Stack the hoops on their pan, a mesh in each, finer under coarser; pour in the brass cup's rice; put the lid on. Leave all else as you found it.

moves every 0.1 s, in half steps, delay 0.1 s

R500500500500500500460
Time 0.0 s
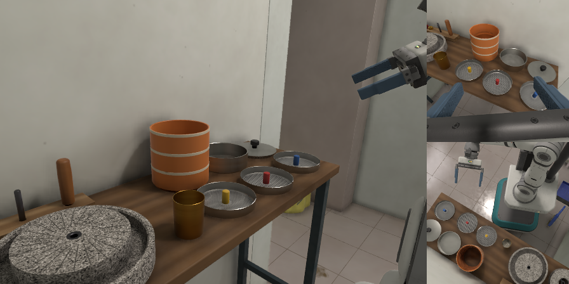C517 R569516405419549533529486594110e566450318

R493502504500500500460
R483504508498500498460
R462510516497500495460
R440514524494500493460
R417520533494502491460
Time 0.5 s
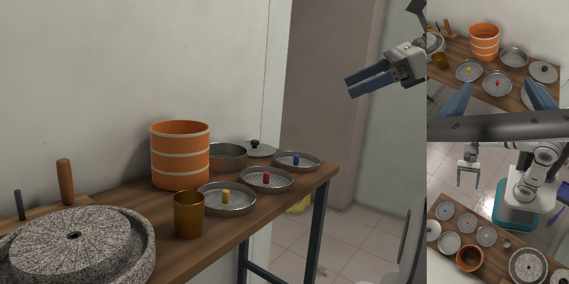C517 R564517408420551532529487595078e565450318

R406524538492502489460
R400524539491502487462
R398524541491502487500
R399524543492502489500
R398526541492502489500
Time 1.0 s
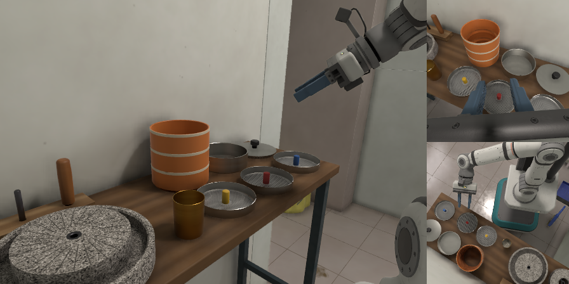C517 R540523417426561529529491595033e566450317

R398526541492500489500
R398524541491500487500
R399524543491502487500
R399524543492502489500
R398526541492502489500
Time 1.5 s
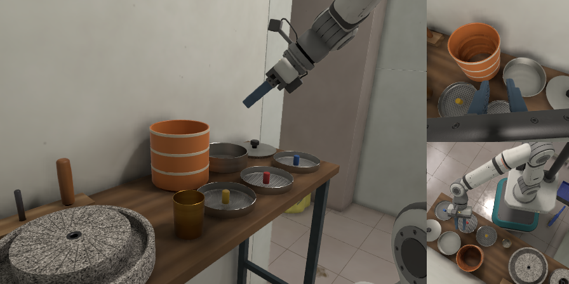C517 R514530427433570524529496595026e566450328

R399526543492502489500
R402524540494502489500
R410522537494500491500
R430516528494500493500
R453510520
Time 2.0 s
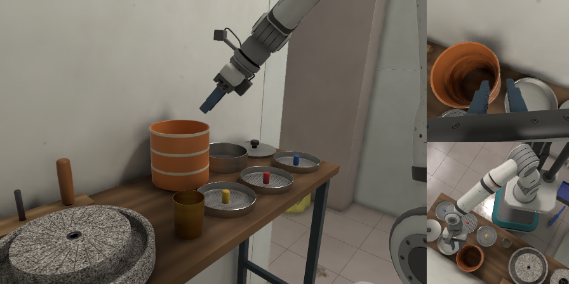C517 R490536437440577519530499596026e558454344

R476504511498502498500
R491502504
hold
hold
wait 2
R496508501
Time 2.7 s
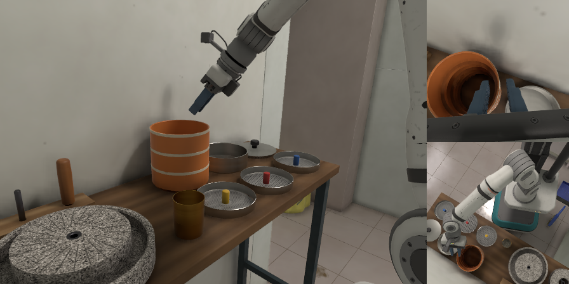C517 R486537439441579519531500595026e554455349

R492518502
R485534505
R481542506502498500500
R481542506
R484534503500500500487
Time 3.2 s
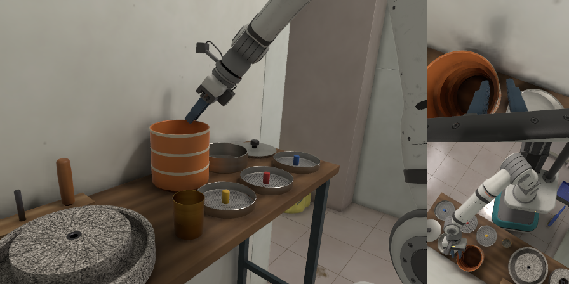C517 R483544440441578519530500595026e552457352

R490524502
R494518501
R498512500
hold
hold
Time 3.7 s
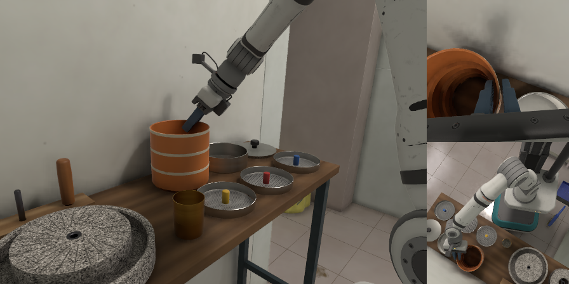C517 R481549440441579519530500595013e550458356

R500498500500500500487
hold
hold
hold
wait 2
R500486500
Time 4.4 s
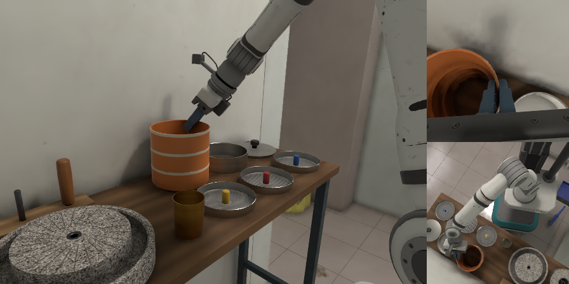C517 R481549440441579519530500595005e550458356

R502474502
R520468516500504500500
R540474535500510500500
R564482556500516500500
R579488570500520500500
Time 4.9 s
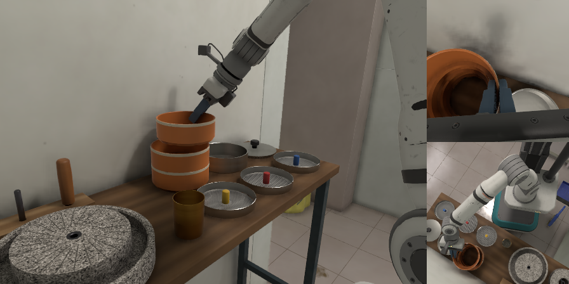C517 R486543445442579521534500594005e552458355

R589496578500522500500
R587498578500522500500
R579500570500520500500
R569498559500518500500
R552500543500514500500
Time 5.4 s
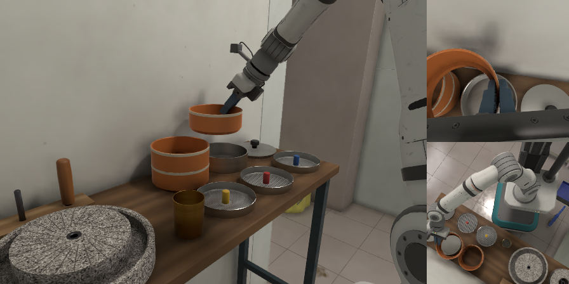C517 R506543463447579531550500587005e557460361

R532498526500508500500
R515500513500504500500
hold
hold
R500498498
hold
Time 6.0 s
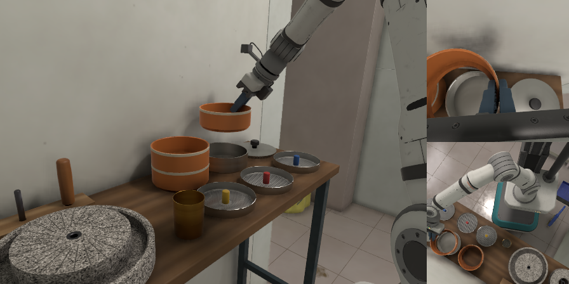C517 R512542468448579534555499584005e558461364

hold
R498512500
R498528500
R498550500
R498560498
R498562498
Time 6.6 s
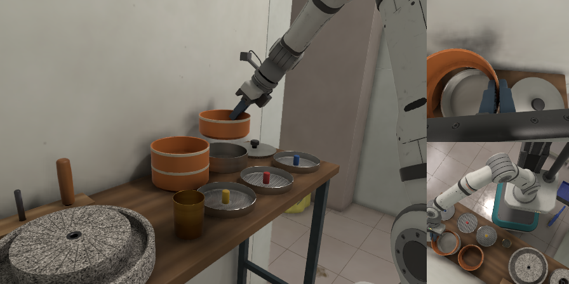C517 R512549468448579534555499584005e558462366

R500552498
R500538500
R500528500
R500518500
R502514498
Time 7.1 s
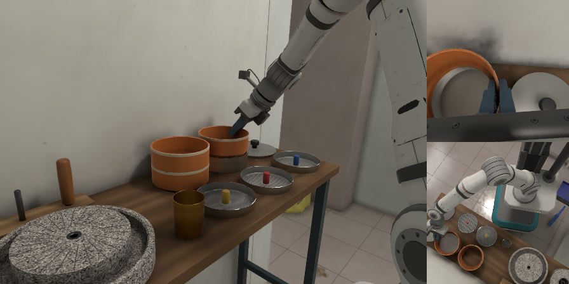C517 R512560468448579534555500584005e557465371

hold
R500502500
hold
hold
R500500500500500500517
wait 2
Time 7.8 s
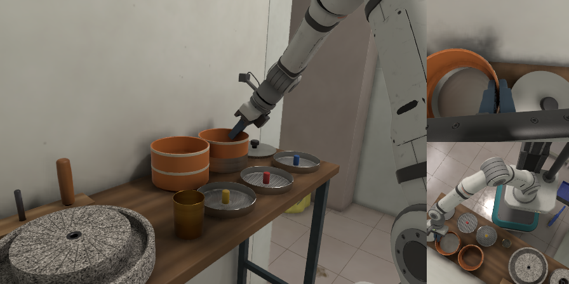C517 R512562468448579534555500584005e557465372

hold
hold
hold
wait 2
R502486498
R505470497
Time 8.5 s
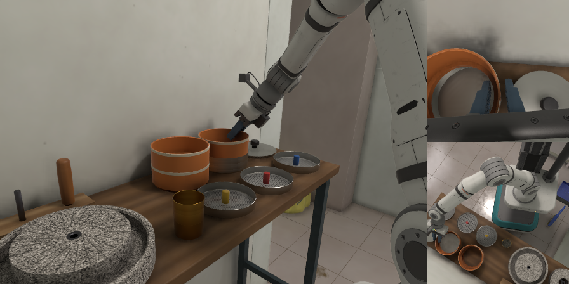C517 R512562468448579534555500584022e557465372

R518450490500502500500
R534444485500504500512
R562452475500506500500
R590472470500508500500
R607496464498512500500
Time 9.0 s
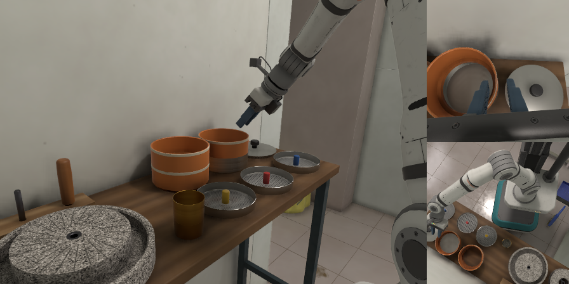C517 R521551464449579536557500582031e560461364

R610514461498514500500
R609530462500514498500
R605538464500512498500
R595540466500510498500
R586538470498510500500
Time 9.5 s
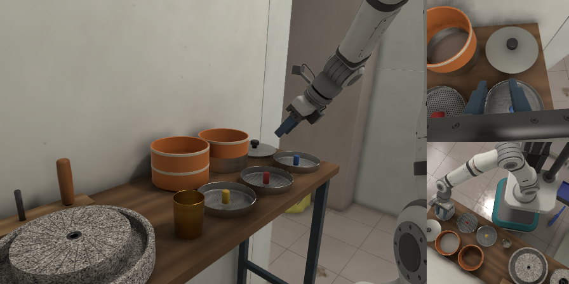C517 R548556455454579541566500575034e569457356

R563530477500508500500
R540522486500506500500
R517510494
hold
R500500500
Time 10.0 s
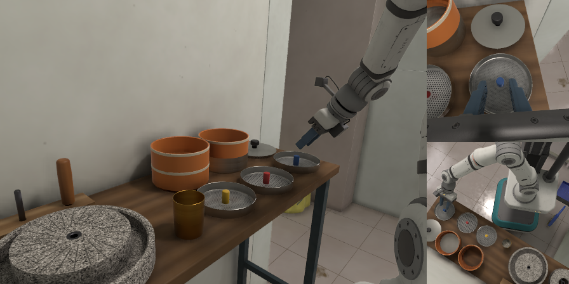C517 R560562451455579543570500572034e573457356

hold
hold
R499508504
R495518507
R491534514
R487544517
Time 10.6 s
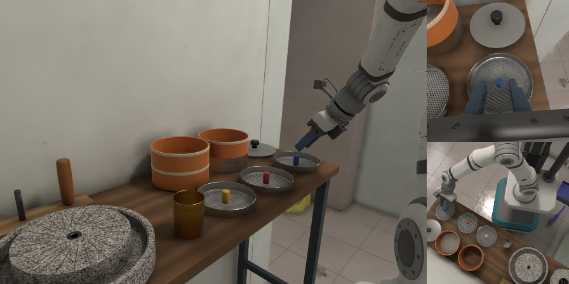C517 R559564452456579543570500572034e573458357

R489544515
R492536510500500498489
R493524506
R495520505
hold
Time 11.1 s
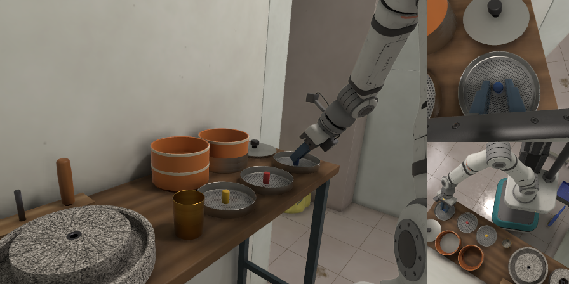C517 R557573455456579543570500572023e573461365

R500504500
hold
R500500500500500500477
R500500500
hold
hold
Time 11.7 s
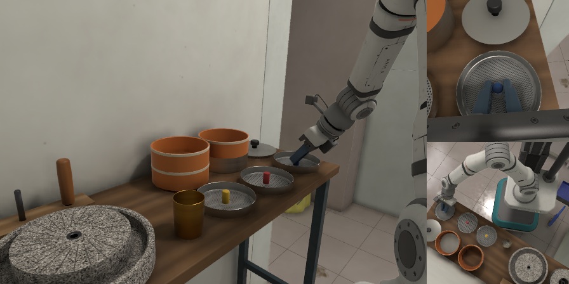C517 R557574455456579543570500572015e573462366

hold
hold
R500488500
R500470500
R496440501500498502500
R490418500500496502500
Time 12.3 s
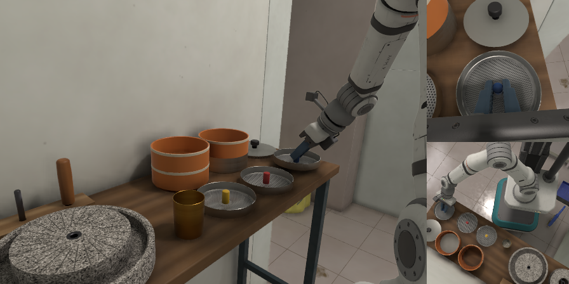C517 R556571455456579543570500572014e573461364

R471406500500494500500
R449406498500490500500
R422422499500488500500
R406442499500488500500
R392466500500488500500
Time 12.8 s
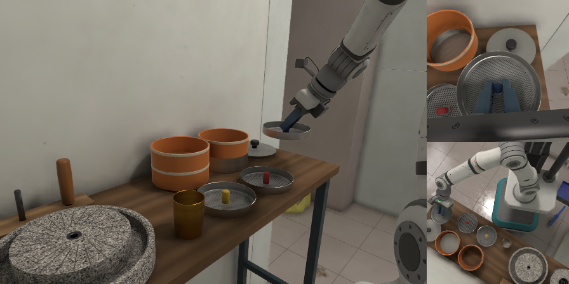C517 R545549455453579539564500577014e569456353

R387482498500486502500
R393494497498488502500
R405498497500490502500
R428498498500492502500
R455500499
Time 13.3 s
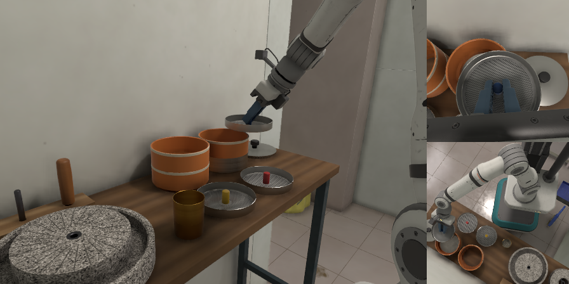C517 R519546454449579534556500583014e562456353

R480500500
hold
R500498500500498500500
hold
hold
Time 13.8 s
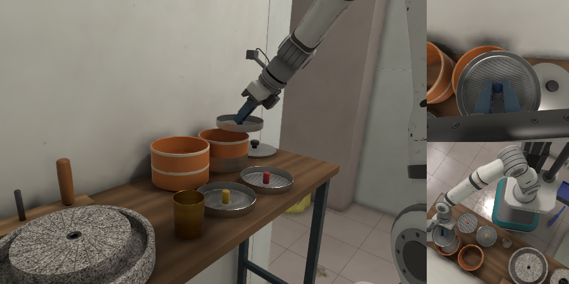C517 R515546454448579533555501584014e560456354

R487502498
R471504498
R459508498
R457510499
R463514497
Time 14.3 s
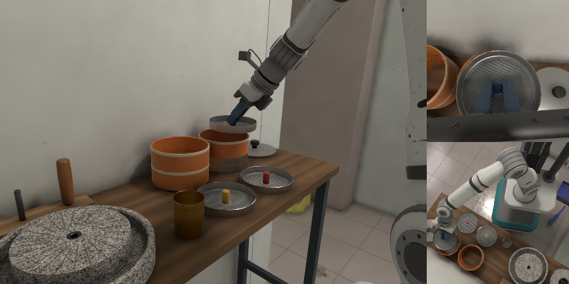C517 R509547454448579533555501584014e559457355

R473516497
R485520499
R496524501
R500530500
R500534500
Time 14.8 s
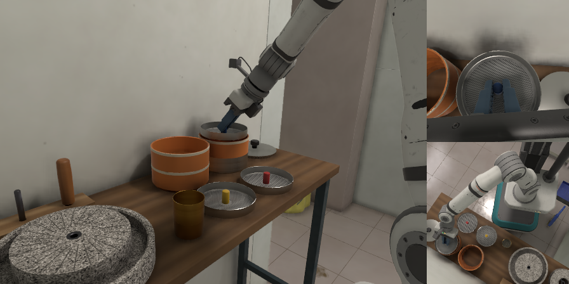C517 R504552454448579533555501584014e556458357

R500540500
R500544498
R500538500
R500524500
R502512500
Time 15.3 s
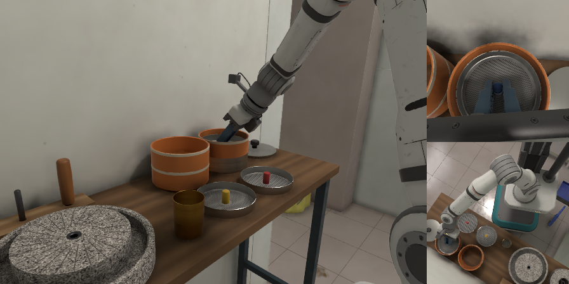C517 R504562454448579533555501584014e555460362

hold
hold
hold
R500502500500502500516
hold
R500502498498500500500
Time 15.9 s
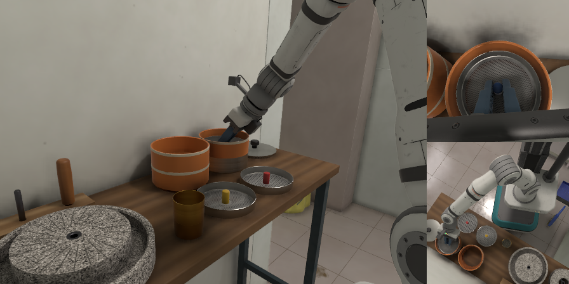C517 R504563454449579534555500583014e555461363

hold
hold
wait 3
R502488500
R505474497
R506450491
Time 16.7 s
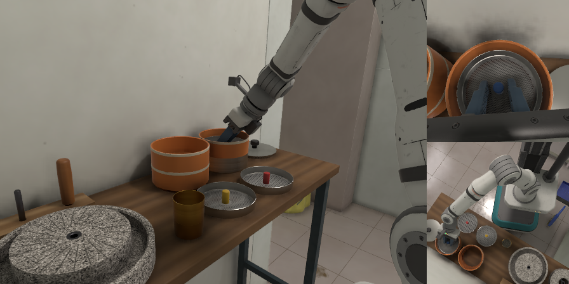C517 R504562453448579533555501584030e555461363

R504436481500498500496
R490436459500494500500
R471450439500490500500
R451472420500486500500
R439486412500484500500
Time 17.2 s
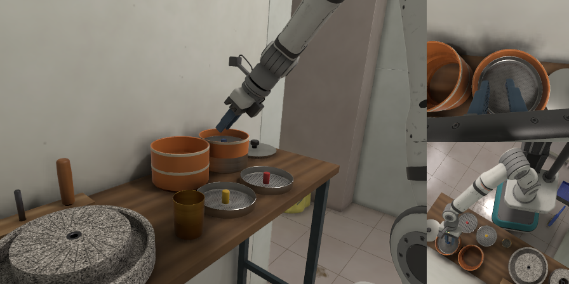C517 R503549446447579532552500586026e557456351

R437498409500484500500
R437500409500484500500
R437500409500484502500
R437500411500484502500
R442500418500484500500
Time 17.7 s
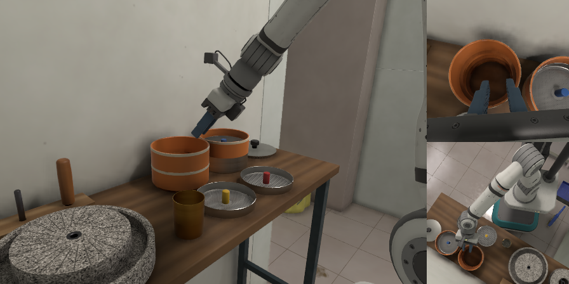C517 R487548423443579525540500592026e557453339

R451500430500486500500
R465500450500490500500
R477498466
R489500484498498500500
hold
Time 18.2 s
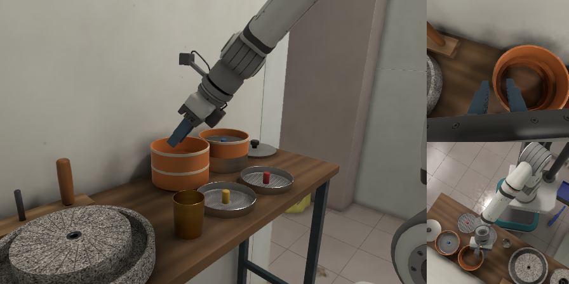C517 R476548407441579520531499595026e557452333

R500500500
hold
hold
R496508503
R493518504
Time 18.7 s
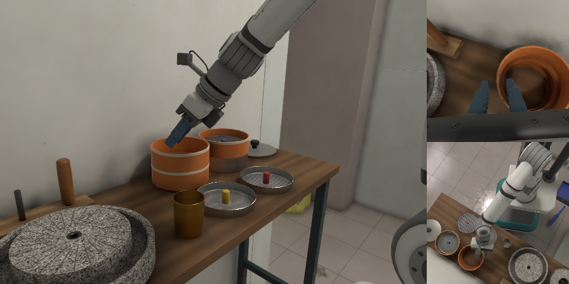C517 R476548407441579519530500595026e557452333

R485532505500498500500
R482542504
R482540504
R487534505500500500487
R491524504
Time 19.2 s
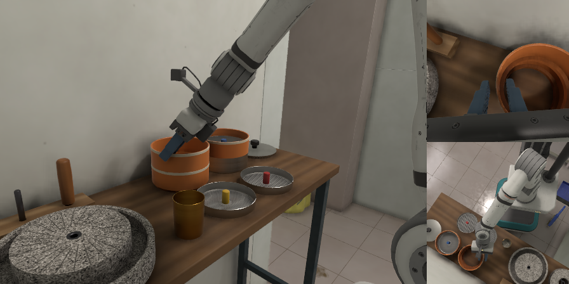C517 R472556408441579518530500596026e552453339

R494518501
R496510501
hold
hold
R502498500500500500487
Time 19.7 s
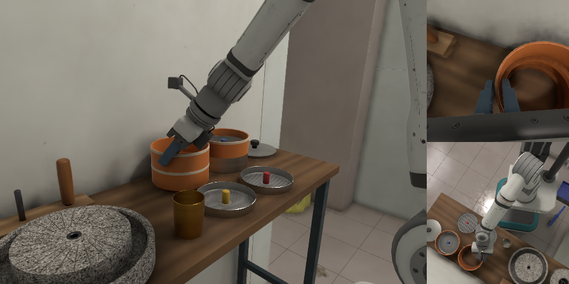C517 R471560408441579518530500596013e549454342

hold
R500500500
hold
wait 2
R500486500
R502468502
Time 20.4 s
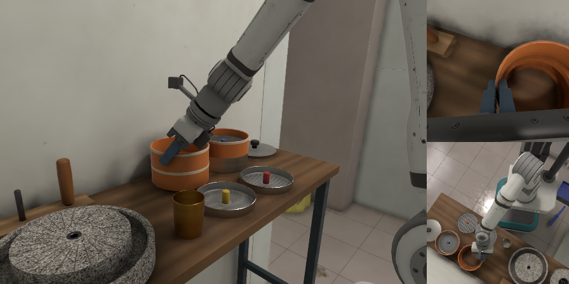C517 R471560408441579518530500596004e550454342

R512444510502506500500
R529430523500510500500
R554432544500516500500
R576450564500520500500
R588472574502522500500
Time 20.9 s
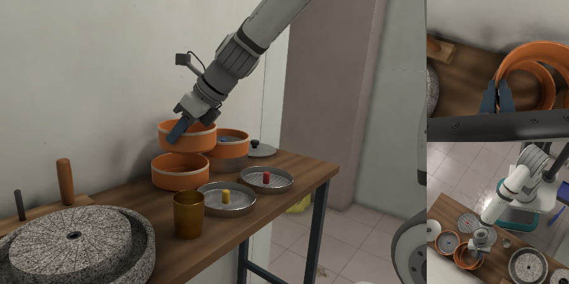C517 R476547413442579522535500594004e556452336

R593486575502522500500
R588496572502520500500
R578500564500518500500
R559502547500514498500
R539500529
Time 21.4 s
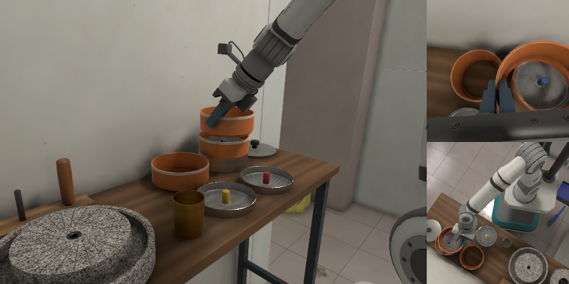C517 R498543430446578532551500586004e560452337

R517500515502504498500
hold
hold
hold
hold
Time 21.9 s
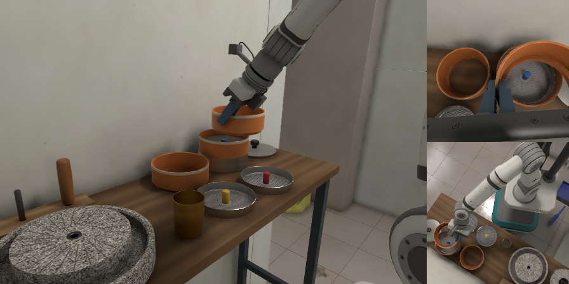C517 R503543435449579534555500584004e560452338

R491500504
R480502512
R468504521
R464508524
R469508519
R478510513
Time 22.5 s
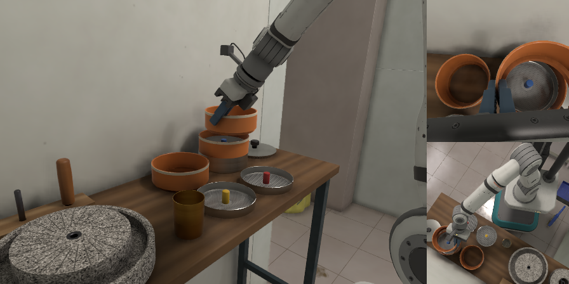C517 R497544438449579534555500584004e558453343

R487512507
R493518506
R498520502
R500520500
R502516498
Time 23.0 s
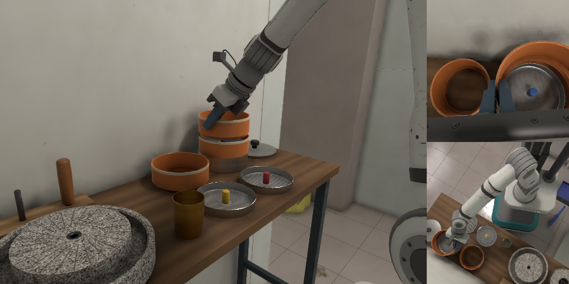C517 R494548440449579534555500584004e555454347

R500512500
R500506500
hold
hold
R500500500500500500518
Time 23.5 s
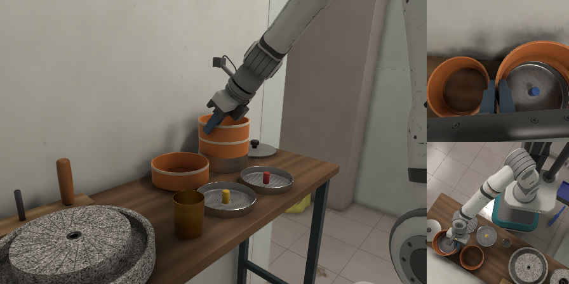C517 R494550440449579534555500584004e555455348

hold
hold
hold
hold
hold
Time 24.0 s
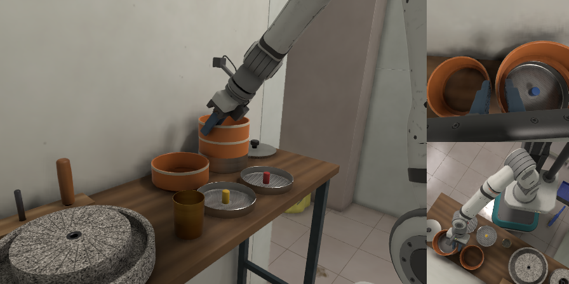C517 R494551440449579534555500584022e555455348

R502488498
R505474495
R510456490500498500500
R514446479500494500512
R521450453500486500500
R526468427498476500500
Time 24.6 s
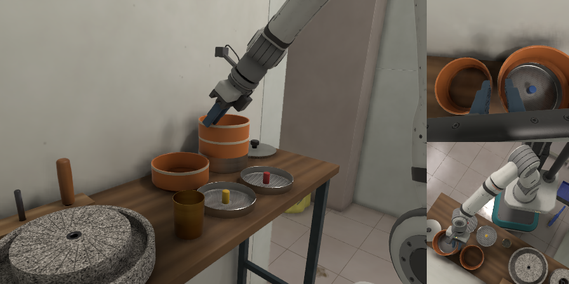C517 R495543438448579533553500585022e557453343

R529496410498468498500
R526522407500464498500
R526544407500464498500
R525556411498462498500
R524564418498462498500
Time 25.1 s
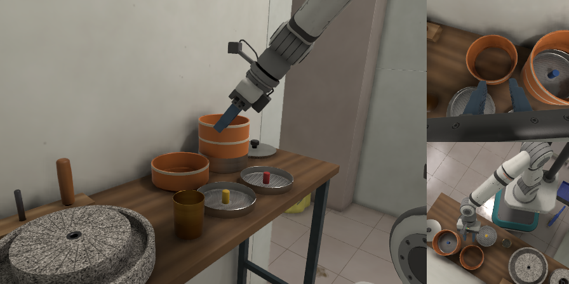C517 R502543417442579519530499595034e563451330

R521568424498464498500
R518560437498470498500
R514550450500476498500
R511536465500482498500
R507524476500488498500
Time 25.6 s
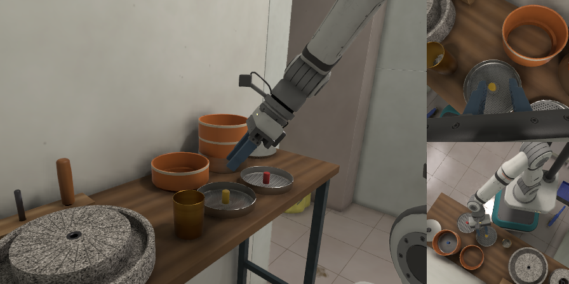C517 R507559400440580501502500600034e563451332

R504512489
R501506496500498500500
hold
R500500500
hold
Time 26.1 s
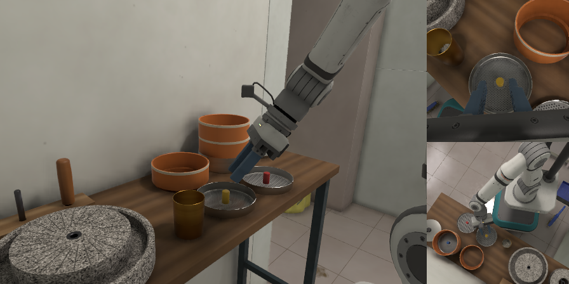C517 R508562396441580498497500600034e563451333

R498504500
R494512501
R490526502
R484540503
R482544504
R484540501
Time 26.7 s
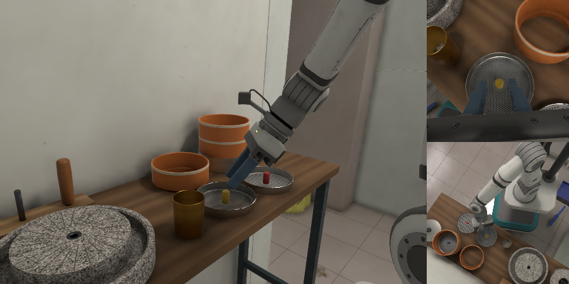C517 R506567397441581498497500600034e561452338

R490530500500500500489
R494522499
R496514501
R498506500
R500502500
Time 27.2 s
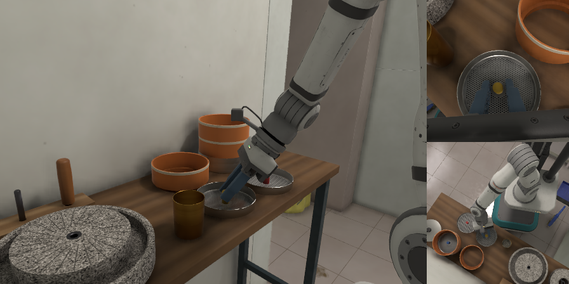C517 R504574397441581498497500600023e558454345

hold
R500500500500500500477
hold
hold
hold
hold
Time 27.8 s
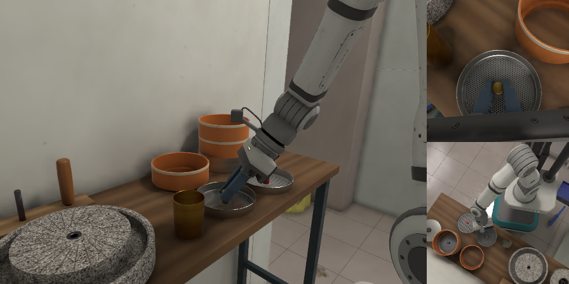C517 R504574397441581498497500600015e558454345

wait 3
R500486500
R500468500
R500440502500506500500
R499418506500510500500
R499398516500516500500
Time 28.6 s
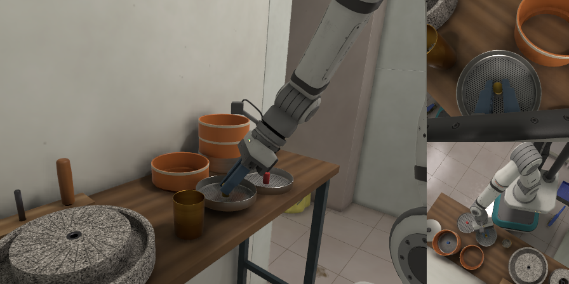C517 R504569397441581499498500600013e560452340

R500390529500520500500
R501394547500526500500
R501404563500530500500
R499424586500534500500
R501444604500538500500
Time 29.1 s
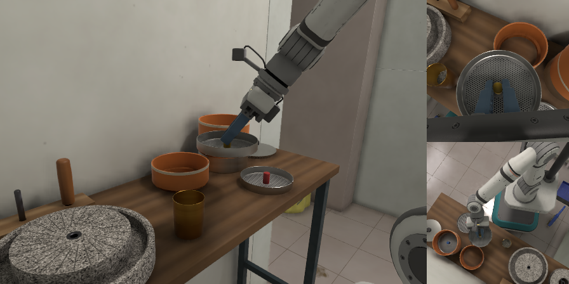C517 R504543406442581510517500599013e565450324

R501470616500538500500
R502486618500536500500
R501496608500532500500
R502500591502528500500
R503500565502520500500
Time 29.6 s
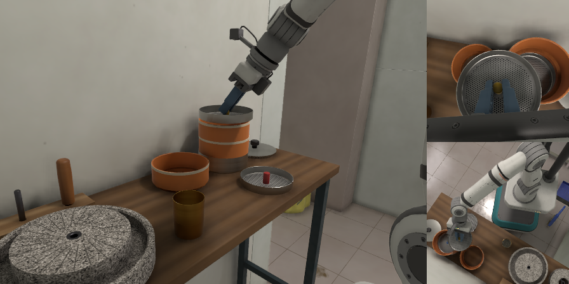C517 R504535433448581526546501589013e561452336

R500500541502512500500
R500500518500506500500
hold
hold
R500502512
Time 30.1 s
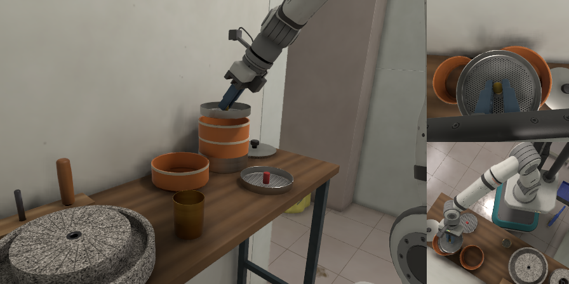C517 R504535443451581532555500584013e559453342

R499504527
R500508541
R501510543
R499514537
R499516527
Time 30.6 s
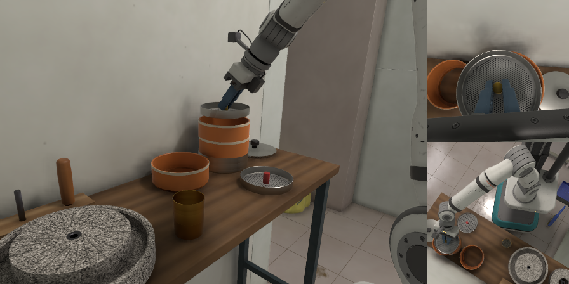C517 R504536449451581532555501584013e558455349

R501520514
R501524506
R500530500
R500534498
R500542500
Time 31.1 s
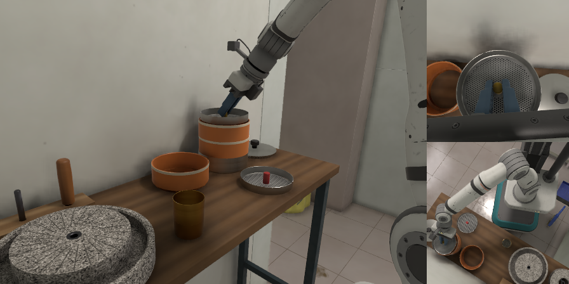C517 R504542453451581532555500584013e557457354

R500544500
R500536500
R500524500
R500512500
hold
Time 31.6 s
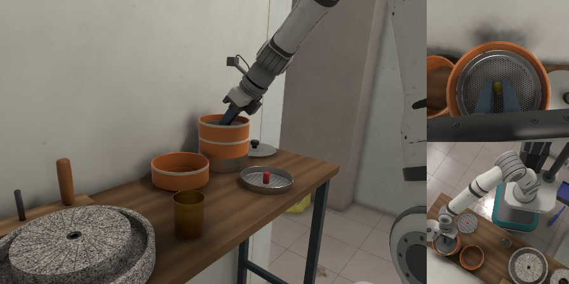C517 R504551453451581532555500584013e556458357

R500500498500500500500
hold
hold
R500500500500500500517
hold
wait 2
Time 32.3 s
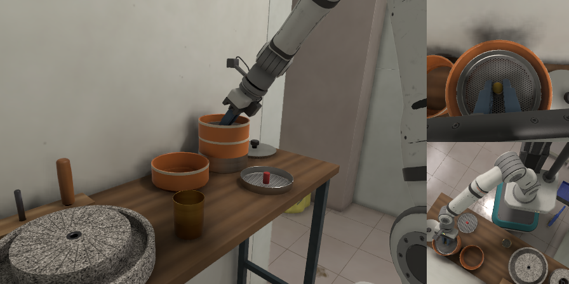C517 R504552453451581532555500584019e556458357

hold
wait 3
R504488497
R505472495
R509448484
R506438470500498500496
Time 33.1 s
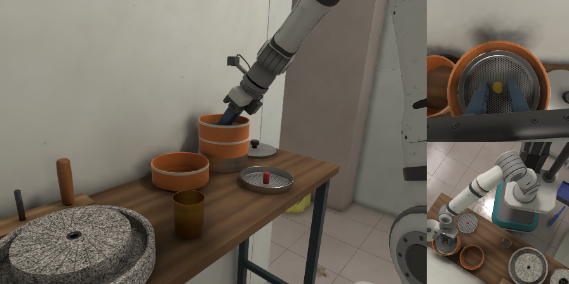C517 R504549453451581532555500584030e556457356

R498442439500492502500
R484460411500488502500
R470484394500486502500
R460502392500486502500
R449526398500484502500
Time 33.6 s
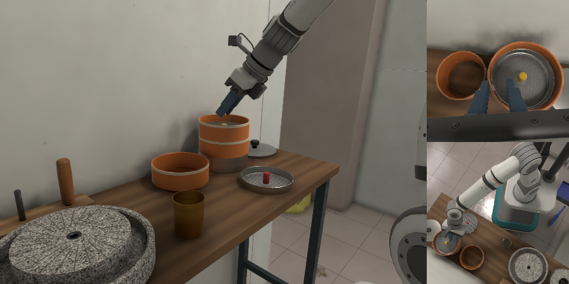C517 R502538436448580529549500587026e560452340

R439540408500484502500
R429554421500484502500
R427560433500484502500
R430562445500486502500
R438556455500488502500
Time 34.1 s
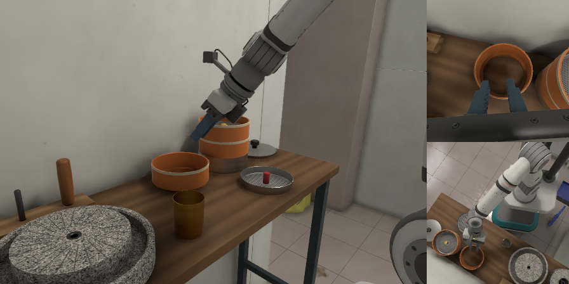C517 R487549414443579523537500593026e559451334

R453544469500490500500
R468528482
R484514491500496502500
hold
hold
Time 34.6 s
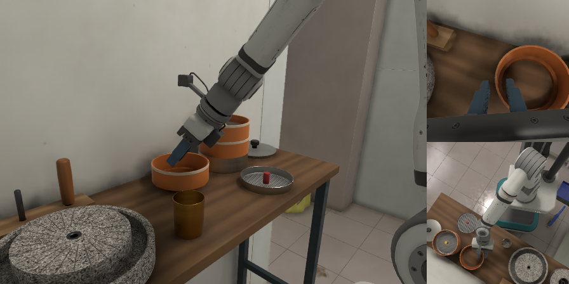C517 R476559407441579519530500595026e553453339

hold
hold
R496508501
R492518502
R485532505498500498500
R479540506
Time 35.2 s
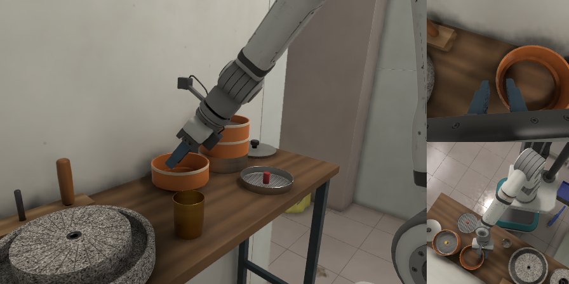C517 R475560407441578519530500595026e552453340

R479542506
R484534503500502500487
R490524502
R494518501
R496510503
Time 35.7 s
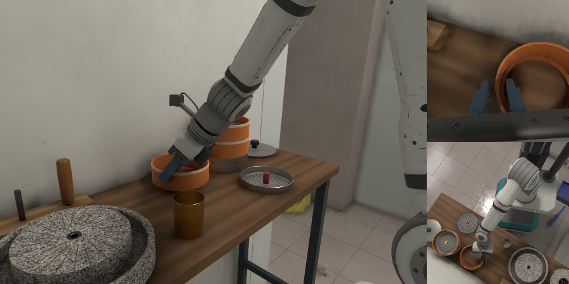C517 R471569408442579518531501595021e545456347

R500504502
hold
R500500500500500500487
hold
hold
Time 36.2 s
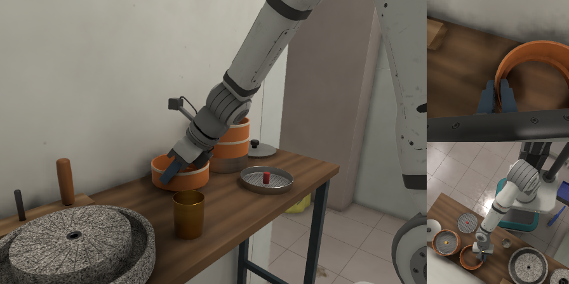C517 R471571408442579519531501595005e545457348

hold
hold
hold
R500486500
R500468500
R502436502500502500500
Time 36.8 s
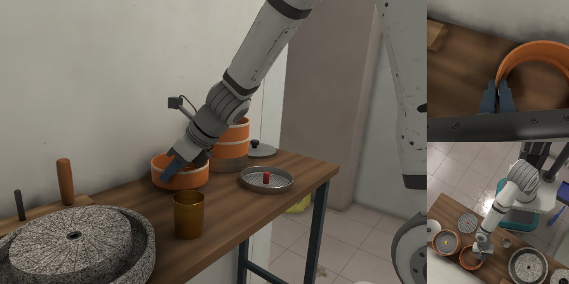C517 R470569409442579518531501595004e545457347

R504410501502504500500
R507390505502506500500
R510382510502508500500
R520384518500510500500
R532394526500512500500
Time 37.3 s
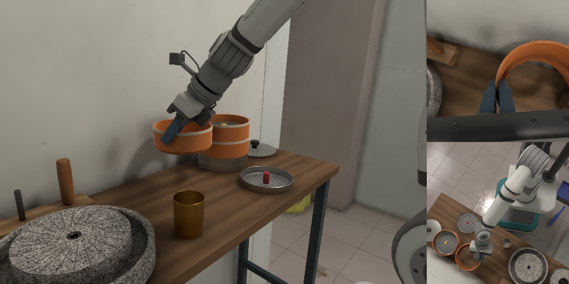C517 R472545410443579522535500594004e554452336

R546428538500512500500
R561462551500514500500
R576486564500514500500
R588494570502516500500
R590500572502516500500
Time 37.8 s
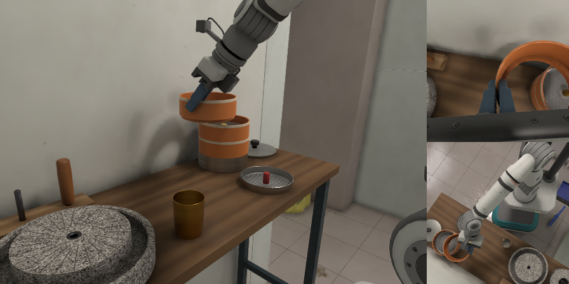C517 R487532422445579528546501589004e561451330

R582502563502514500500
R561502547500512500500
R539500531
R517500515
hold
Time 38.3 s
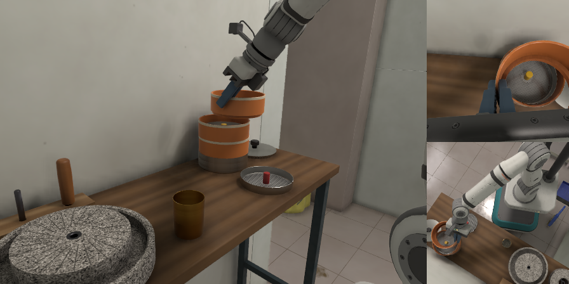C517 R503532434448579533554501584004e562451333

R500500500502502500500
hold
hold
hold
R491500506
R480500512
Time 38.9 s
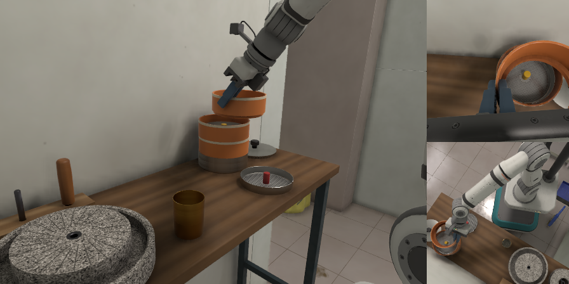C517 R503532434448578534555500584004e562451333

R467504519
R464506522
R469510519
R478510515
R487514507
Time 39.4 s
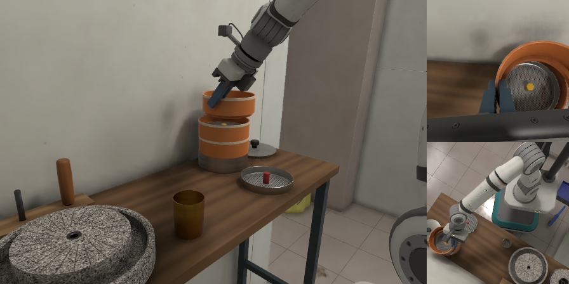C517 R496533439448579534555500584004e559452339

R493516506
R498520502
R500520500
R502516500
R500512500
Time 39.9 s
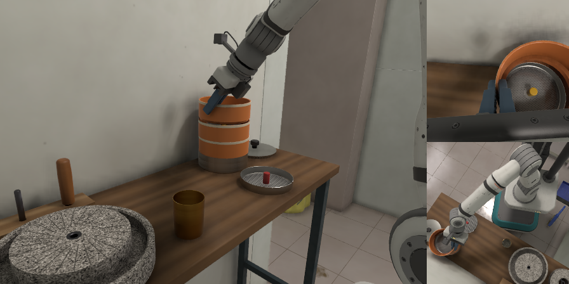C517 R494538440448578534555500584004e557453342

hold
hold
hold
R502500498500500500518
hold
R500500500
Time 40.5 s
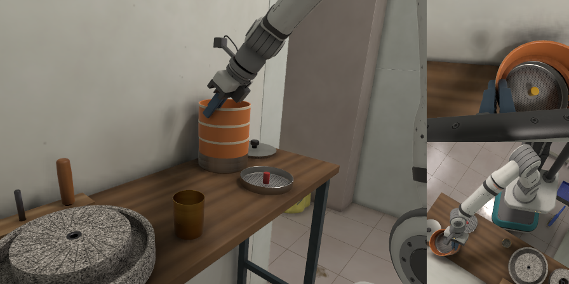C517 R494539440448578534555500584004e557453343

hold
hold
hold
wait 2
R504486497
R507468496
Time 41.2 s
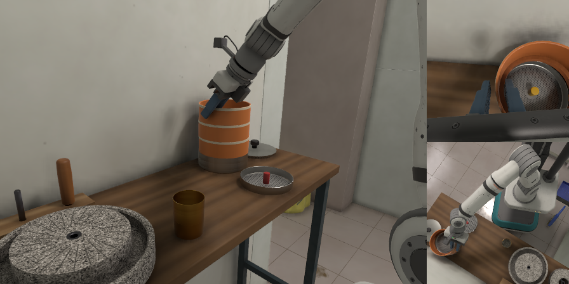C517 R494539440448579534555500584022e557453343

R514442491
R526428487500500498512
R552434473500502498500
R574458463500504498500
R585502456498506500500
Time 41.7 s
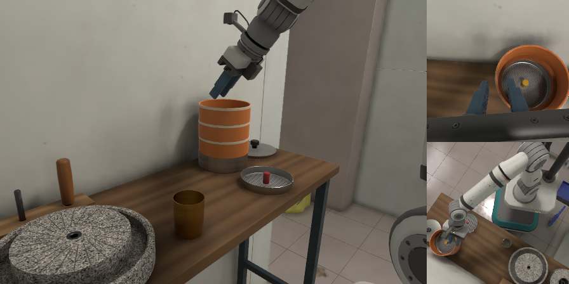C517 R502526436449579534555500583033e561451334

R583540459498506500500
R576574462498504498500
R570588465500504498500
R563598469500506498500
R560600472500506498500
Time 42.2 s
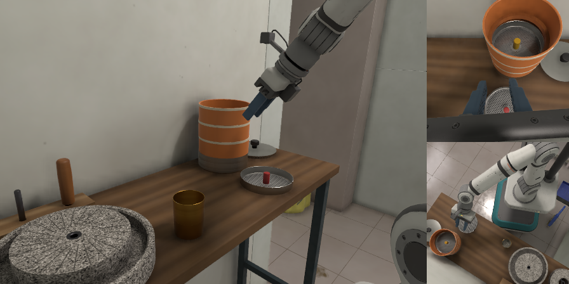C517 R521539426451579536559500581034e566450324

R554598473497504496500
R546588476498504498500
R533566483
R522544489500502498500
R511520494
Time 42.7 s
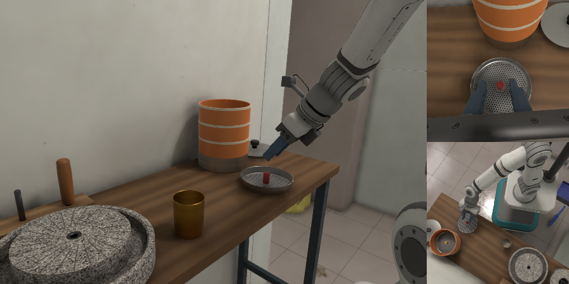C517 R533560421452580537562500579034e566451330

R504508497
R500500500
hold
hold
hold
R496508503
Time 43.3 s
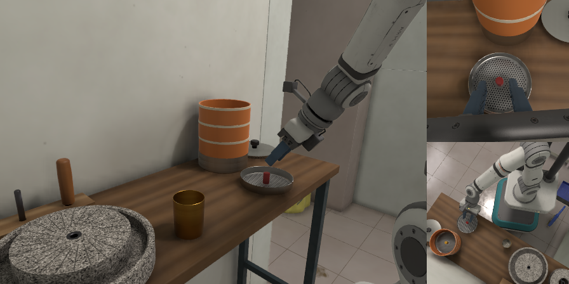C517 R533562420453580537562500579034e566451331

R493518507500502500500
R490534510
R486544513
R488544513
R490534510500500502489
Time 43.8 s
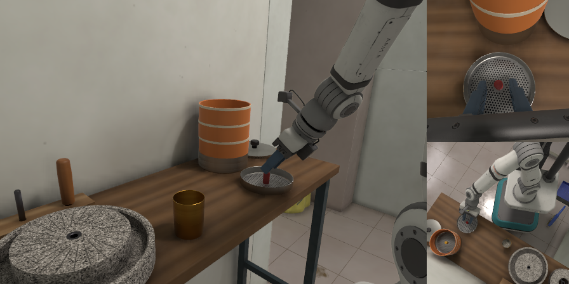C517 R531569422454580537563500578034e565452338

R495524505
R496520503
hold
R498504500
hold
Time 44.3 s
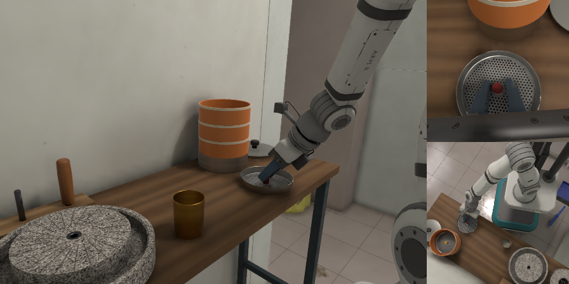C517 R530574424453580537563500578023e564454346

R500500500500500500477
hold
hold
hold
hold
hold
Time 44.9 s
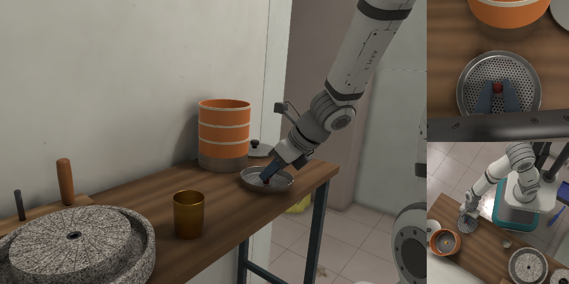C517 R530574424453580537563500578014e564454346

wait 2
R500488500
R500472500
R500446500
R500422500
R498402502500498500500
R496392503
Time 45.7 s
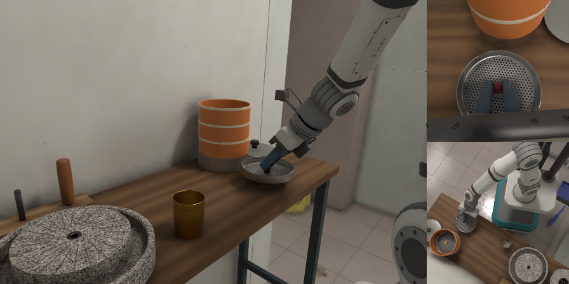C517 R530565424453580537563500578014e565452337

R495390505500498500500
R495390507500498500500
R492390510500496500500
R489396515
R480414522500496500500
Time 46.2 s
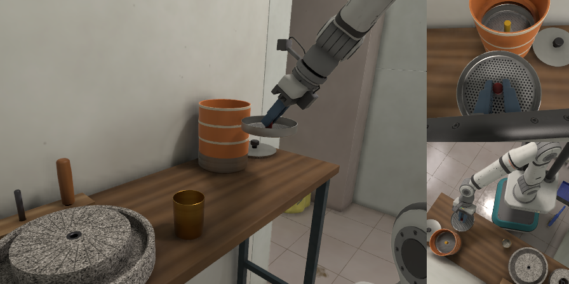C517 R529537425452580536561500579014e567450321

R472438532500496500500
R457468550500494500500
R447488562500494500500
R441500569500494500500
R444502564500494502500
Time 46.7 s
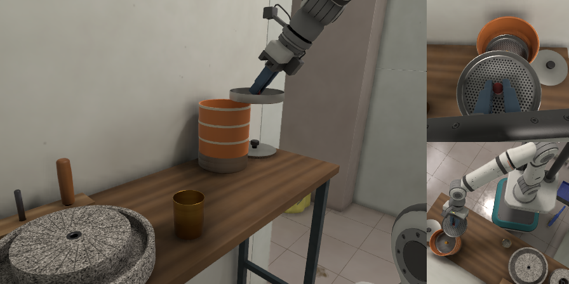C517 R520524434451581534557500582014e565450327

R457500550502496502500
R472500532
R487498515
R497498505500500500500
R500500500
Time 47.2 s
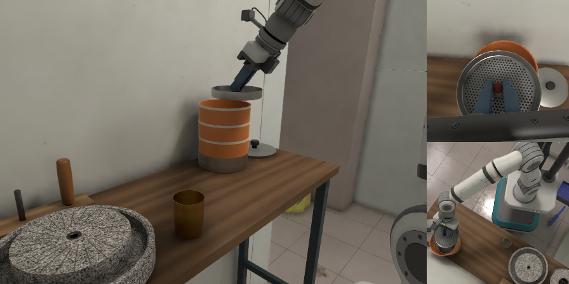C517 R511524445450580533555500583014e562452339

hold
hold
R492500510
R482502520
R473508530
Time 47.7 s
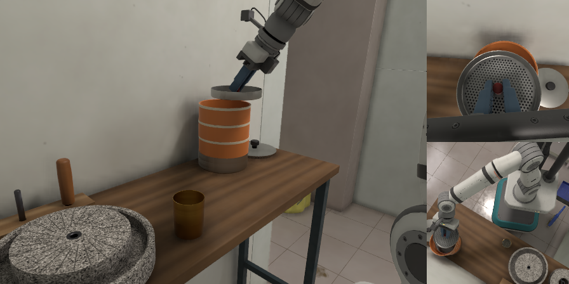C517 R510524446450580533555500584014e562452340

R472510532
R477514527
R484516520
R490520510
R497522505
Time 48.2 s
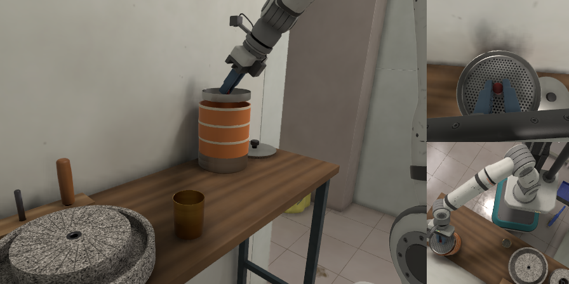C517 R504527452450580533555500584014e559454348

R500530500
R500536498
R500542500
R500544500
R502536500
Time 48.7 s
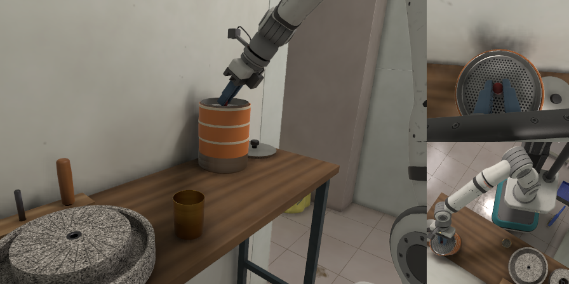C517 R504535453450580533555500584014e558455351

R500524500
R500512500
hold
hold
hold
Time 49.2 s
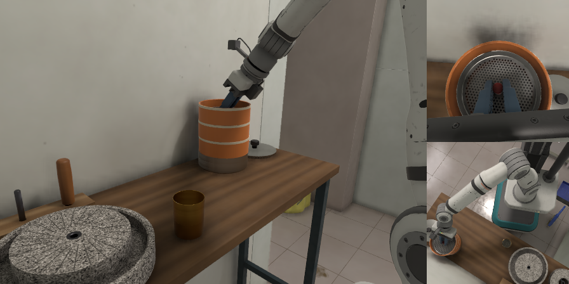C517 R504541453450580533555500583014e557456353

R500500500500500500516
hold
hold
hold
hold
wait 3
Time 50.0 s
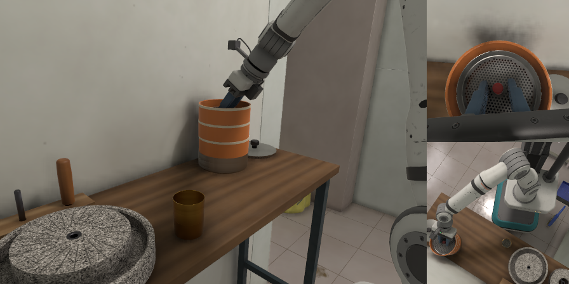C517 R504541453450580533555500583030e557456353

R504488497
R505474495500498500500
R509452484500496500500
R509440472500492500540
R501444443500484500540
R492458418500474502540
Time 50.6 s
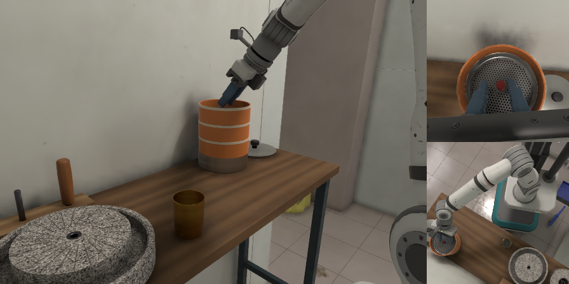C517 R505532450449580532553500585030e559454348

R484478399501464504540
R482490393499462504534
R480504392499460504500
R479514394498460502500
R481524398498460502500
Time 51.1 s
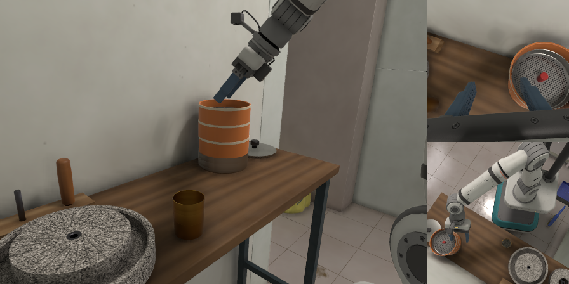C517 R502527426440579516527501596073e563451333

R482532400499460504500
R482538400499460504500
R482542402499462504500
R484546403498462502500
R487550407499460504500
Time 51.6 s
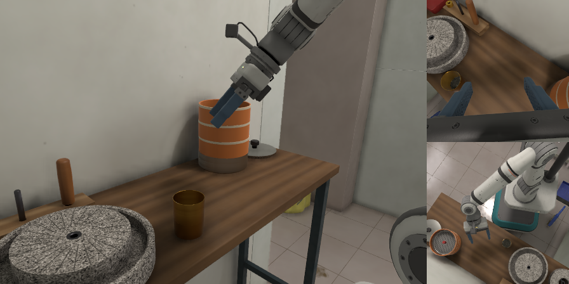C517 R497535401436577495493501600080e564450326

R486552409499460504500
R486552411499462504500
R488546421500468502500
R491540435500472502500
R495530456500480502500
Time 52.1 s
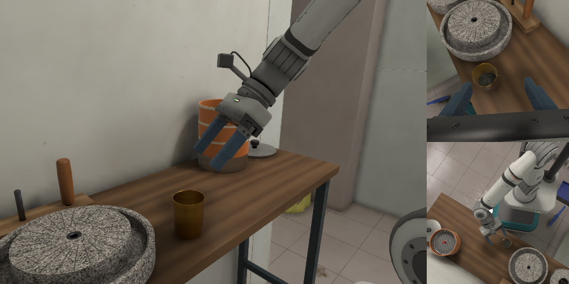C517 R494548378439575475462500592080e564450326

R496520472498488500500
R499508486498494500500
hold
R500500500500500500500
hold
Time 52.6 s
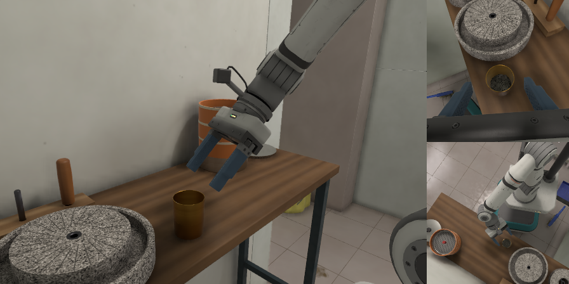C517 R493553371441574468452500588080e563451327

hold
R494510499
R487524495
R478544490
R471554489
R474552491
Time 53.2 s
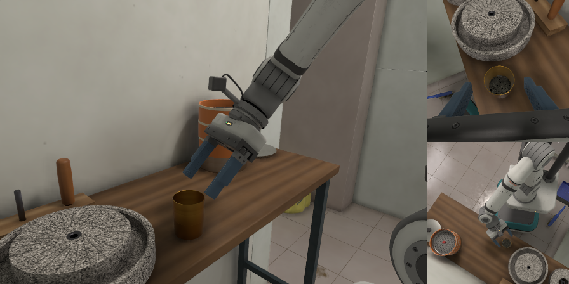C517 R491557371441575468453500588080e560451331

R482542493500502500484
R489530494
R491522496
R495514497
hold
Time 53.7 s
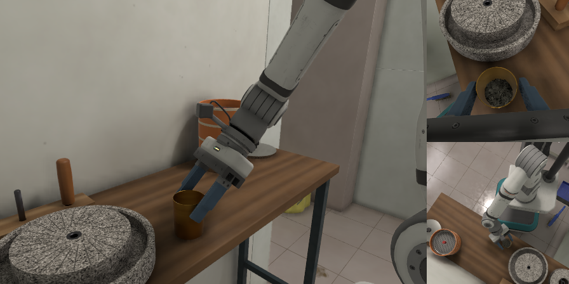C517 R486567369441575469453500588064e554453338

hold
R500500500500500500483
hold
hold
hold
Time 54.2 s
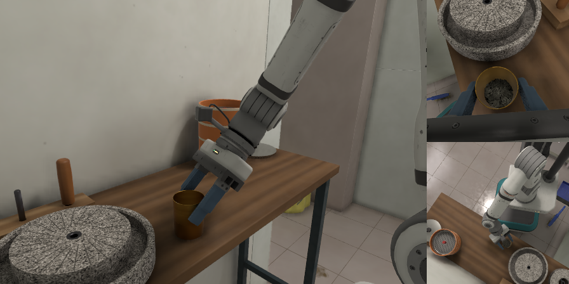C517 R486568369441575469453500588057e554453338

hold
hold
hold
R500498500500500500490
hold
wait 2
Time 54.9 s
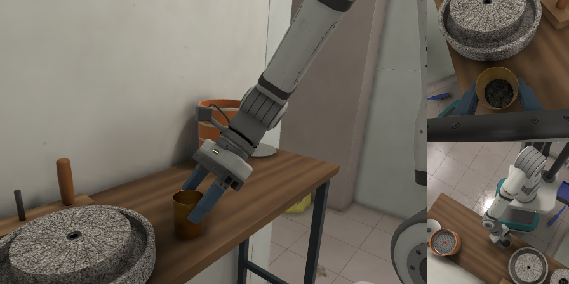C517 R486568369441575469453500588054e554453338

hold
R500486500
R500470502
R503442504504500497500
R503422505507500494500
R504402511509502492500
R508394519510502490500
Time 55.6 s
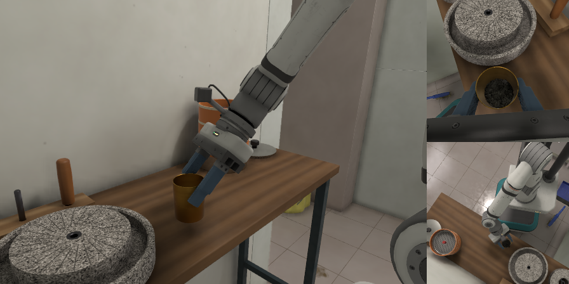C517 R486558369443576470453499588054e559451330

R510392529512502487500
R513394536514502487500
R516402550515504485500
R523408563515504483500
R528420576517504482500
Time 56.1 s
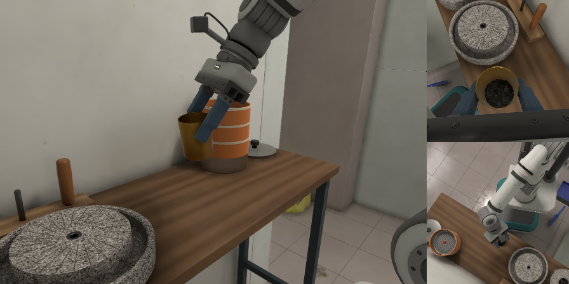C517 R489532377451585481455494589054e568450317

R530432590519504482500
R534448599520504480500
R536462607520504480500
R539476610518504480500
R540486614518504480500
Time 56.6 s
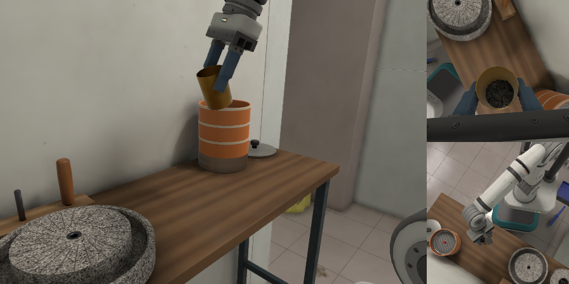C517 R497515399465594496457488589054e565450323

R540498616518504480500
R540504616519502482500
R540508614519502482500
R540512614520502480500
R540518614520504480500
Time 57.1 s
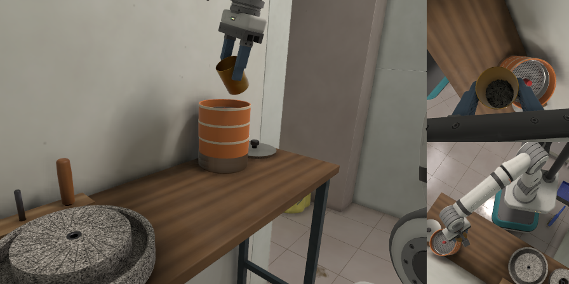C517 R507514428481597512457481588054e558452337

R539522612519504482500
R535526601517504484500
R529528584515502485500
R520524559512500487500
R514520538507500493500
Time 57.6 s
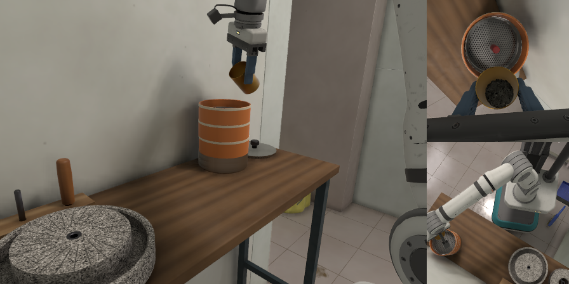C517 R516519454497596527457474586054e553456352

R506510517504500497500
R501504506
hold
hold
hold
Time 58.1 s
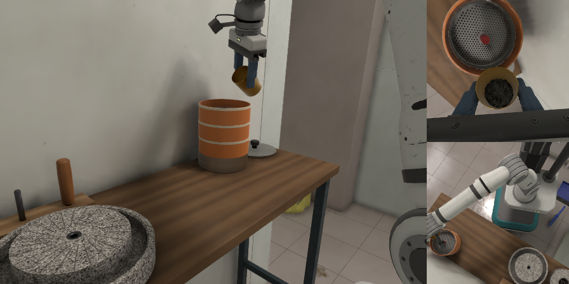C517 R518521459500595530456473586054e552458355

hold
R500502500503500495500
R498504500508500490500
R498506498515500483500
R498508498520500478500
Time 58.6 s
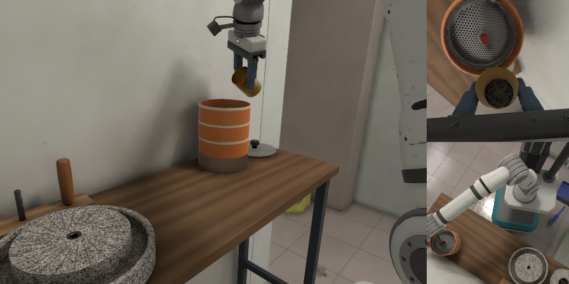C517 R518522459503595532455472585054e552458355

R498508498523500473500
R498508498523500471500
R498506498523500471500
R498506498521500473500
R497504496520500476500
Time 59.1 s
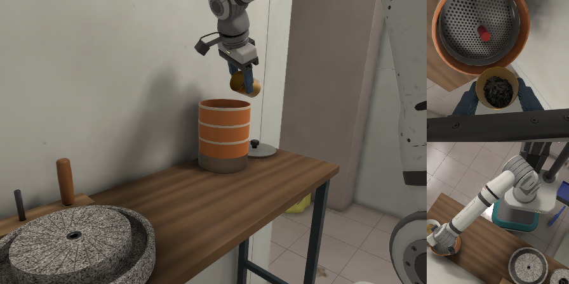C517 R517524459523584549449468579054e549457351

R497504496518500478500
R497502496518500478500
R498502498518500478500
R497500496520500478500
R495498497520500478500
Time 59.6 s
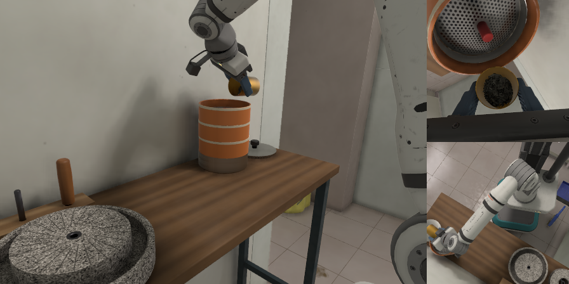C517 R516525458539569562442466574054e545457350

R495496497518500478500
R495496497518500478500
R495494497518500478500
R495492495518500478500
R495490495518500478500
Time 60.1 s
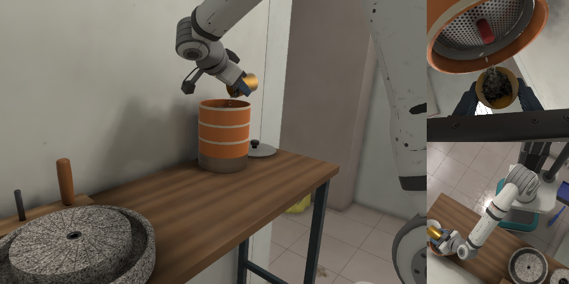C517 R515524457550549571435466568054e541458350

R495488497520500478500
R495488495520500478500
R495488495518500478500
R495486495518500478500
R495486495516500478500
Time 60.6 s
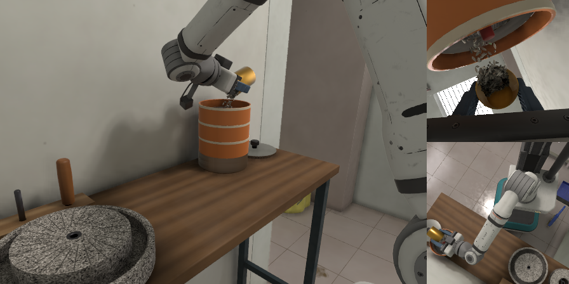C517 R514522456557527578429468563054e536460352

R495488497515500483500
R497490496510500488500
R498496498505500493500
hold
hold
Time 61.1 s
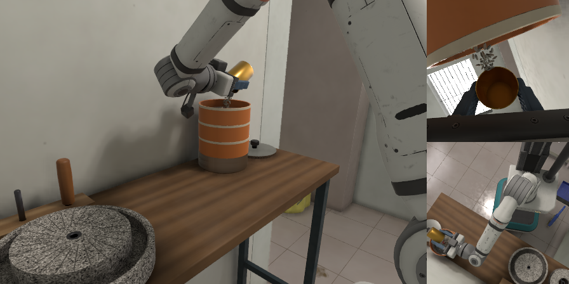C517 R513519455560511579425472560054e533462354

hold
hold
hold
hold
hold
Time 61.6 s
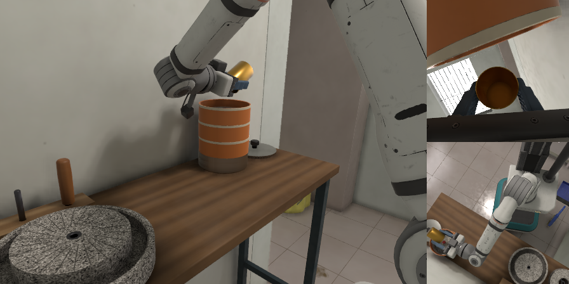C517 R513519455560511579425472560054e533462354

R502502502497500505500
R505504503492500510500
R509510504485500517500
R509514504480500524500
R509516506475500529500
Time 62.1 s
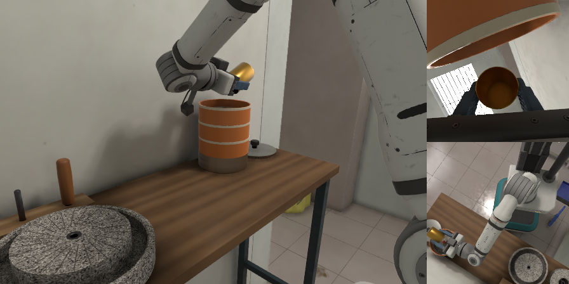C517 R514520456559519579427470562054e535461353

R507514507474500532500
R507514507474500532500
R507510505474500534500
R507508505474500532500
R507502505474500532500
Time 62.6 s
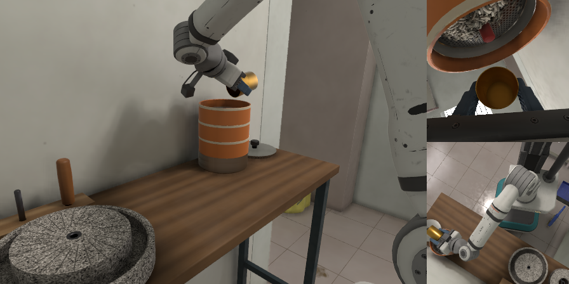C517 R516524457550550571436466569054e541458350

R505502505474500532500
R505498503474500532500
R504494501474500532500
R501490494474500532500
R492484469473498530500
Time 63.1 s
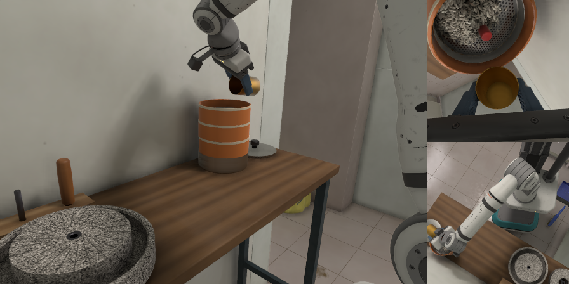C517 R517524458532576557445466576054e547457350

R479476439473498530500
R470470410473498530500
R462470391471496528500
R458480382471496528500
R457490378471496528500
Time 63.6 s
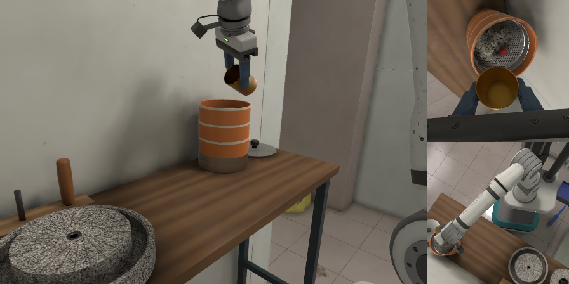C517 R512519442509592537452471583054e554453342

R459512380471496528500
R460530384469496529500
R461550390469496531500
R462562393469496531500
R465572397471496530500
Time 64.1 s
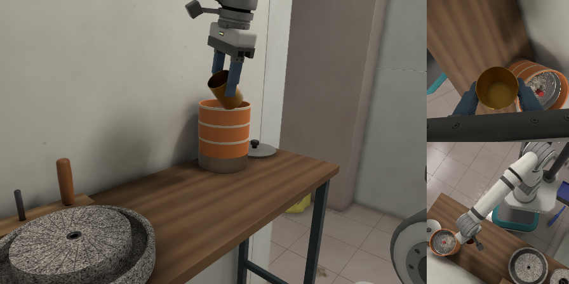C517 R501522413483598513454480587054e561451329

R466576401471496528500
R468580404471496528500
R469582408469496529500
R471584408471496528500
R472582412471496526500
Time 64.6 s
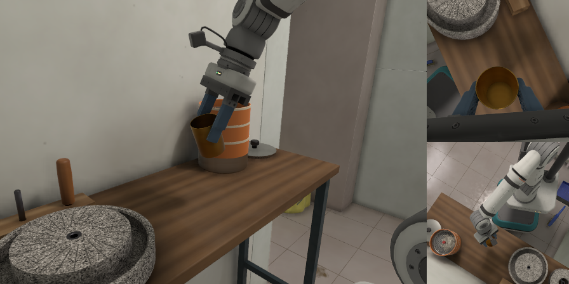C517 R492541389459591489455490589054e563450325

R476576421476498523500
R481568435480498520500
R486560450485498515500
R491552465488498511500
R494544481493498506500
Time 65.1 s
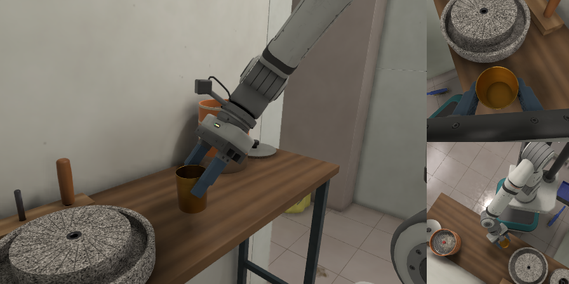C517 R487559371443577472454498589054e559451331

R498536490
R499528496498500500500
R502520498
R502510500
hold
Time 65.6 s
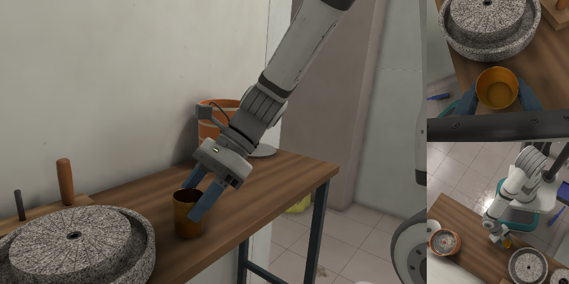C517 R486568369441574469453500588054e554453338

R500500500
hold
hold
R500500500500500500522
hold
hold
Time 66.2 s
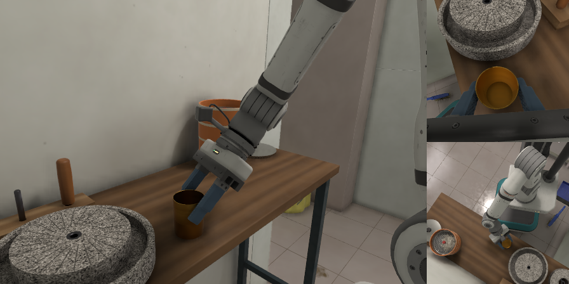C517 R486568369441575469453500588061e554453339

hold
hold
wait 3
R504488501
R511474506
R522458516500502500500
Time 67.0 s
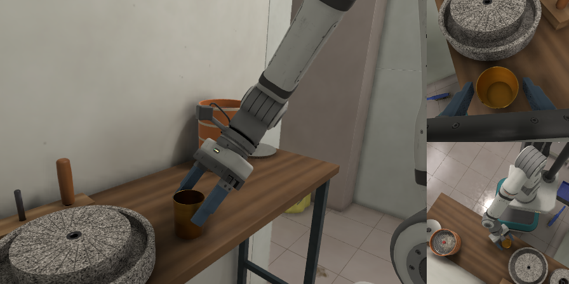C517 R486567369441575469453500588076e554453338

R531450531500506500500
R543454552500514500500
R557464572500520500470
R565476587500526498500
R566484595500528498500
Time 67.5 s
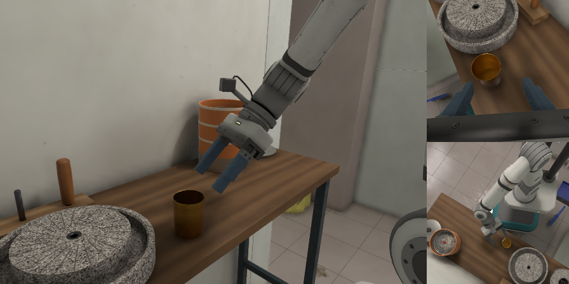C517 R497556381438574475463500593074e561451332

R565492597500530498500
R565496599500532498500
R565496599502532498500
R567498599502532498500
R565500601502532498500
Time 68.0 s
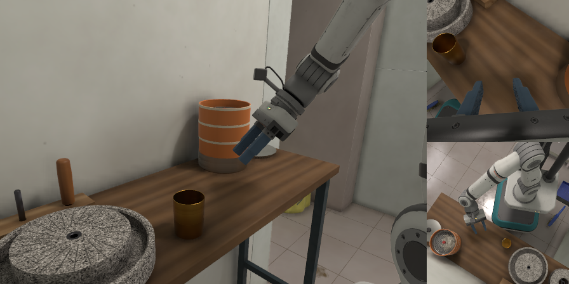C517 R513554405435575492488501599046e563452338

R564502603500532498500
R558504607500532498500
R551506610500534498500
R543508614502534498500
R538508615502534498500
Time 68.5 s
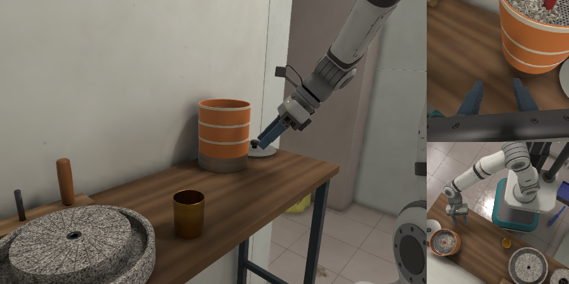C517 R528554432436576510516501599046e566455350

R530510616502534500500
R522512618502534500500
R516514619502534498500
R511514616500532498500
R507512603500528498500
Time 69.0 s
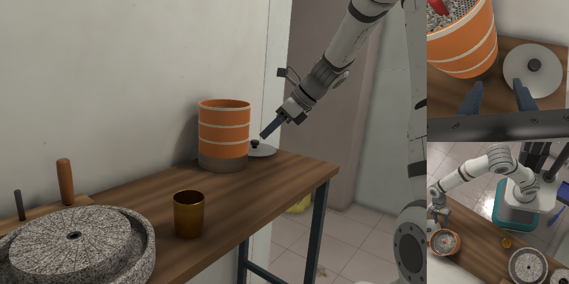C517 R534557461442577527544501590046e567461365

R503512585502524500500
R498508562502518500500
R496506542502512500500
R497502523
hold
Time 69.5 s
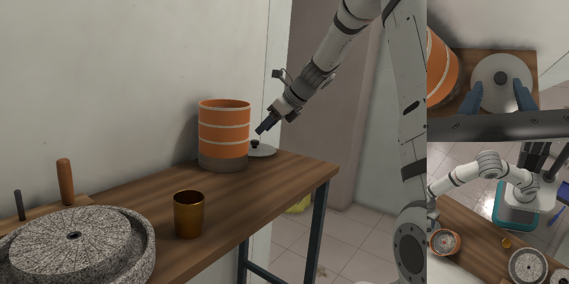C517 R535559478448577536557500582046e566467376

R500500500500502500500
R500500498
hold
hold
R496508503
R491518506
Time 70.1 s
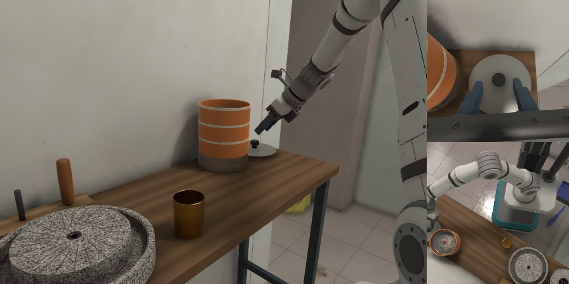C517 R535559478448577537558500581046e566468377

R484532511
R481542516
R483542516
R486534511500500500488
R491522506
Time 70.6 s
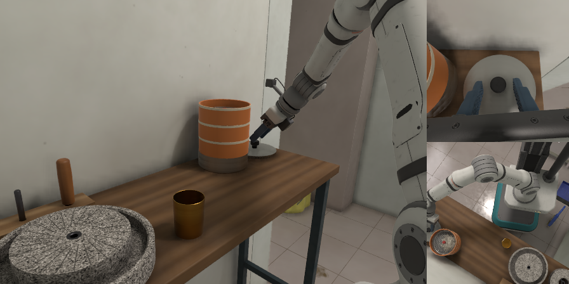C517 R531567481448577537558500581046e565472382

R493518504
R496512503
hold
hold
R500498500500500500466
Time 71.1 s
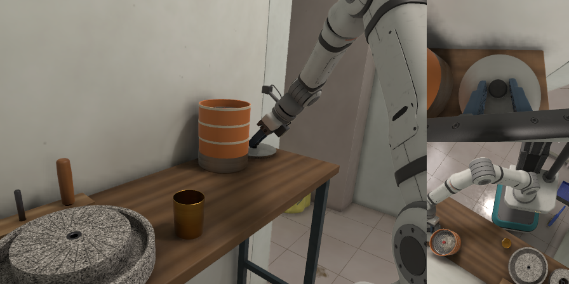C517 R530571482448577537558500581034e564474384

hold
R500500500
hold
hold
hold
R500488500
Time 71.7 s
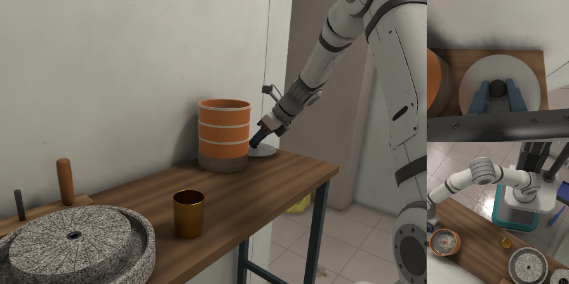C517 R530571482448577537558500581026e564474384

R500472500
R500444500
R500424498
R500404498
R498394498500498500500
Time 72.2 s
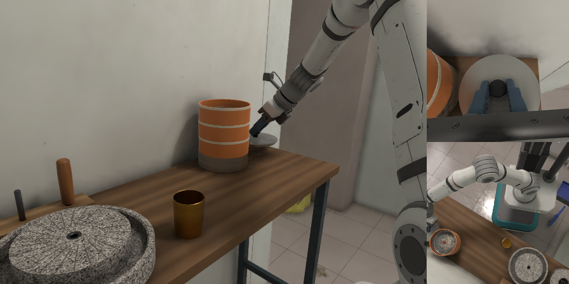C517 R530560482448577537558500581026e564470380

R495390497
R495390495
R492390489
R489394486502498500500
R483414477
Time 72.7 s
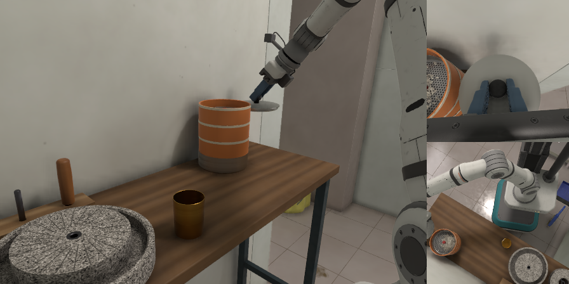C517 R528532480448577536557500582026e564464371

R475440468500498500500
R461468451
R450488435500496500500
R446498425
R451500428500496500500
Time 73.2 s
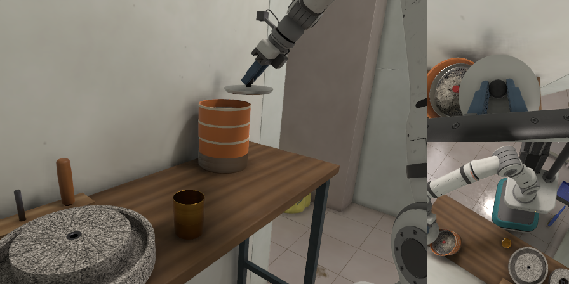C517 R520522469447577536556499583026e562458359

R463500446
R475500466
R489500484
hold
hold
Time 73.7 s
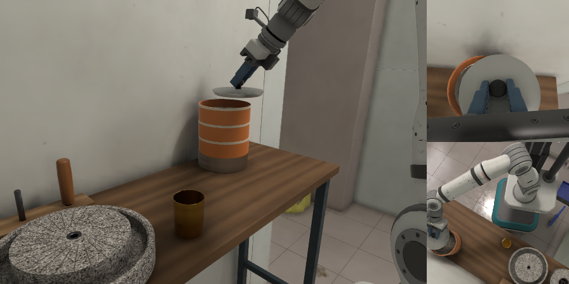C517 R513522459447577535555500584026e561455350

hold
R489500494
R479502488
R467504480
R465508479
R467508480
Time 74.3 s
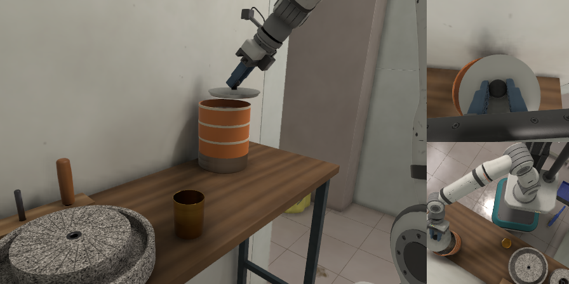C517 R509522457447577535555499584026e560454348

R479510486
R488514492
R493518497
R496520499
R500520498
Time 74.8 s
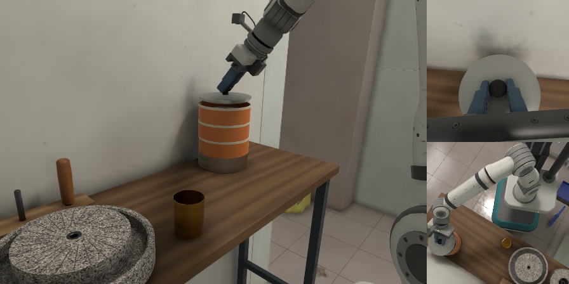C517 R504525453447577535555500584026e559454347

R502516498
R502512500
R500506500
hold
hold
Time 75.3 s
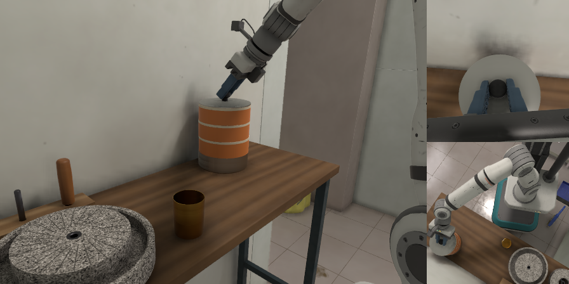C517 R504529453447577535555500584026e559455348

R500500500500500500518
hold
hold
hold
hold
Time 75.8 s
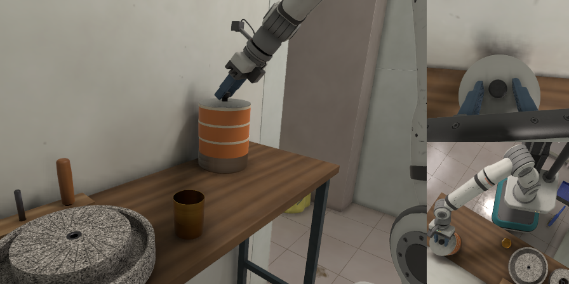C517 R504529453447577535555500584044e559455348

hold
hold
R500500500
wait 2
R504492497
R507480494
R514460491
R523446485
R540434476
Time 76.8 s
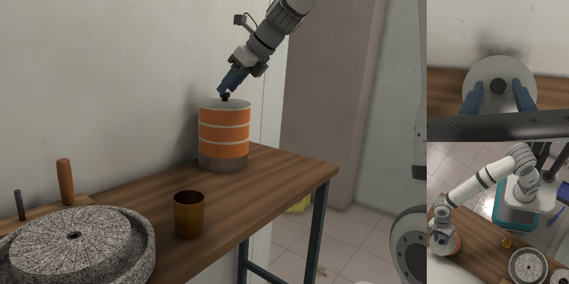C517 R506524452447577535555500584044e560454346

R551432467
R554440465
R547452468
R534468479
R522480487
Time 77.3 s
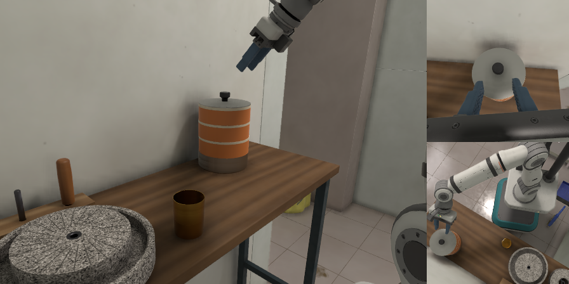C517 R517510444447577535555500584044e564451334

R511492494
hold
hold
hold
hold
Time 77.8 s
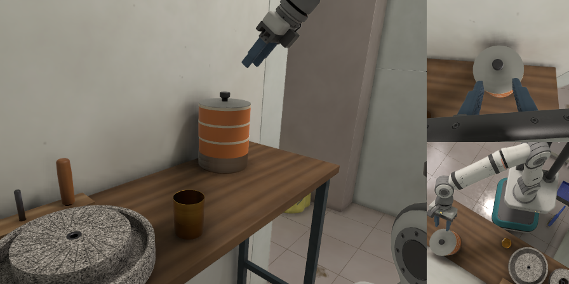C517 R519508443447577535555500584044e565451332

hold
hold
hold
hold
hold
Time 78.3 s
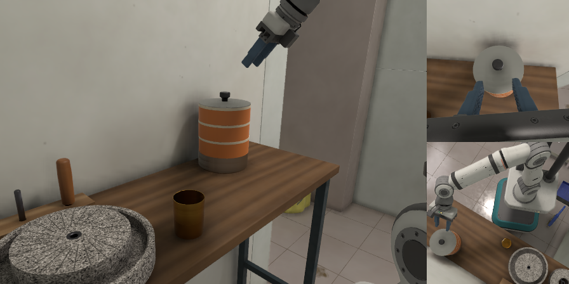C517 R519508443447577535555500584044e565451332

done
